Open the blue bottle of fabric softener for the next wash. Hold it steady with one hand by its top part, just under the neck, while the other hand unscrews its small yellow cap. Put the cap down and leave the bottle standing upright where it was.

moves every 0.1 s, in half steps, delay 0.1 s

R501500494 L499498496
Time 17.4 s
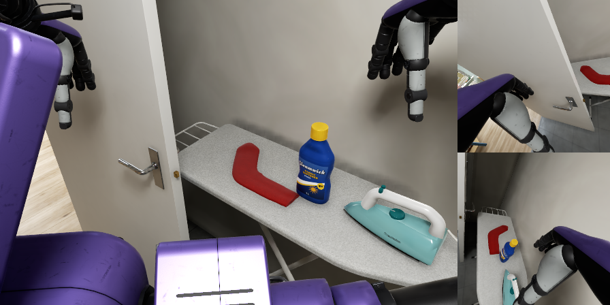C535 R584593440500600500494500600168t526481716i537682718m507683719r478684713l451681680e616599319 L399604463500600500506500400168t526518716i537318718m507317719r478316713l451319680e286564409

L500498497
Li501500500m501500500r500518502l500504502
Li503500500m502500500r501572489l503539511
Li504500500m503500500r503601448l510592492
Lm503500500r504581408l513602442
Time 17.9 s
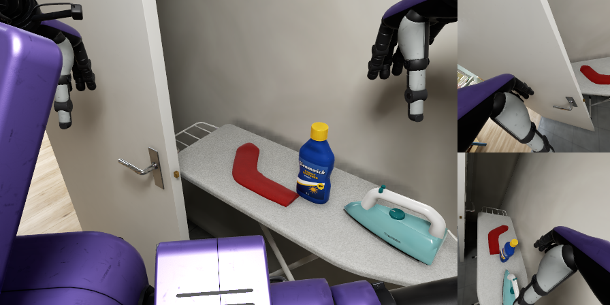C535 R584593440500600500494500600168t526481716i537682718m507683719r478684713l451681680e616599319 L399604463500600500506500400168t526518716i538318718m508317719r478350713l452334686e286564409

Lr504534429l508560422
Ll502513443
Ll500499480
Lr500500496l501500496
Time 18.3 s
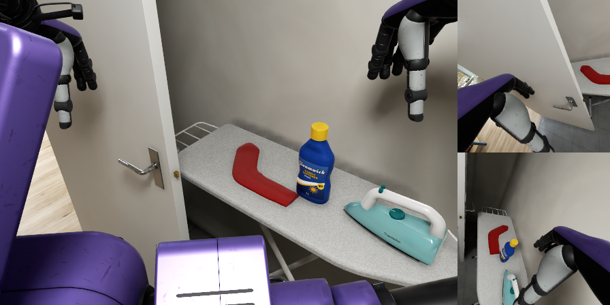C535 R584593440500600500494500600168t526481716i537682718m507683719r478684713l451681680e616599319 L399604463500600500506500400168t526519716i541318718m511317719r483431623l462433610e286564409

Ll501500497
Ri501500500m501500500r500482502l500496502 Lr500500496
Ri503500500m502500500r501428488l503461511 Lr500500497
Ri504500500m503500500r503399448l510408492 Lr500499497l500499498
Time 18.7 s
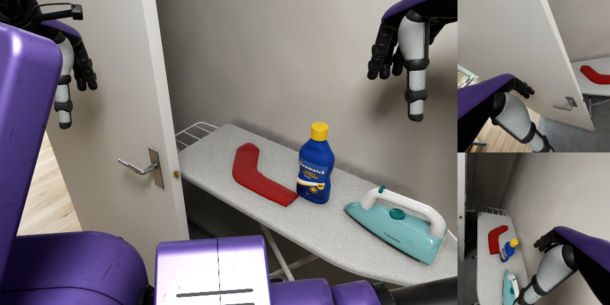C535 R584593440500600500494500600168t526482716i537682718m507683719r478678714l451679681e616599319 L399604463500600500506500400168t526519716i541318718m511317719r483431619l463433607e286564409

Rm503500500r504420408l513398442
Rr504466429l508440422 Ll500499499
Rr501495469l502487443
Rl500501480
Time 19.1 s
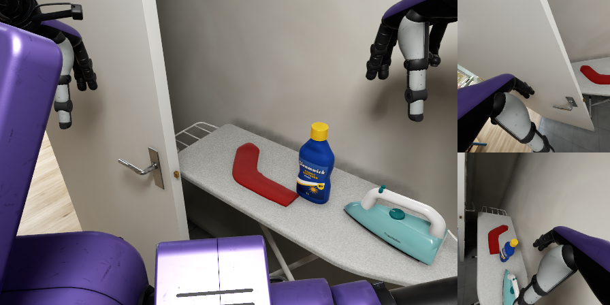C535 R584593440500600500495500600168t526481716i541682718m511683719r482569624l463565619e616599319 L399604463500600500506500400168t526519716i541318718m511317719r483430616l463432605e286564409

Rt500501500i500498501m500499500r500501493l501502491 Lt500499500i500502501m500501500
R497502500500504500500t500509502i500488501m500491500 L511500488501500494500t500491502i500512501m500509500e497508503
R494508508500514500500t500514502i500486501m500488500l500501497 L526502478500502487500t500486502i500514501m500512500e489500496
R489514515500522500500t500513501i501489500m500488500 L544506466499504480500t500487501i501511500m500512500e484508500
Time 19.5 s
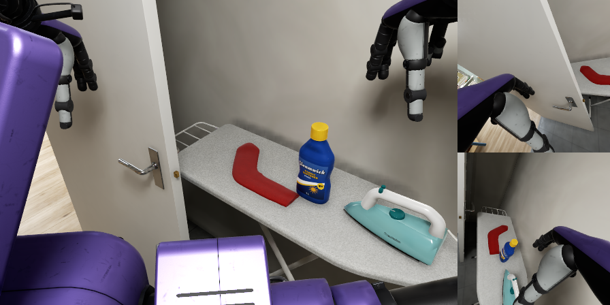C535 R584593440500600500496500600168t526483717i541676720m511680719r483570617l463568605e616599319 L400604463501600500506500400168t526516717i541323720m511320719r483430616l463432604e286563409

R485518523502530499500i501490499m500488500 L559508456500506472500i501510499m500512500
R482522528503536500500i500489500m500488500 L570512450497506466500i500511500m500512500
R480524529503538500500i500489500m500488500 L575516446495506463500i500511500m500512500
R482522531504538499500t500504498i500488500m500488500 L579518447495508463500t500496498i500512500m500512500
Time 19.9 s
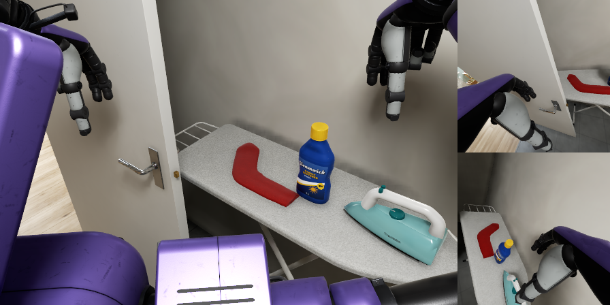C535 R581597446500600499517501599136t526499719i542659719m511662719r483570616l462568604e614591317 L414606454519598499502499400136t526501719i542341719m511338719r483430616l463432604e283565409

R480524532504538499500t500510500i500489500m500488500 L583520449495508460500t500490500i500511500m500512500
R480524532504538499500t500512500i500488500m500488500 L585522455495508460500t500488500i500510500m500512500
R480524532503536500500t500512500i500488500m500488500 L586526460495508460500t500488500i500505500m500505500
R480522532504536499500t500511500i500495500m500489500 L591530466495508460500t500489500i500503500m500504500
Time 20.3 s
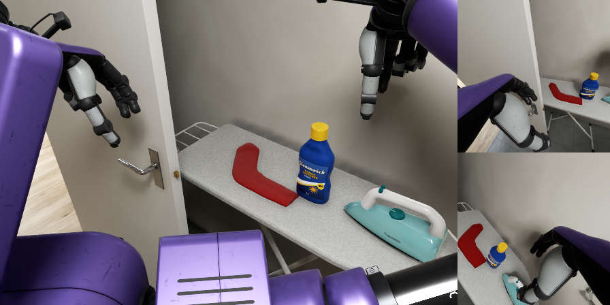C535 R577602453500600499545501589112t526507718i541644720m511646719r483570616l462568604e609575317 L433610444544590496497497400112t526493718i541355720m511354719r483430616l463432604e282577414

R482524531504538499500t500511500i500495500m500495500 L593534472495508463500t500489500
R482524531504538499500t500511500m500497500 L594538479495506463500t500494500i500505500m500506499r500499498l501500498
R480524532503536500500t500511500 L595540489495506463500t500498500i500500499m500501500r500499499l501500500
R480522532503536500500t500506499i500495499m500495499r500500498l501501498 L596544496496506464500t500495500i500502500m500502500l501500500
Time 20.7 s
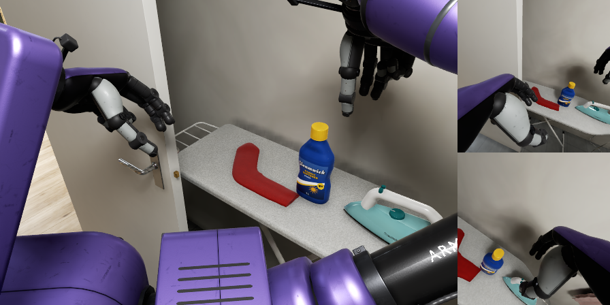C535 R573608461500600499569501572088t526522718i541636720m511637719r483570616l462568604e600558323 L454616439565575491491496400094t526480718i541359720m511359719r483430616l463432604e287593420

R480522532503538500500t500502500i500500499m500499500r500500499l501500500 L595546504497504466500t500499500i500497500m500498500r500500501l500500501
R480522532504538499500t500505500i500498500m500497500r500500499l501500500 L594548510499504467500m500498500
R480522532502536499500t500501501i500503501m500502501r500500501l500500501 L591550518498502470500
R483522533502536499500m500502500 L587550529497502471500
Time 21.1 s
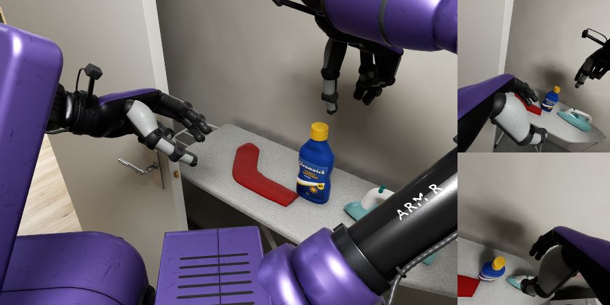C535 R569613469500600500587500549079t526529718i541633719m511634719r483570615l463568603e588543335 L475625439579559486485497401093t526478718i541358719m511358719r483430616l463432604e296613425

R481522534502536499500 L585550533497500474500
R481522534502536499500e442488611 L583552540499498477500
R482522531502536499500e454510617 L580550546501498479500
R484524531501536502500e447510612 L575552552500496482500
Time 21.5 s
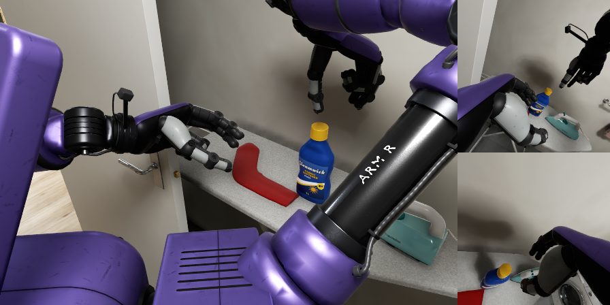C535 R564618476501600500598499522081t526529718i541635720m511635719r483570616l462568604e576536351 L494634447587546481480498402094t526478718i541358719m511358719r483430616l463432604e308633426

R483526533501534502500e433504608 L572554555499496483500
R480520529500532500500e441514604 L563548554498494486500
R482516525500528500500e455530600 L555542550500494487500e548532492
R488514520501524502500e464532588 L546534542e537502498
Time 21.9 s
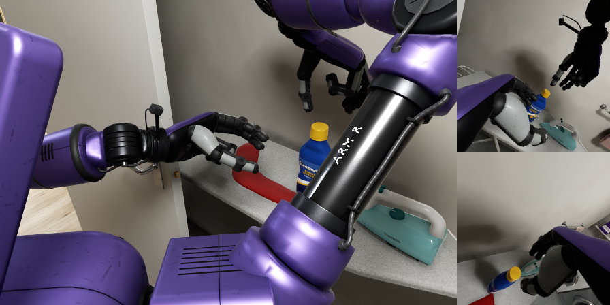C535 R561624484501600500600499494081t526529718i541635720m511635719r483570616l462568604e566536368 L510645458591537478477499403094t526478718i541358719m511358719r483430616l463432604e320645424

R493514516501520502500t500500499e463526575 L537528535501492494500e533494499
R493510511501514502500 L528520524501492494500e531500497
R492504506501510502500 L520514517e527512495
R497500503 L512510511
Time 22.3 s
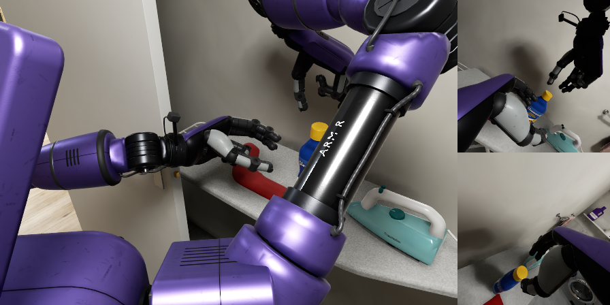C535 R558627489500600499597500476081t526529717i541635720m511635719r483570616l462568604e561540379 L520652467593531479478500403095t526478718i541358719m511358719r483430616l463432604e327643424

hold
R500498497500500500500
hold
hold
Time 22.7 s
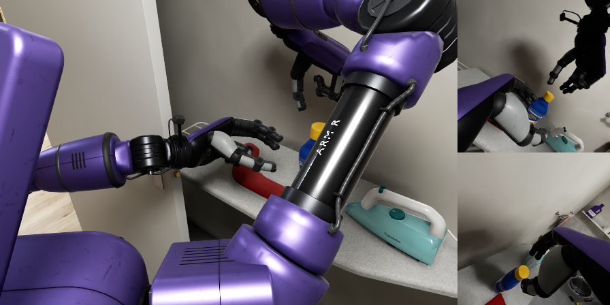C535 R558627489500600499597500475081t526529717i541635720m511635719r483570616l462568604e561540379 L521652469593531481480500402095t526478718i541358719m511358719r483430616l463432604e328644424

L502500496500500500500
hold
R502494493
hold
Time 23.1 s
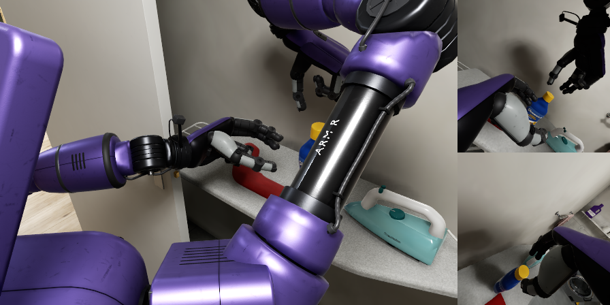C535 R558627489500600499597500475081t526529717i541635720m511635719r483570616l462568604e561540379 L521652468593531481480500402095t526478718i541358719m511358719r483430616l463432604e329645424

R501496494
hold
L500500497
R500502497t500505500i500494500m500495500
R502518496
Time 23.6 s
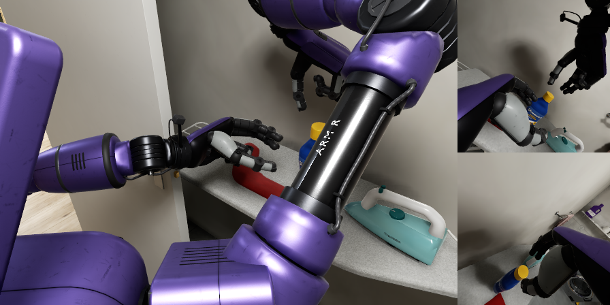C535 R558627489500600500597500475081t526529717i541635720m511635719r483570616l462568604e561540379 L521652469593531481480500402095t526478718i541358719m511358719r483430616l463432604e329645424

R503540495i500494499m500495500
R505556496t500503500i500497500m500496500
R503562497t500503500i500498500
R502554496503500500500t500499500i500501500m501500500
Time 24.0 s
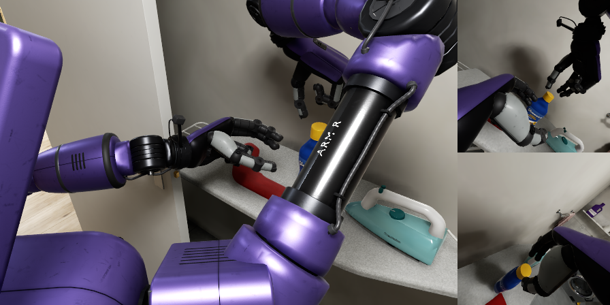C535 R558635489500600499597499475069t526534717i541628719m511629719r483570616l462568604e562542380 L521652469593531481480500402095t526478718i541358719m511358719r483430616l463432604e329645424

R501544494t500504500i500497500m500497500r500500498l501500499
R501530494t500502500i500499500m500499500r500500499l501500500
R499520496t500505500i500497500m500498500r500500498l501500499
R499508498t499500500i500501500m500501500r500500501l500500501
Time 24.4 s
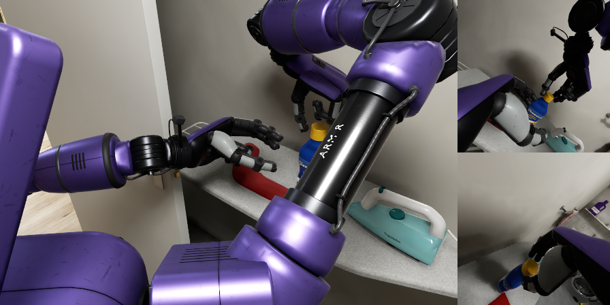C535 R559645489501600501597500475063t527537717i541626719m511626719r483570615l463568603e564545382 L521652468593531481480500402095t526478718i541358719m511358719r483430616l463432604e329645424

R500500497
Rt500498500
Rt500499500
hold
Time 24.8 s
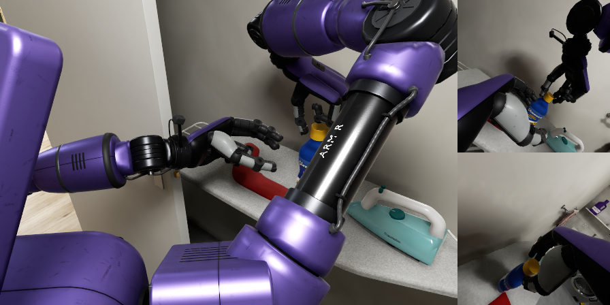C535 R559647489500600501597500475064t526537717i541627719m511627719r483570616l463568604e564546382 L521652469593531481480500402095t526478718i541358719m511358719r483430616l463432604e329645424

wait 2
R497496497
hold
R500498497
hold
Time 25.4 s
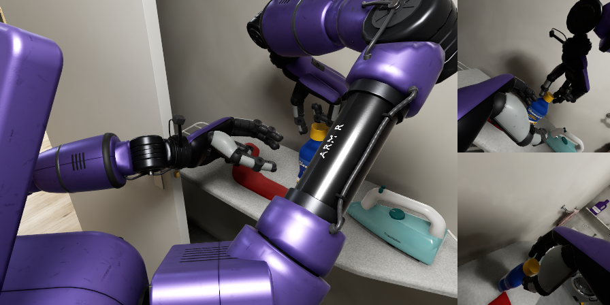C535 R558647489500600501597500475064t526537717i541627719m511627719r483570616l463568604e564545382 L521652469593531481480500402095t526478718i541358719m511358719r483430616l463432604e329645424

Ri500499500
Rt500504500i500495500m500495500
hold
Rt500504500i500495500m500495500
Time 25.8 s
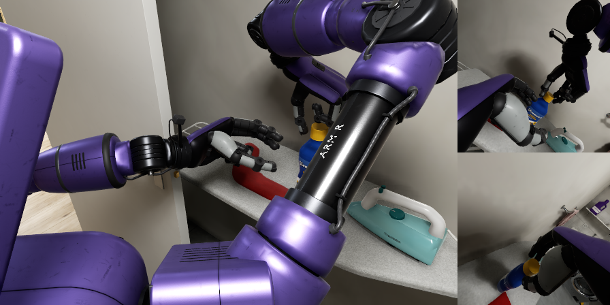C535 R558647489500600501597500475062t526538717i541625719m511626719r483570616l463568604e564546382 L521652469593531481480500402095t526478718i541358719m511358719r483430616l463432604e329645424

Rt500503500i500495500m500495500
Rt500503500i500495500m500495500
Rt500503500i500495500m500495500
Rt500504500i500495500m500495500
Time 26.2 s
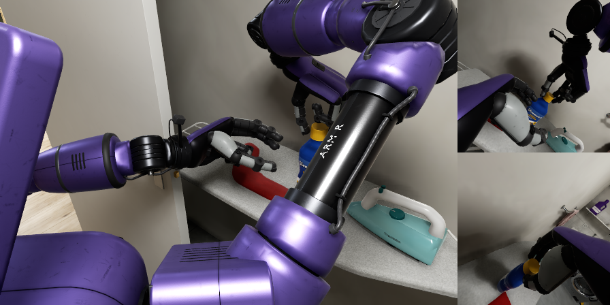C535 R558647489500600501597500475049t526543717i541617719m511618719r483570616l463568604e564546382 L521652469593531481480500402095t526478718i541358719m511358719r483430616l463432604e329645424

Rt500504500i500495500m500495500
Rt500499500i500495500m501500500
Rt500507499i499497499m500497499r500500498l501500499
Rt501520495i499492497m499491496r500500495l501501496
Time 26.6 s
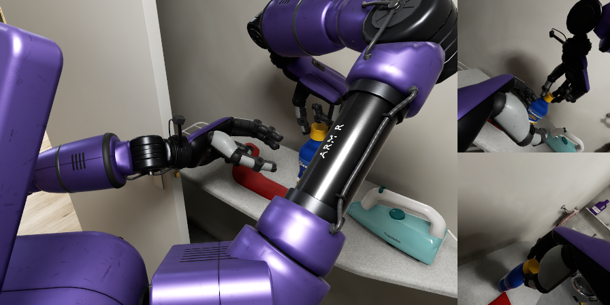C535 R559647489500600501597500475044t526544718i542613720m511615720r483570616l463568604e564545382 L521652469593531481480500402095t526478718i541358719m511358719r483430616l463432604e329645424

Rt503532491i498486495m499486494r500500495l501501495
Rt503532491i498485495m499485494r500500495l501501496
Rt503532491i498484495m500484494r500500495l501501496
R499490496i498484496r500501495l501501496
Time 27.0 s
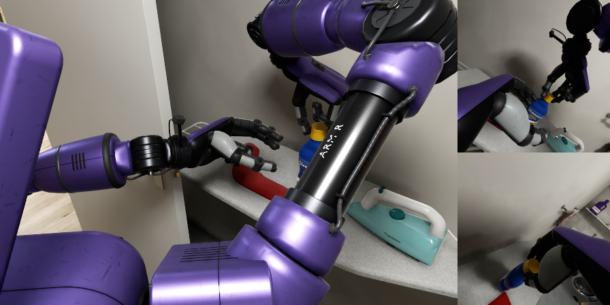C535 R558647489500600501597500475040t527547717i542612719m511614718r483570610l463570599e564546382 L521652469593531481480500402095t526478718i541358719m511358719r483430616l463432604e329645424

R499480493r500501495l500501496
R496466485500492500500r500501495l500501496
R490452472500484500500r499501495l500501496
R485456457500476500500
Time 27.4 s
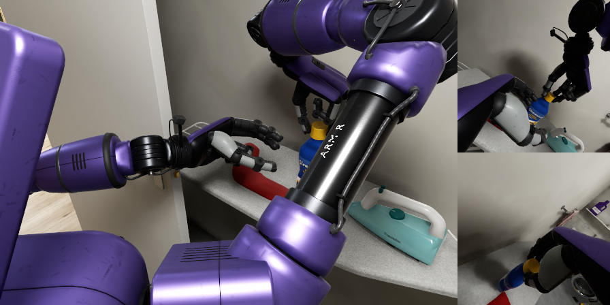C535 R558645488500600500597500477040t527547717i542612719m511614719r483571604l463571594e565545380 L521653469593531481480500402095t526478718i541358719m511358719r483430616l463432604e329645424

R483466449500470500500r499502497l500501497
R482484444500468500500
R483490442498468501500r500502498l500501498e533512470
R481492443496468501500r500503498
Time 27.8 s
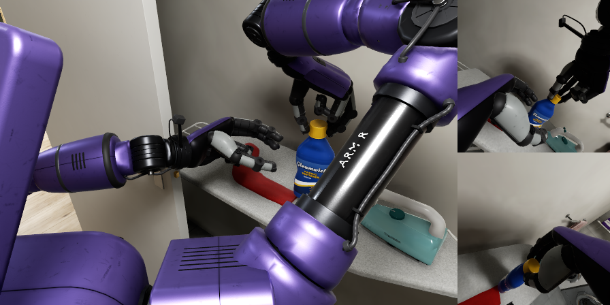C535 R554639477501600502600499502040t527547717i542612719m511614719r482573599l462573590e576543363 L521652469593531481480500402095t526478718i541358719m511358719r483430616l463432604e329645424

R481492446496468501500
R482500450497472503500
R485510457497478503500
R490518466496484501500
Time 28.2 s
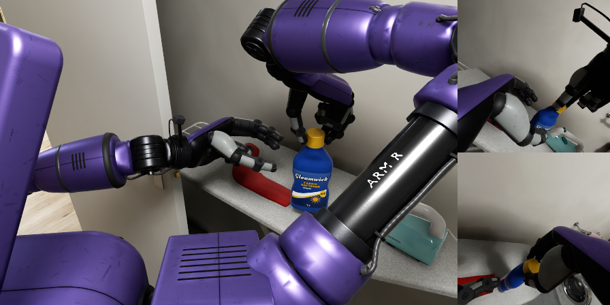C535 R550640467500600502597499526040t527547717i542612719m511614719r483575598l461573589e586547352 L521652469593531481480500402095t526478718i541358719m511358719r483430616l463432604e329645424

R495524478497490500500
R497522487498496501500
R498512491497500503500
R501500494
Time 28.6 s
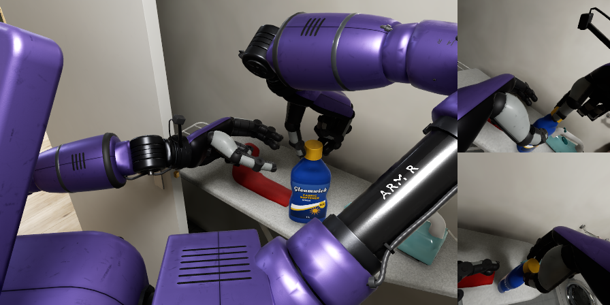C535 R549647463500600501594499533040t527547717i542612719m511614719r483575598l461573589e588550351 L521652469593531481480500402095t526478718i541358719m511358719r483430616l463432604e329645424

R499496496
hold
hold
L516506492t500495500i500505500m500505500
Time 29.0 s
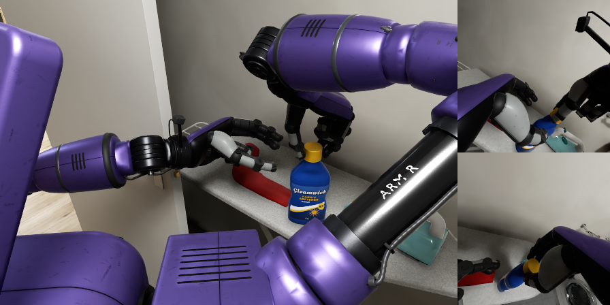C535 R549647463500600500595500533040t527547717i542612719m511614719r483575598l461573589e588550351 L521652469593531481480500402095t526478718i541358719m511358719r483430616l463432604e329645424

L537514488
R502496496 L558522483t500495500i500505500m500505500
L567526483t500496500i500504500m500504500
L566524482t500499500i500501500m500501500
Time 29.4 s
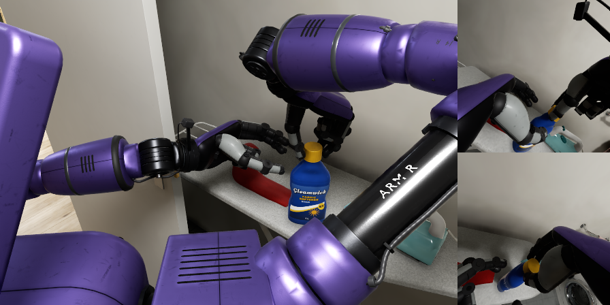C535 R549647463500600500595500532040t527547717i542612719m511614719r483575598l461573589e588550351 L530656467593531479478500402084t527473718i541363719m511363719r483430616l463432604e339647422

L558520485t500490499i500505500m500505499r500500496l501499497
L549514487t500498500i500501500m500501500r500500499l501500500
L541512487t500491499i500505500m500505500r500499497l500500497
L531508490t500504500i500499500m500499501r500500502l500500502
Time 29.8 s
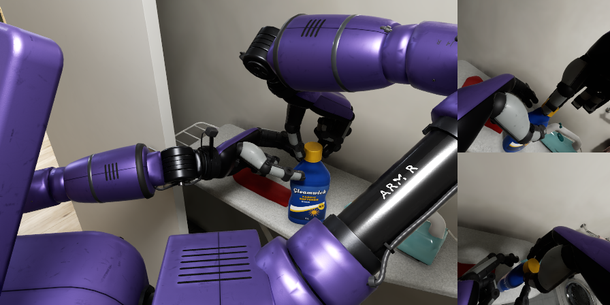C535 R549647463500600500595500532040t527547717i542612719m511614719r483575598l461573589e588550351 L542661464593531479478500402074t527467717i541367719m511367719r483430614l463431603e351650418

L522504492
hold
L502498496
hold
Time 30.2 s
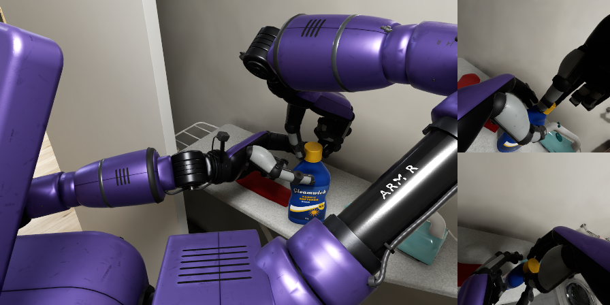C535 R549647463500600500595500532040t527547717i542612719m511614719r483575598l461573589e588550351 L546662463593531480480500402078t527470717i541366719m511366719r483430616l463431604e354651417

L499500496500500500500
L501500494
hold
hold
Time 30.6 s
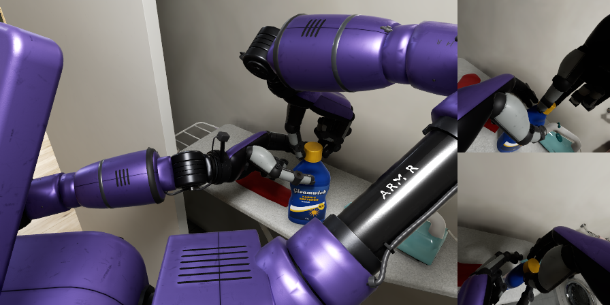C535 R549647463500600500595500532040t527547717i542612719m511614719r483575598l461573589e588550351 L546662463593531481480500402078t527470717i541366719m511366719r483430616l463431604e354652417

hold
L499498493
Rt504532491m499485495
hold
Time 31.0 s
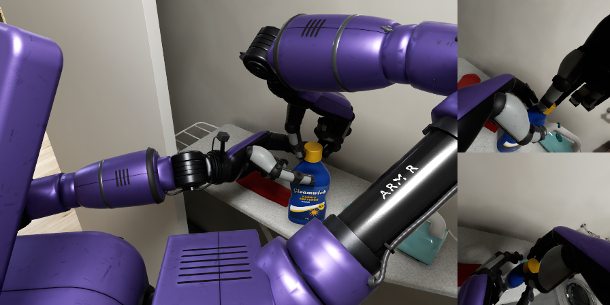C535 R549647463500600500595500532040t527547717i542612719m511614719r483575598l461573589e588550351 L546662463593531481480500402078t527470717i541366719m511366719r483430616l463431604e354652417

hold
Lt500496500i500504500m500504500
Lt500495500i500505500m500505500
Li500505500m500505500
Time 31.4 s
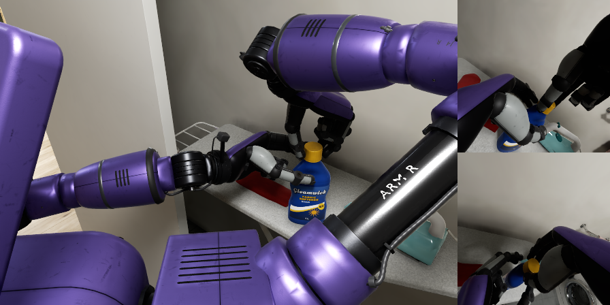C535 R549647463500600500595500533040t527547717i542612719m511613719r483575598l461573589e588550351 L546662463593531481480500402076t527470717i541367719m511367719r483430616l463431604e354652417

Lt500496500i500505500m500505500
Li500504500m500505500
Lt499497500i500504500m500505500
Lt499497500i500504500m500505500
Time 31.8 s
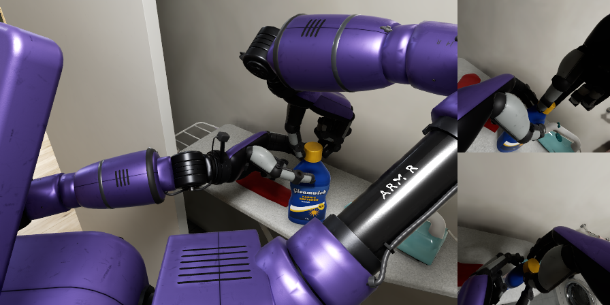C535 R549647463500600500595500533040t527547717i542612719m511613719r483575598l461573589e588550351 L546662463593531481480500402063t527464717i541374719m511375719r483430616l463431604e354652417

Lt500496500i500504500m501500500
Lt500496500i500504500m500499499
Lt500496500i500504500
Lt500496500i500504500
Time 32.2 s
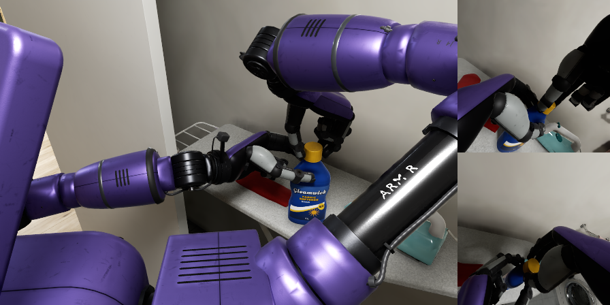C535 R549647463500600500595500533040t527547717i542612719m511613719r483575598l461573589e588550351 L546662463593531481480500402056t526460717i541379719m511376719r483430616l463431604e354652417

Lt500496500i500499500
Lt500501500i500501500
Lt501489498i499507499m500505499r500500497l501500498
Lt502477494i499513497m500511497r500500495l501499495
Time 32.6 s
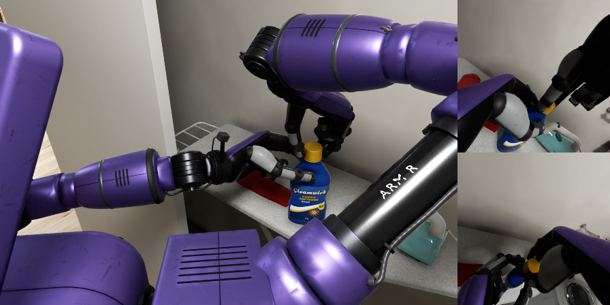C535 R549647463500600500595500533040t527547717i542612719m511613719r483575598l461573589e588550351 L546662463593531481480500402054t526458718i541380719m511375719r483430616l463431604e354652417

Lt503468491i498517495m500515495r500500495
Lr500500495l501499496
Lt502469492i498517496m499515496r500500495l501499496
Lr500499495l501499496
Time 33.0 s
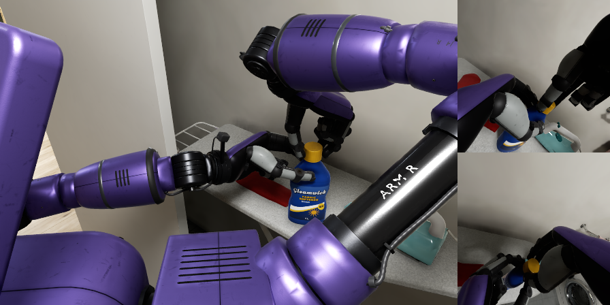C535 R549647463500600500595500533040t527547717i542612719m511613719r483575598l461573589e588550351 L546662463593531481480500402049t527455717i542382719m511377718r483430610l463430599e354652417

Lr499499495l500499496
Lr499499495l500499496
R499496496500498500500 Lr499499495l500499496
R499496496500488500500 Ll500499496
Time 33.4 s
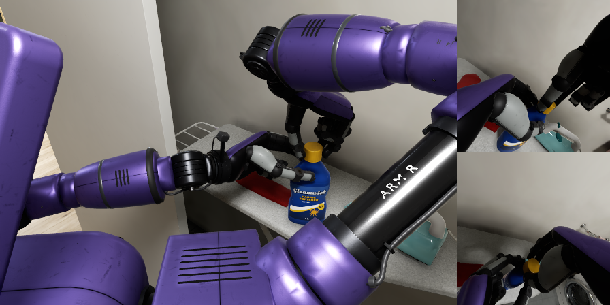C535 R549647463500600500595500533040t527547717i542612719m511613719r483575598l461573589e588550351 L546662463593531481480500402049t526455717i542382719m511378719r483429602l462428593e354652417

R500496497500474500500 Lr500498497l500499497
R502496496501460502500
R500496497501448502500t499532491i497484495 Lt503468491r500497498
R499496496501436502500e562584462
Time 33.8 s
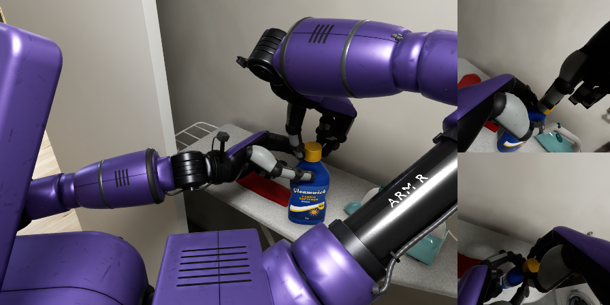C535 R549647463500600499587500549039t533547717i542612719m511611719r483575598l461573589e593555346 L546662464593531481480500402049t527455717i542382719m511378719r483427599l462427589e354652417

R499496496501428502500t492532491i497482495m500489496
R499496496503426503500t489531491
R499496496504428505500t487531490i498481494
R498496494504430505500
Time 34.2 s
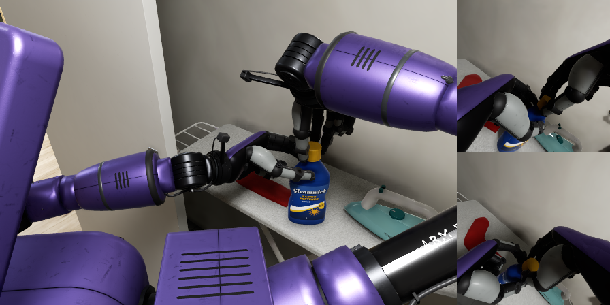C535 R549647463501600498553501585038t535548718i541614720m510611719r483575598l461573589e607576335 L546662464594531483482500402049t527456717i541383719m511379718r483426598l462427589e354653416

R501496494501432504500t497531491i498483495m500486494
R501496494501434504500
R501496494501436504500
R502496493501438504500
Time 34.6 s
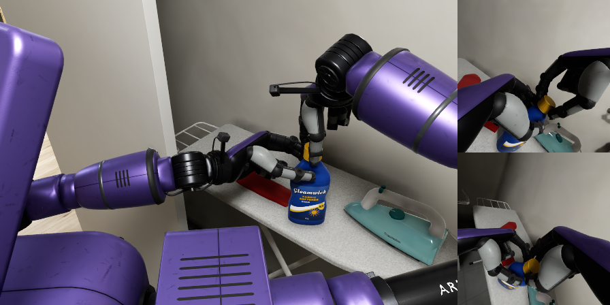C535 R548647463501600499502501600039t525547717i542611719m511614719r483575598l461573589e615602328 L546662463593531481480500402049t527456717i542383719m511378719r483426598l462427589e354652416

R503496495501438504500
R502496496501440504500t502532490i497485495
R501496494500440503500
R501496494498442504500
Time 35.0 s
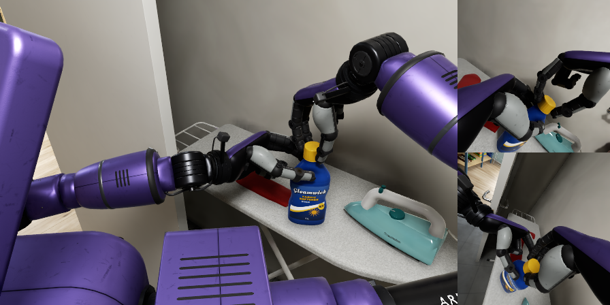C535 R548646463501600500455501589039t525547717i542611719m511614719r483575598l461573589e616609328 L546662463593531481480500402049t527455717i542383719m511378719r483426598l462427589e354652416

R502496496498442504500
R502496496500442503500
R499496496500446503500
R499496496498466501500
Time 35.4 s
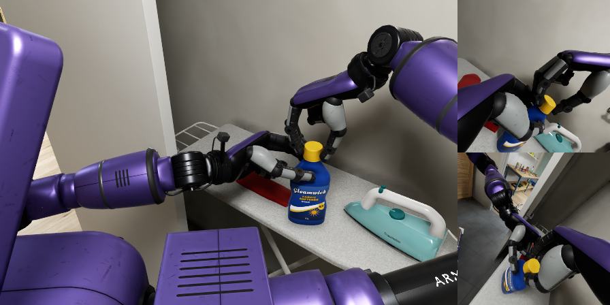C535 R549646463500600500416500554039t526547717i542612719m511613719r483575598l461573589e613594335 L546662463593531481480500402049t527455717i542383719m511378719r483426598l462427589e354652417

R497496497498488501500
R499496496
Lt501468491r499499499
R497494497500500500500
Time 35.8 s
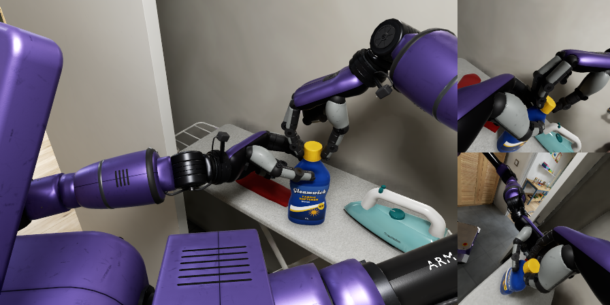C535 R549646463500600500410500544039t526547717i542611719m511613719r483575598l461573589e612592337 L546662463593531481480500402049t527455717i542382719m511378719r483425598l462427589e354652417

hold
R499494496
hold
Rt501530492i498486496
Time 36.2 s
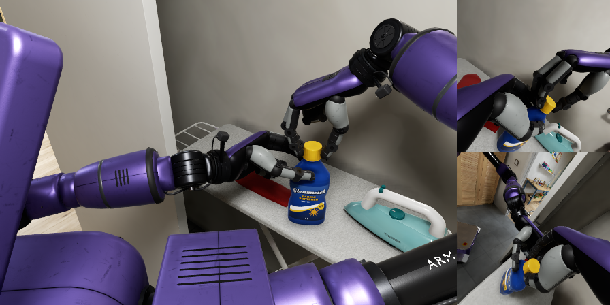C535 R548646463500600500410500544039t526547717i542612719m511613719r483575598l461573589e612592337 L546662463593531481480500402049t527455717i542382719m511378719r482425598l461427589e354652417

R499500496t500515497i499493498m500493498
Rt500499500i500501500m500500501
Rt500499500i500502500m500502500
Rt499498500i500503500m500503500r501500500l499500500
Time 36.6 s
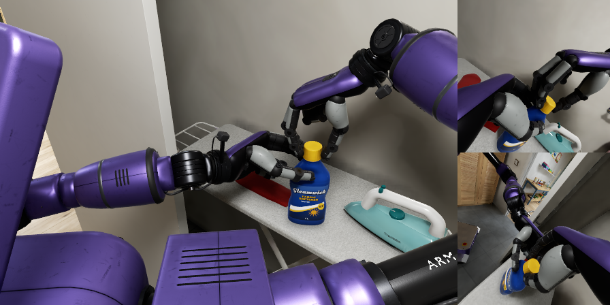C535 R548646463500600500410500544043t527545718i542613719m511614720r483575598l461573589e612592337 L546662463593531481480500402049t526455717i542382719m511378719r482425598l461427589e354652417

Rt499498500i500504500m500504500
Rt499493500i499511500m500509500r500499503l501498503
Rt500492500m500509500r500498507l501499506
R499496493t500496500r500494508l501498505
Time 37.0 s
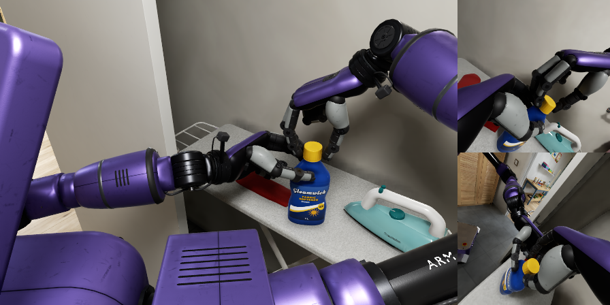C535 R548647463500600500410500544052t526541718i542619719m511620719r484575599l461572590e612592337 L546662463593531481480500402049t526455717i542383719m511378719r482425598l461427589e354652417

Rt500501500i500502500r500497510l501497509
Rt500502500r499499508l501499506
R501498494500518500500r499501506l501501505
R502500493500542500500r499500504l501500503
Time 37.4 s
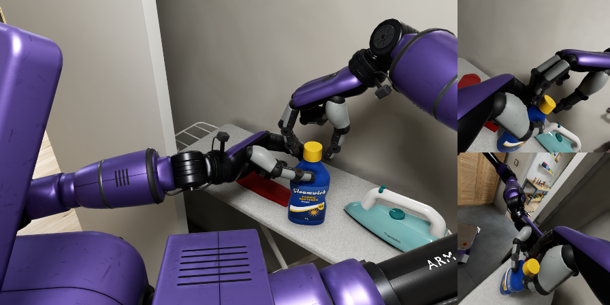C535 R548647463500600500411500545061t526538718i541625719m511626720r483570612l462570600e612593336 L546662463593531481480500402049t526455717i542383719m511378719r482425598l461427589e354652417

R505500491500556500500
R502498490502560499500l501499502
R499496493502560499500r500500501l501499502
R499496493502560499500
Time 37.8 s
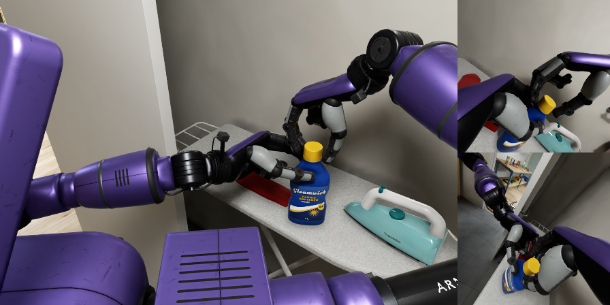C535 R549647463500600499433500575061t526538718i541625719m511626719r482570615l462569603e615603330 L546662463593531481480500402049t526455717i542383719m511378719r482425598l461427589e354651417

R501498492500558500500
R501498492500558500500
R499500493499558498500
R499498493499560496500e485386510
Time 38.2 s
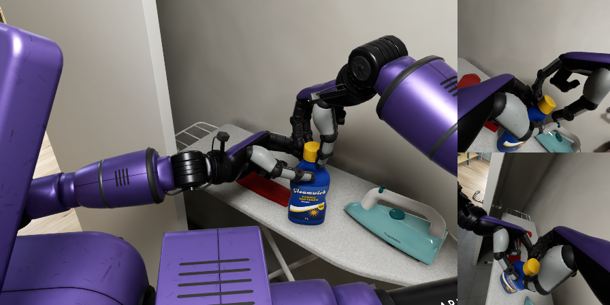C535 R549647463498600500475499597061t526538718i541625719m511626719r483570616l463569604e617612327 L546662463593531481480500402049t526455717i542383719m511378719r482425598l461427589e354651417

R501498492499562496500
R501498492497564497500
R501498494497564497500
R500498497497564497500
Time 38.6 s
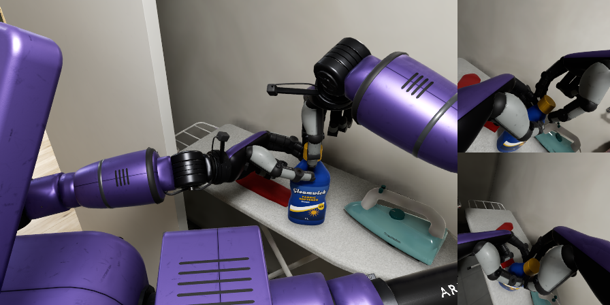C535 R549647462498600501529500596061t526538718i541625719m511626719r483570616l463568604e612588329 L546662463593531480480500402049t526455717i542383719m511378719r482425598l461427589e354651417

R500498497499564496500
R502496496499566496500
R501496494499570498500
R499496496497572500500
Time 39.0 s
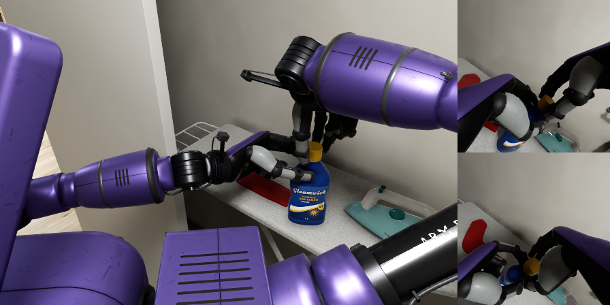C535 R549647462499600501573500569061t526538718i541625719m511626719r483570616l463569604e598559338 L546662463593531480480500402049t526455717i542383719m511378719r482425598l461427589e354651417

R500498497496576498500e391400619
R500498500496582498500
R499498498496582498500
R499498498496574498500
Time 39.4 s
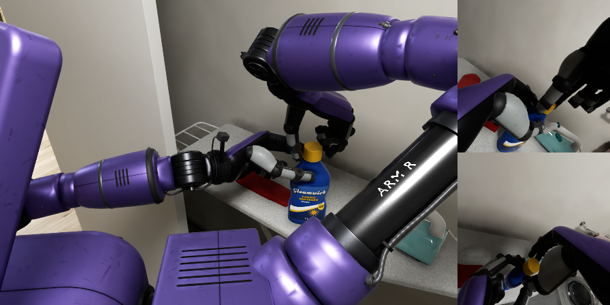C535 R549647462499600502598500522061t526538718i541625719m511626719r483570616l463569604e584545352 L546662463593531481480500402049t526455717i542383719m511378719r482425598l461427589e354651417

R499496498497554500500
R500496497496524501500
R502498496496504501500
hold
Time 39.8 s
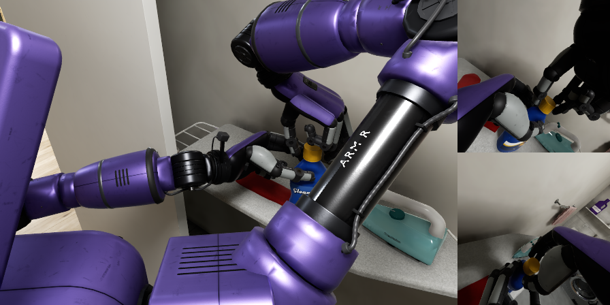C535 R548647463500600501598500480061t526538718i541625719m511626719r483570616l463569604e571538364 L546662463593531481480500402049t526455717i542383719m511378719r482425598l461427589e354651417

hold
Rt500505500i500496500m500495500
hold
Rt500505500i500496500m500495500
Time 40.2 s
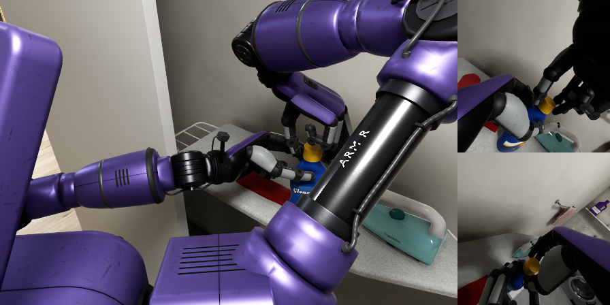C535 R549647462500600500598500481059t526540718i541624719m511624719r483570616l463569604e571538365 L546662463593531481480500402049t526455717i542383719m511378719r482425598l461427589e354651417

Rt500504500i500496500m500495500
Rt500504500i500496500m500495500
Rt500504500i500496500m500495500
Rt500499500i500496500m500495500
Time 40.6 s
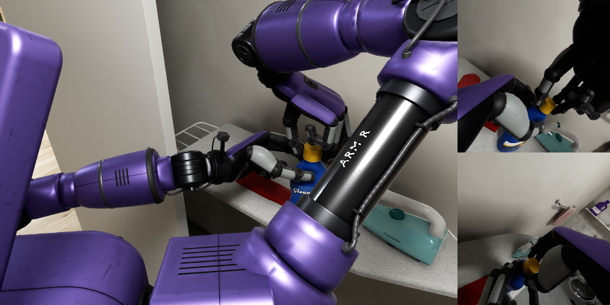C535 R549647462500600500598500482046t526545718i541618719m511617719r483570616l463569604e571538364 L546662463593531481480500402049t526455717i542383719m511378719r482425598l461427589e354651417

Ri500496500m500494500
Rt500501499i500501500m500499499
Rt501514497i500497499m500496497r500501497l500500498
Rt502526494i499490498m500490496r500500495l501500495
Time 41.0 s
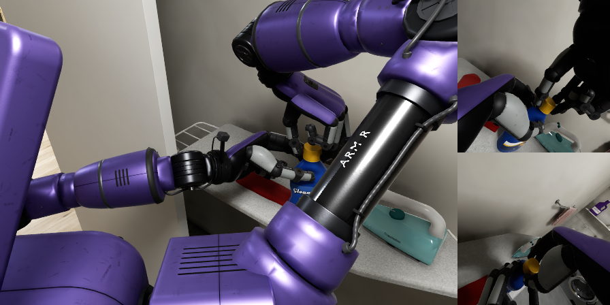C535 R549647462500600500598500482044t526544718i541615719m511613720r483570616l463569604e571538364 L546662463593531481480500402049t526455717i542383719m511378719r482425598l461427589e354651417

R500496497t503534491i498485496m499484494r500500495l501501495
R502496496500490500500i498485496r500500495l501501496
R502496496500470500500t503533491i498485496m499483494r500501495l501501496
R502496496501446502500r500501495l501501496
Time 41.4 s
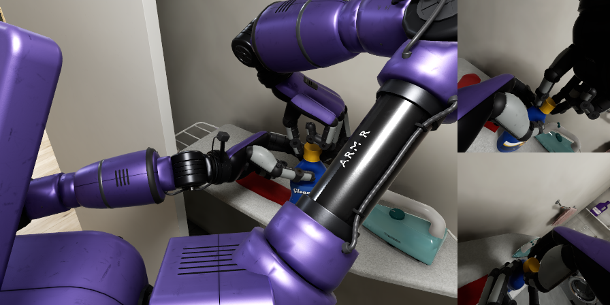C535 R549647462500600500599500484039t527549717i541615719m511613719r483570610l463569599e572538364 L546662463593531481480500402049t526455717i542383719m511378719r482425598l461427589e354651417

R502496496503426500500t502533490m500484494r500501495l501501496e562542456
R502496496503418500500r500501495l500501496
R502496496503420500500r499501495l500501496
R502496496504424502500
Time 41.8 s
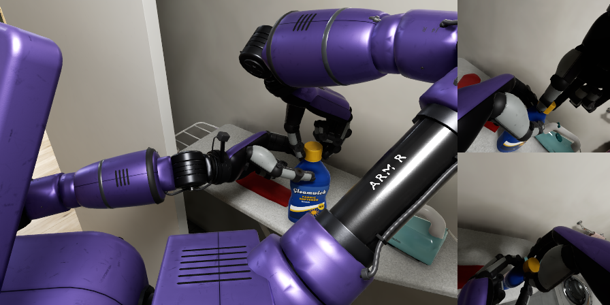C535 R549647462501600499594500534039t527549717i542614719m511613719r483571603l463571593e586546350 L546662463593531481480500402049t526455717i542382719m511378719r482425598l461427589e354652417

R502496496503428503500r499502497l500501498
R502496496503430503500
R500496497504430502500
R500496497504432502500r500503498l500501499
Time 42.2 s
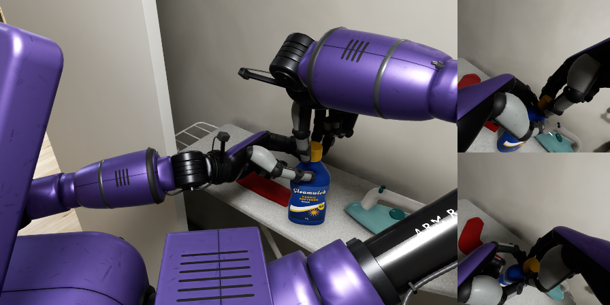C535 R549647462501600499555501583039t526549717i542614719m511613719r482573599l462573590e607574332 L546662463593531481480500402049t526455717i542383719m511378719r482425598l461427589e354652417

R502498496503434503500
R502496496501436504500e530604493
R502496496501438504500
R503498495503438503500
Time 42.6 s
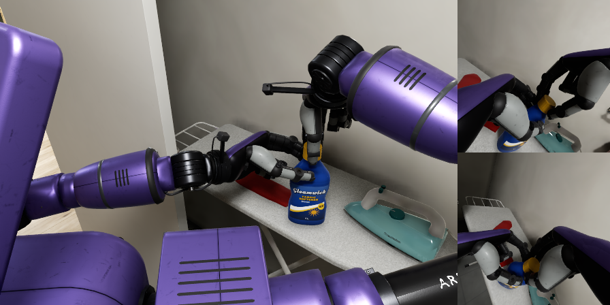C535 R549647462501600499507501600039t526549717i542614719m511613719r483575598l461574589e615603327 L546662463593531481480500402049t526455717i542383719m511378719r482425598l461427589e354652417

R501496494503440503500
R501498494500440503500 Lt503469492i498517495
R501498494498440501500
R501498494500442503500
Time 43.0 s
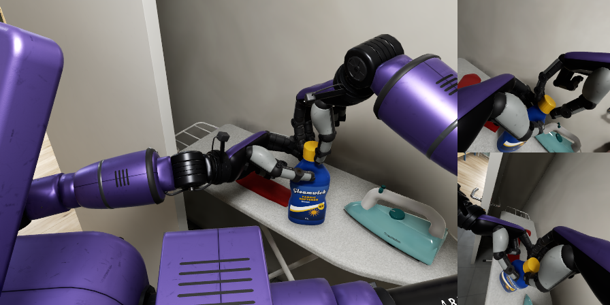C535 R549647462501600499459501591039t526549717i542614719m511613719r483575598l461574589e616608328 L546662463593531481480500402049t526455717i542383719m511378719r482425598l461427589e354652417

R501498494500442503500
R502498496500442503500
R500498497500440503500
R499498496500444503500t504532491i498485496
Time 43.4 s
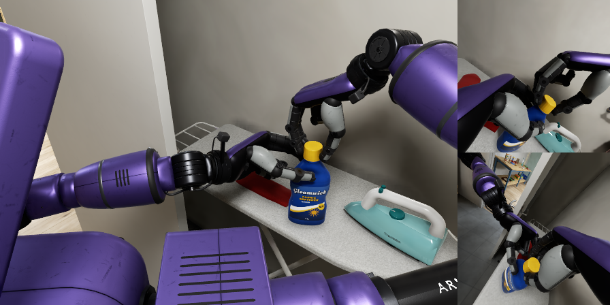C535 R549646462501600499426501567039t526549717i542614719m511613719r483575598l461574589e614599331 L546662463593531481480500402049t526456717i542383719m511378719r482425598l461427589e354652417

R499496496501466502500
R499492496
R499488493
R501486494
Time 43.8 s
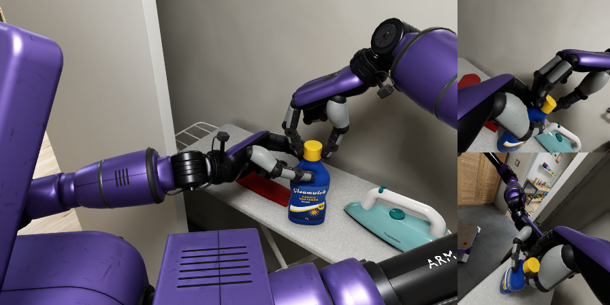C535 R549646463500600500410500543039t526549717i542614719m511613719r483575598l461574589e612591336 L546662463593531481480500402049t527456717i542383719m511378719r482425598l461427589e354652417

Rt504530492i497486496m499485495
Rt504528492i497487496m499486495
Rt503523494i498489497m499489496
hold
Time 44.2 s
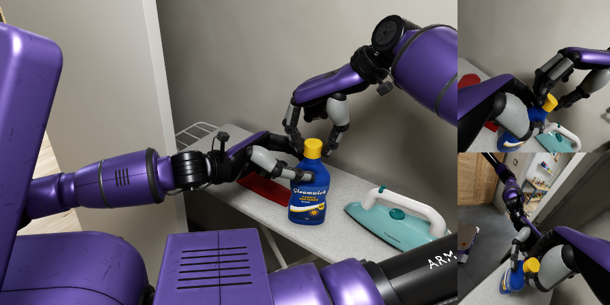C535 R549644463500600500411500545039t526549717i541614719m511613719r483575598l461574589e612590336 L546662463593531481480500402049t527456717i542383719m511378719r482425598l461427589e354651417

hold
hold
R499498493
hold
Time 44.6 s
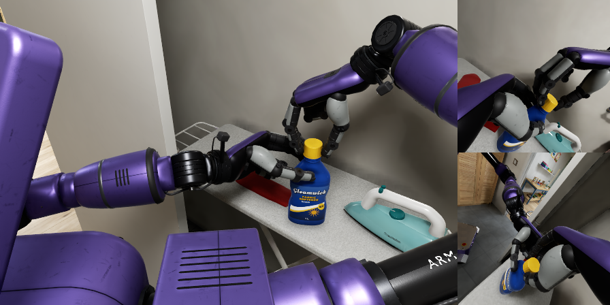C535 R549644463500600500411500545039t526548717i541614719m510613719r483575598l461574589e612590336 L546662463593531481480500402049t527456717i542383719m511378719r482425598l461427589e354651417

R499498493
hold
hold
R501484494t503524494m500488496
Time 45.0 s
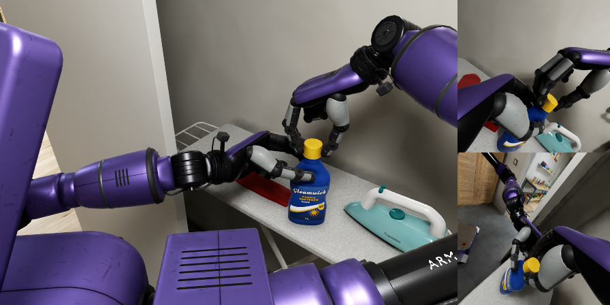C535 R549645462500600500411500545039t526548717i541614719m510613719r483575598l461574589e612590336 L546662463593531481480500402049t526456717i542383719m511378719r482425598l461427589e354652417

R501470494t503525494
R499458493
R501454494t503528492i498487496m500486495
R510454502t503532490i498485495m500485494
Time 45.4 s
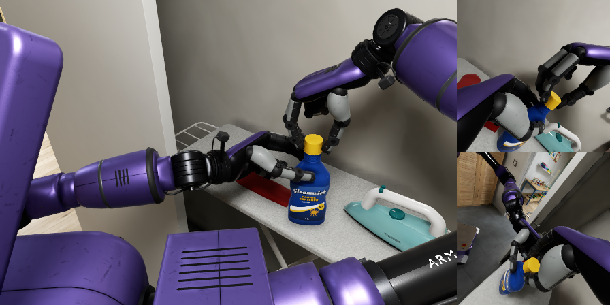C535 R549639462500600500411500545039t526548718i541614719m510613719r483575598l461574589e611587336 L546662463593531481480500402049t526456717i542383719m511378719r482425598l461427589e354652417

R526458512499504498500t504533490i498484495m500484494
R553476529497508500500
R577492545500510500500
R592506554500512500500
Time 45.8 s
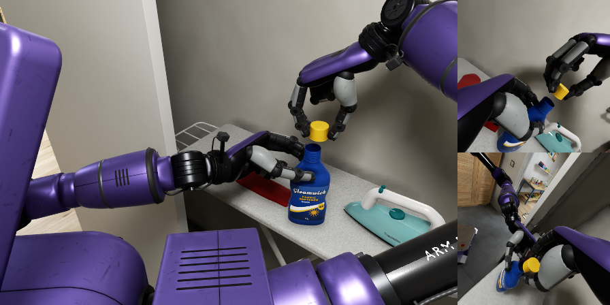C535 R554632466500600500412500547039t527549717i542614719m511613719r483575598l461574589e609583338 L546662463593531481480500402049t526456717i542383719m511378719r482425598l461427589e354652417

R593510555499512498500
R589520553500512497500
R583538553503514495500
R571566542503512495500
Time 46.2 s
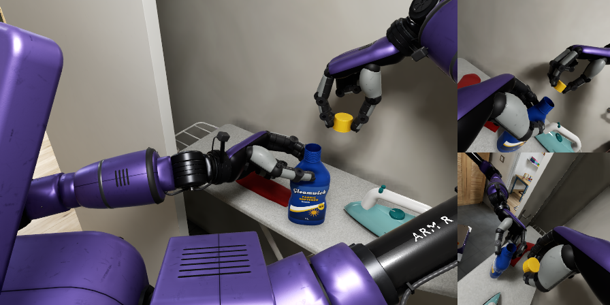C535 R573634478497600498415499553039t527549717i542614719m511613719r483575598l461574589e606579346 L546662463593531481480500402049t526456717i542383719m511378719r482425598l461427589e354652417

R558584532503510495500
R539600519
R525606511
R511610501505504496500
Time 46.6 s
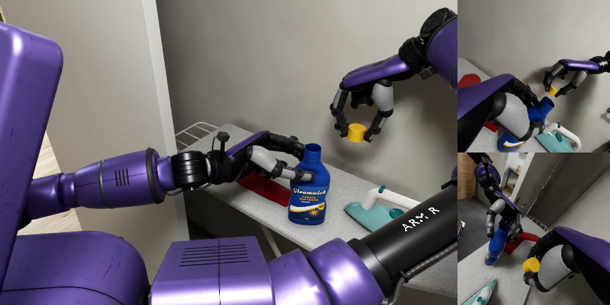C535 R585650486498600497419500558039t527549717i542614719m511613719r483575598l461574589e605583353 L546662463593531481480500402049t527456717i542383719m511378719r482425598l461427589e354652417

R506610498
R502610493
R501608494
R501602494
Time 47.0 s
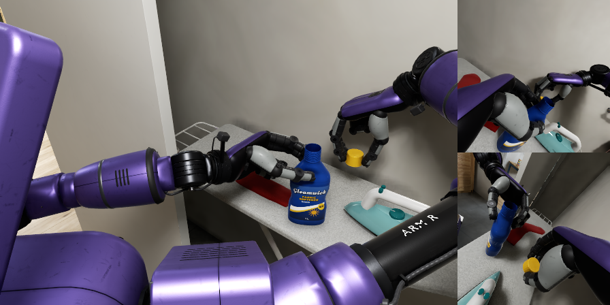C535 R587674487499600497420501560039t527549717i542614719m511613719r483575598l461574589e607591353 L546662463593531481480500402049t527456717i542383719m511378719r482425598l461427589e354652417

R499592493
R499580493
R499568493
R501552494
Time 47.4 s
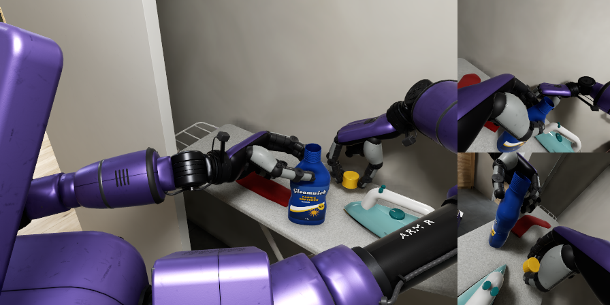C535 R587695487500600498420501560039t527549717i542614719m511613719r483575598l461574589e608597355 L546662463593531481480500402049t527456717i542383719m511378719r482425598l461427589e354652417

R499540493
R499524496
R498512494
R499502496
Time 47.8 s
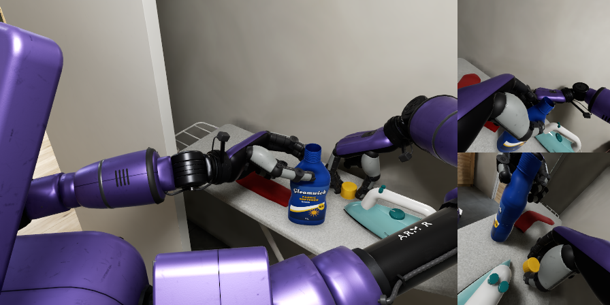C535 R587704487499600498420501560039t527549717i542614719m511613719r483575598l461574589e608600356 L546662463593531481480500402049t527456717i542383719m511378719r482425598l461427589e354652417

Rt503530491i498486496m499485494
Rt502527493i498487497m499487495
Rt503528492m499486495
Rt502522494i498489497m500489496 Lt502476494i498513497m500511496
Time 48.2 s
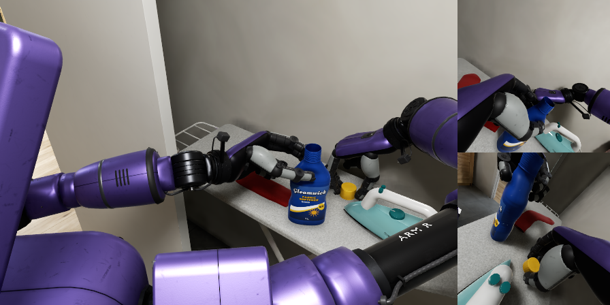C535 R587705488500600499420500560039t527549717i542614719m511613719r483575598l461574589e608600355 L546662463593531481480500402049t527456717i542383719m511378719r482425598l461427589e354651417

Rt501507499i499496499m500496499 Lt500492499i499504499m500504499
Rt500499500i500501500m500501500 Lt500501500i500499500m500499500l500500501
Rt500498500i500502500m500502500 Lt500502500i500498500m500498500l500500501
Rt500497500i500503500m500503500 Lt500503500i500497500m500497500l501500500
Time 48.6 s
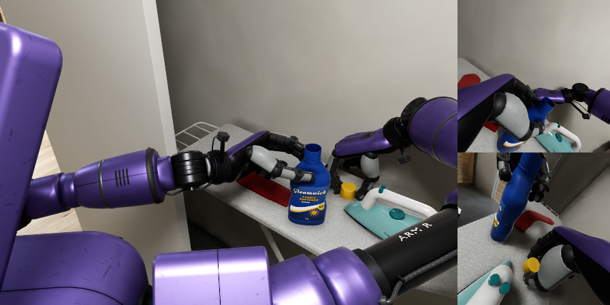C535 R587705488500600499420500560042t527547718i542616719m511614720r483575598l461574589e608600355 L546662463593531481480500402051t526457718i542382719m511377719r482425598l461427589e354652417

Rt500496500i500504500m500504500 Lt500503500i500496500m500496500l501500500
Rt500487500i500512500m500514500r500497507l501497506 Lt500511500i500487500m500488500r500503507l501503506
Rt499484500i500511500m500518499r500498506l501498505 Lt500514500i500485500m500487500r500502506l501502505
Rt499485500m500516499r500497511l501497509 Li500489500m500493500r500503512l502503509
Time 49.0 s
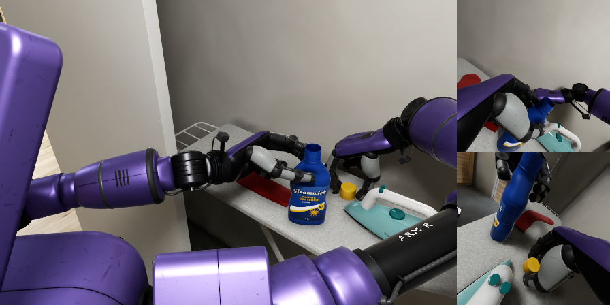C535 R587705488500600499420500560054t527542717i542623719m511621719r483574600l461572591e608600355 L546662463593531481480500402064t526463718i542374720m511370719r482426600l461428591e354652417

Rt499490500r500499507l501499506 Ll501500506
Rt500495500i500502500m500498500r499501506l500501505 Lt500501500r500499506l500499505
Rt500502500i500501500m500501501r500499506l501499506 Li500499500r500500504l501500503
Rt501513499i499497500m500498500r500499502l501498502 Ll501501502
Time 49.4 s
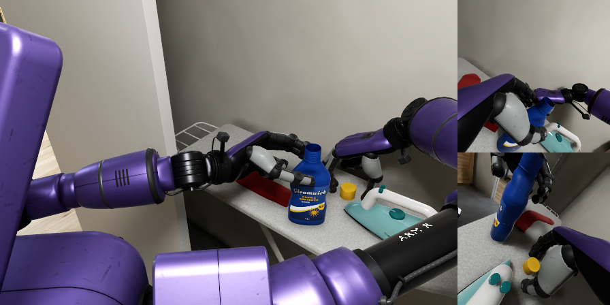C535 R587705488499600499420500560079t526528717i542629719m511636718r483572610l462570600e608600355 L546662463593531481480500402084t526473718i542364719m511363719r482429611l462430600e354652417

Rt502522498i499492499m500495499r500499496l501499497 Lr500501502l501501502
R501496494t502527496i499488498m500490498l501501496 L497498497r500501502l501501502
R501474494t501515498i500493499r500500495l502501496 L483494498
R501448494t499484502i501509501m500501501r500500504l501499504 L466488503
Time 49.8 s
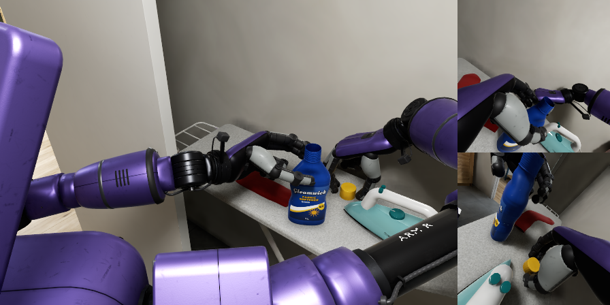C535 R587705487500600499420500560046t528552715i541621718m511627717r483571609l463569599e608600354 L546661463593531481480500402084t526473718i542363719m511363719r483430615l463431604e352652417

R499416496t498477503i501511501m500504502r500498505l500498505e484466524 L444480508
R499398496r500500504l500499503e481456527 L430472509
R500388497499504498500t500496501i500502501r500500503l500500502 L422460513
R501384494499508498500i500499500 L425444510
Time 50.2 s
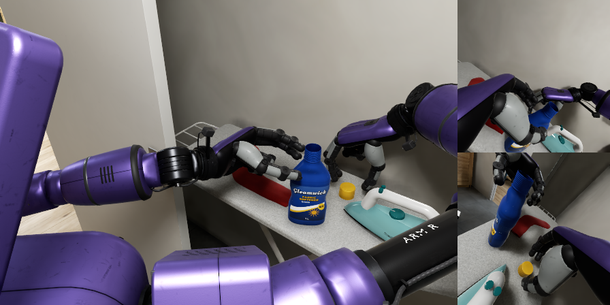C535 R587687488499600501420499560074t526531718i542632719m511630719r483570614l463568603e609595351 L533657466594531483482500402084t526473718i542363719m511363719r483430616l463432604e339650421

R502384493497510500500t501503500 L438430507
R502384493497512500500 L454424502e448414522
R496384493497514500500 L469428500e460390520
R491386489499514498500 L473436502e466394515
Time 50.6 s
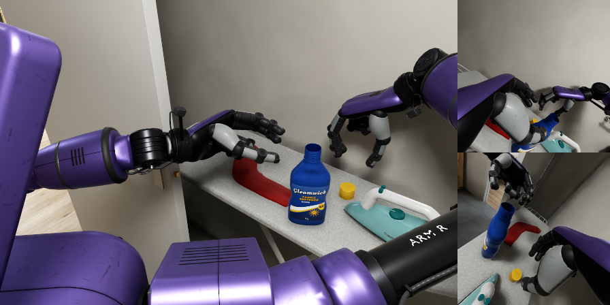C535 R587664488500600501426499567071t527533718i542630719m511630719r483570616l462568604e609589346 L520642468594530482481500402084t526473718i542363719m511363719r483430616l463432604e328636425

R476390478499514498500 L477446501e474418509
R457400468497514500500 L480458498
R440416456497514500500 L489476496
R428430448497512500500e495478488
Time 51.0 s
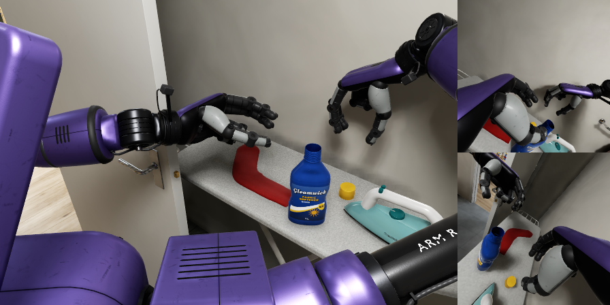C535 R580642484500600501434499575070t527534718i542630719m511630719r483570616l462568604e610585338 L516632469593531481480500402084t526473718i542363719m511363719r483430616l463432604e323624426

R419448440497510500500
R416462437497508500500
R422474440496506501500
R428482445497504503500
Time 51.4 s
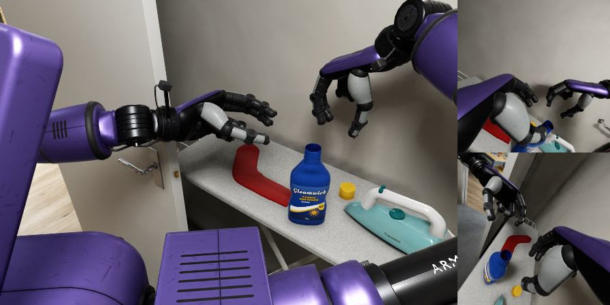C535 R566633474501600502441499581070t527534718i542630719m511630719r483570616l462568604e612589331 L516632469593531480479500402084t526473718i542363719m511363719r483430616l463432604e323624426

R442486455495502504500
R454492460495500504500
R466492469495500504500
R474494475
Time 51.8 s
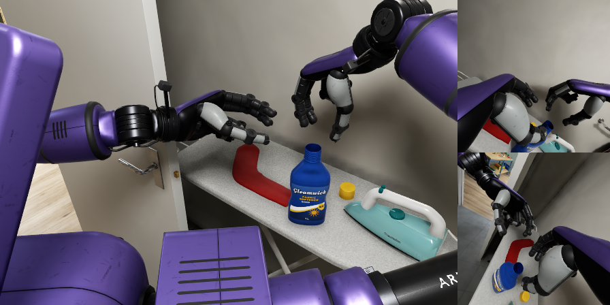C535 R552630466502600502445499583070t527534718i542630719m511630719r483570616l462568604e613592328 L516631469593531480479500402084t526473718i542363719m511363719r483430616l463432604e323624426

R487496485
hold
hold
R502500493498500501500
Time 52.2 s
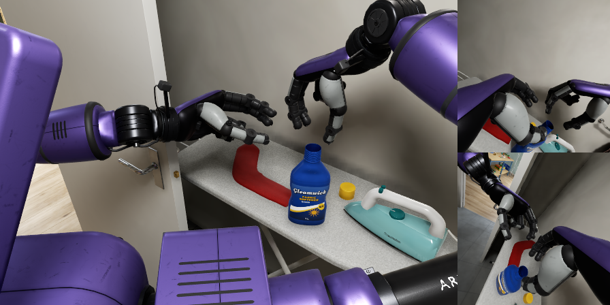C535 R549629463501600501445500583070t527534718i542630719m511630719r483570616l462568604e613591327 L516632469593531481480500402084t526473718i542363719m511363719r483430616l463432604e323624426

hold
hold
R499514493t500504500i500497500m500496500
R499532493t500504499i499499500m500499500r500500499
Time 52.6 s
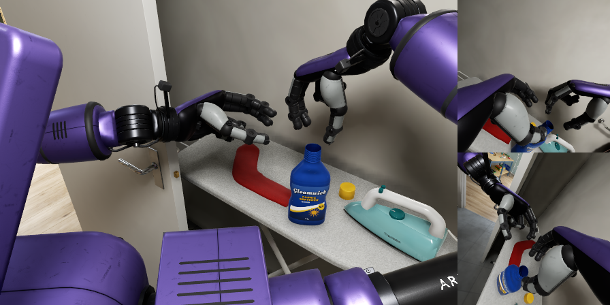C535 R549630463501600500445500583070t527534718i542630719m511630719r483570616l462568604e614592327 L516631469593531481480500402084t526473718i542363719m511363719r483430616l463432604e323624426

R499550493t500513498i499494500m500495499r500501496l501501497
R502554493t500502500i500499500m500499500r499500500l501500500
R501550492t500508499i500495499m500495499r500500498l501501498
R499540490t499495501i501500500m500501501r500500502l500500502
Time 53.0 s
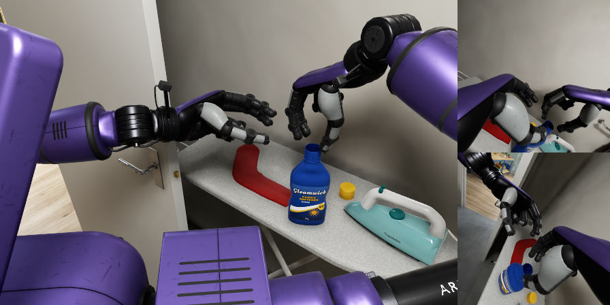C535 R549640463501600500445500583058t527542717i541626719m511626719r482570614l463568603e615601327 L516632469593531481480500402084t526473718i542363719m511363719r483430616l463432604e323624426

R501528492i500501501
R501518492i500502501
R502508493t500498500
hold
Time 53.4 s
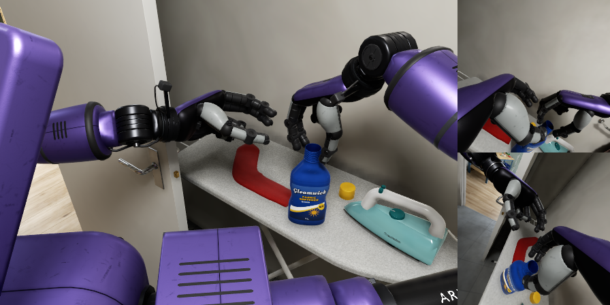C535 R548646463500600500445500583062t526539718i541626720m511626719r483571615l463568604e616606327 L516632469593531481480500402084t526473718i542363719m511363719r483430616l463432604e323624426

hold
hold
Rt500505500i500494500m500495500
hold
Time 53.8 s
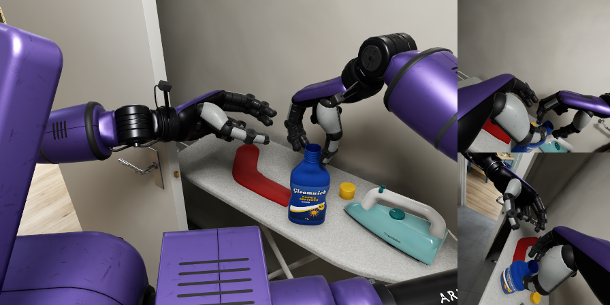C535 R548647463500600500445500583062t526538717i541626720m511626719r483571615l463568604e616606327 L516631469593531481480500402084t526473718i542363719m511363719r483430616l463432604e323624426

Ri500494500m500495500
Rt500503500i500494500m500495500
Rt500503500i500494500m500495500
Rt500504500i500494500m500495500
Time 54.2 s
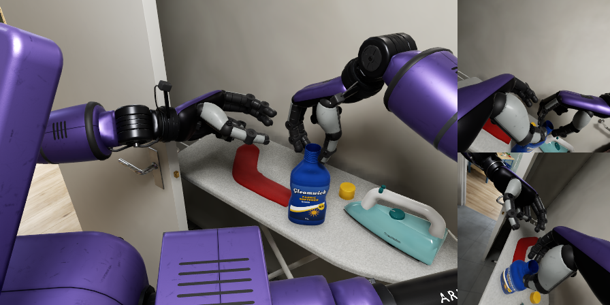C535 R548647463500600500445500583050t526543718i541618720m511620719r483571615l463568604e616606327 L516632469593531481480500402084t526473718i542363719m511363719r483430616l463432604e323624426

Rt500504500i500494500m500495500
Rt500504500i500494500m500495500
Rt500499500i500494500m500495500
Ri500494500m500495500
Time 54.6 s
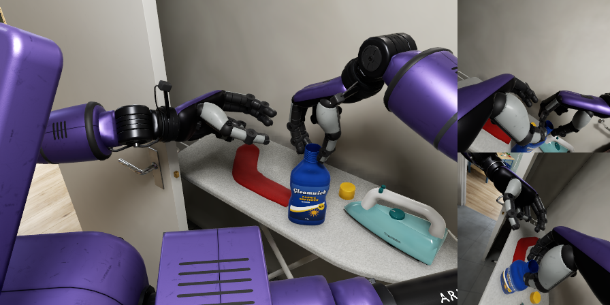C535 R548647463501600500445500583038t526547718i542609720m511612719r483571615l463568604e616606327 L516632469593531481480500402084t526473718i542363719m511363719r483430616l463432604e323624426

Ri500499500m500495500
Rm500494500
Rt501507499i499495499m500497499l501500499
Rt501520496i498488497m500493496r500500496l501501496
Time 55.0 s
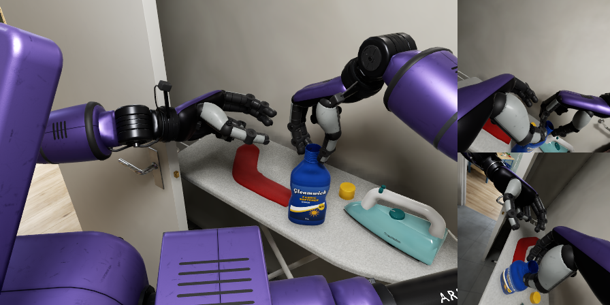C535 R548646463500600500445500583037t526545718i542608720m511607720r483571615l463568604e616605328 L516632469593531481480500402084t526473718i542363719m511363719r483430616l463432604e323624426

Rt502526494i498486496m500490495r500500495l501501495
Rr500500495l501501496
Rt502525494i498485496m499488496r500500495l501501496
Rr500501495l501501496
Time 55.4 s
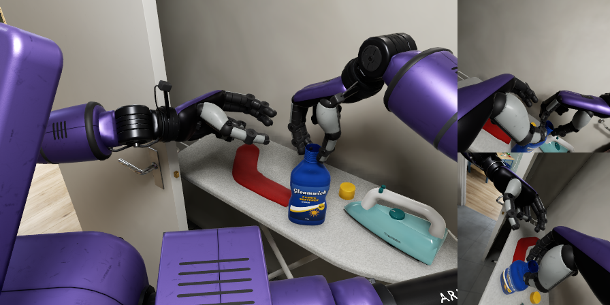C535 R548647463500600500445500583033t526547718i542606720m511607719r483571610l463570600e616606327 L516632469593531481480500402084t526473718i542363719m511363719r483430616l463432604e323624426

R502494493m499488495r500501495l501501496
R503484495500502500500i497486495m500489495r500501495l500501496
R507468505500508500500t502527493m500488495r499501495l500501496
R511454517500518500500t503530491i497484494m500487494r499501495l500501496
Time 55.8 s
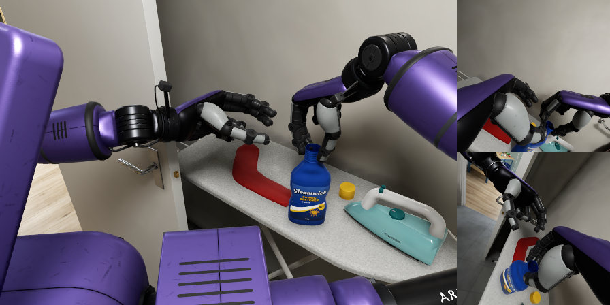C535 R549646463500600500446500584033t526547718i542605720m511607720r483571603l463571593e615603328 L516632469593531481480500402084t526473718i542363719m511363719r483430616l463432604e323624426

R514454530502526499500t503534490i497482494m499485493r499502496l500501497
R519468539502532499500t503535490m499484493l500501498
R523484546503536500500r500503498
R524490550504538499500
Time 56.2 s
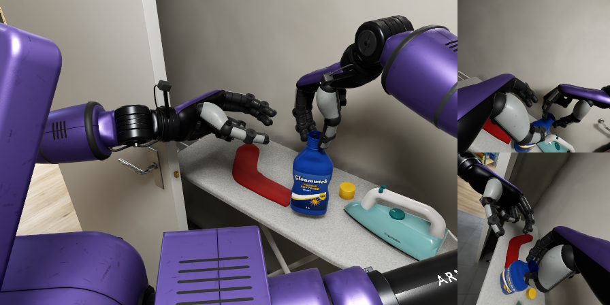C535 R552639471500600498464502593032t526548718i543605720m511607720r482573599l462573590e611585329 L516631469593531481480500402084t526473718i542363719m511363719r483430616l463432604e323624426

R521492547506538498500
R520488546506536498500
R519494541506534498500
R518506537506530498500
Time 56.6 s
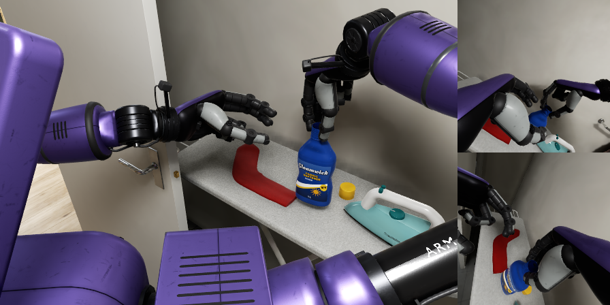C535 R556639481500600497487503599032t526548718i543605720m511607720r483575598l462573589e607574333 L516632469593531481480500402084t526473718i542363719m511363719r483430616l463432604e323624426

R513518525506522498500
R510524515506514498500
R505520506506508498500
R503512500504504499500 L501498494
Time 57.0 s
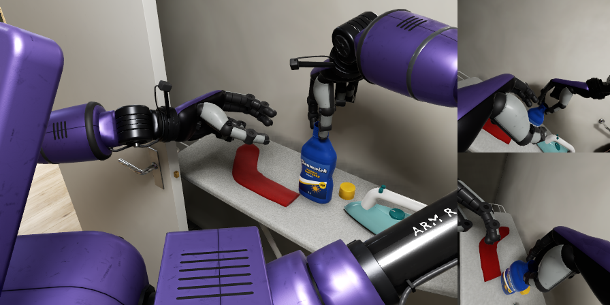C535 R559644488500600498504502600032t526548718i543605720m511607720r483575598l462573589e602566337 L516632469593531481480500402084t526473718i542363719m511363719r483430616l463432604e323624426

R500502497504502499500
hold
Rt504534490i496481493
hold
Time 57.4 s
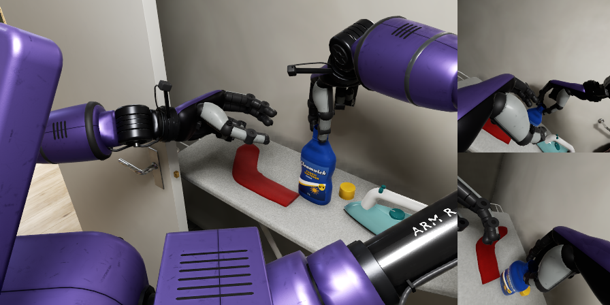C535 R559646489500600500506500600032t526548718i543605720m511607720r483575598l462573589e603567337 L516631469593531481480500402084t526473718i542363719m511363719r483430616l463432604e323624426

hold
R497494497
hold
hold
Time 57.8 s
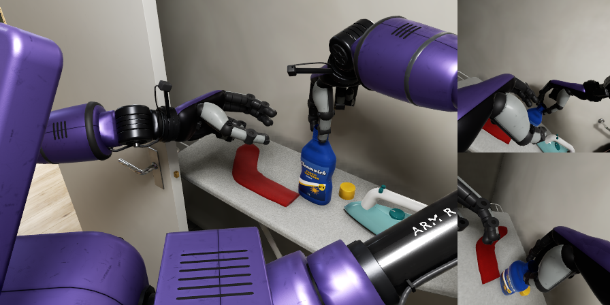C535 R559646489500600500506500600032t526548718i543605720m511607720r483575598l462573589e603566337 L516632469593531481480500402084t526473718i542363719m511363719r483430616l463432604e323624426

hold
R499494496500500500500
hold
hold
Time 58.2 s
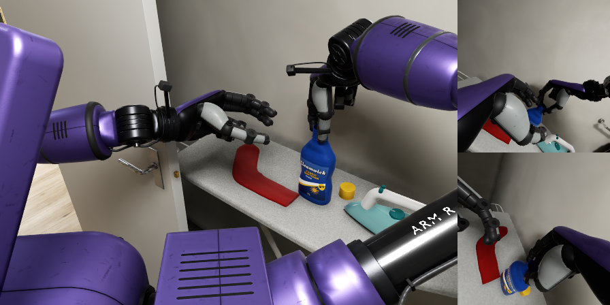C535 R559646489501600499506501600032t526548718i543605720m511606720r483575598l462573589e602566338 L516632469593531481480500402084t526473718i542363719m511363719r483430616l463432604e323624426

hold
hold
R499498496t503528492i497485495m499487494l499500500
Rt501511498i499494498m500495498r501500500
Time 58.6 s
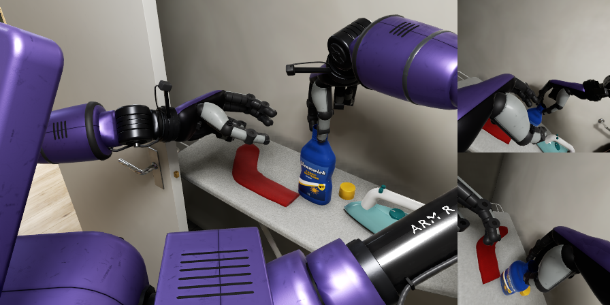C535 R559646489501600499506501600032t526548718i543605720m511606720r483575598l462573589e602566338 L516632469593531481480500402084t526473718i542363719m511363719r483430616l463432604e323624426

Rt500499500i500501500m500501500
R502498496t500498500i500502500m500502500
Rt500498500i500503500m500503500
Rt500497500i500504500m500504500
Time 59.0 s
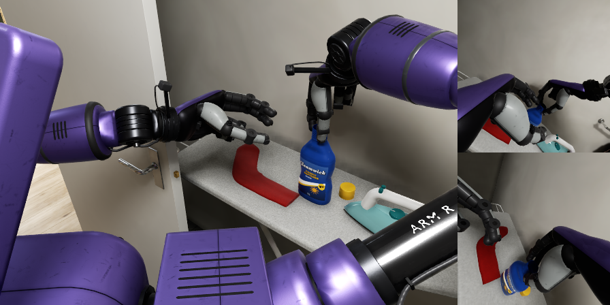C535 R558646489501600499506501600036t526545718i543606720m511608720r484575598l460573589e602566338 L516631469593531481480500402084t526473718i542363719m511363719r483430616l463432604e323624426

Rt501491500i499515500m500513500r500496505l501498506
Rt501483499i499520499m500520499r499497511l501499506
Ri499517499r499500508l501498505
Rt500496500m500508500r499499504l502496506
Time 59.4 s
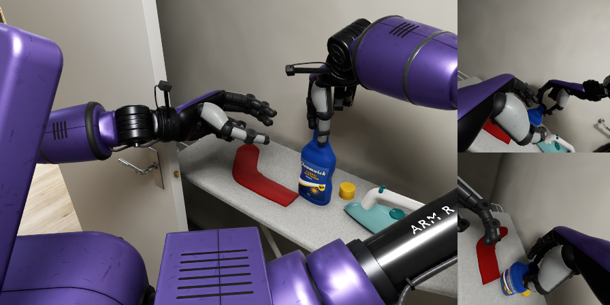C535 R558646489501600500506500600069t526530718i542625719m511626719r483571606l461572595e602566338 L516632469593531481480500402084t526473718i542363719m511363719r483430616l463432604e323624426

Rt500505500r499500504l502497506
Rt500506500l502498505
Rt500504500r500500504l501500503
R505486493r500500504l500500503
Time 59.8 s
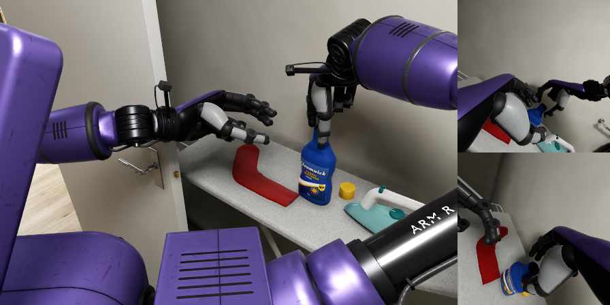C535 R558646489501600500506500600072t526532717i542630719m511631719r482571611l463568601e602566338 L516632469593531481480500402084t526473718i542363719m511363719r483430616l463432604e323624426

R508468494l500501502
R509442492r500499502
R508424488
R513410481r500499501
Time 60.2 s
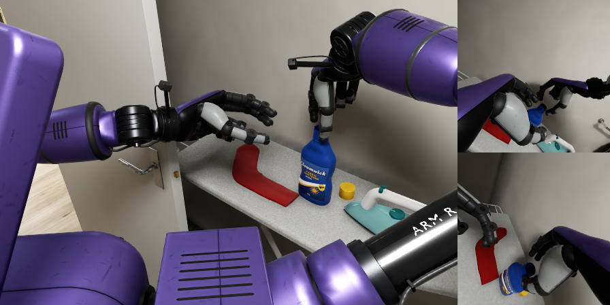C535 R560641489500600500506500600071t527534718i542630719m511631719r483571615l462568604e602565337 L516632469593531481480500402084t526473718i542363719m511363719r483430616l463432604e323624426

R521406472
R530410464
R536422459
R535434461
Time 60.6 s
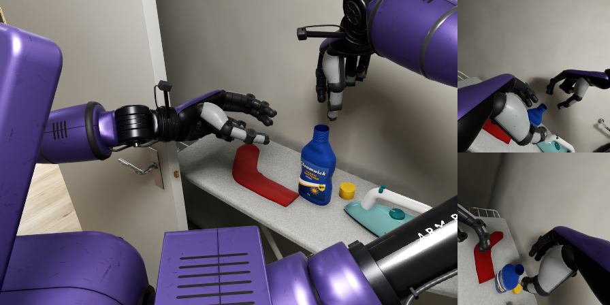C535 R564622484500600501506499600071t526534718i542630719m511631719r483570616l463568604e602564331 L516631469593531481480500402084t526473718i542363719m511363719r483430616l463432604e323624426

R530442464
R524452470
R519462473
R513478481
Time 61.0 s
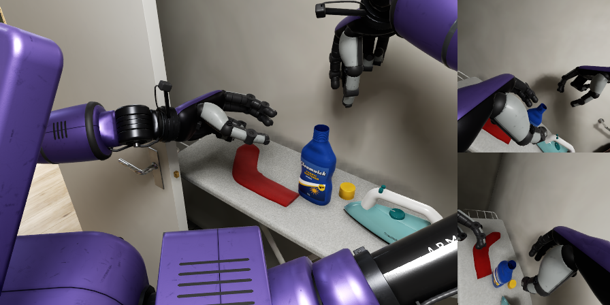C535 R570609477500600501506499600071t526534718i542630719m511631719r483570616l463568604e604565325 L516631469593531481480500402084t526473718i542363719m511363719r483430616l463432604e323624426

hold
hold
hold
hold
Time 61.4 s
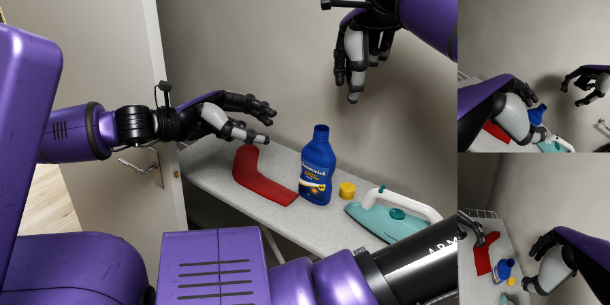C535 R571607476500600500506500600071t526534718i542630719m511631719r483570616l463568604e603564326 L516632469593531481480500402084t526473718i542363719m511363719r483430616l463432604e323624426

hold
hold
hold
hold
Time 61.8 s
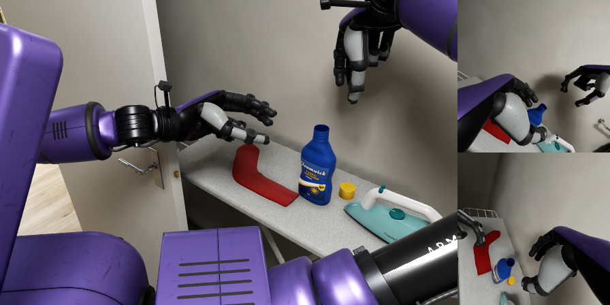C535 R571607476501600500506500600071t526534718i542630719m511631719r483570616l463568604e603564326 L516631469593531481480500402084t526473718i542363719m511363719r483430616l463432604e323624426

hold
hold
hold
hold
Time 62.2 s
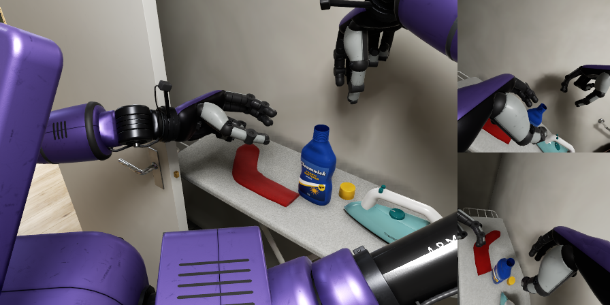C535 R571607476501600500506500600071t526534718i542630719m511631719r483570616l463568604e603564326 L516631469593531481480500402084t526473718i542363719m511363719r483430616l463432604e323624426

hold
hold
hold
hold
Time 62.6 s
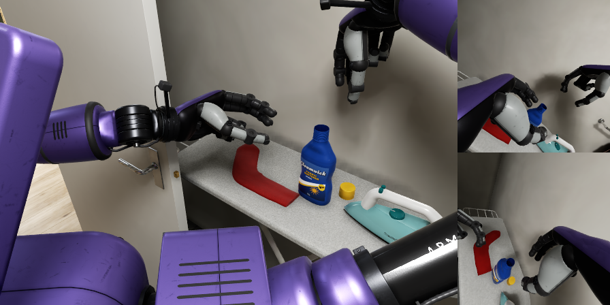C535 R571607476501600500506500600071t526534718i542630719m511631719r483570616l463568604e603564326 L516631469593531481480500402084t526473718i542363719m511363719r483430616l463432604e323624426

done
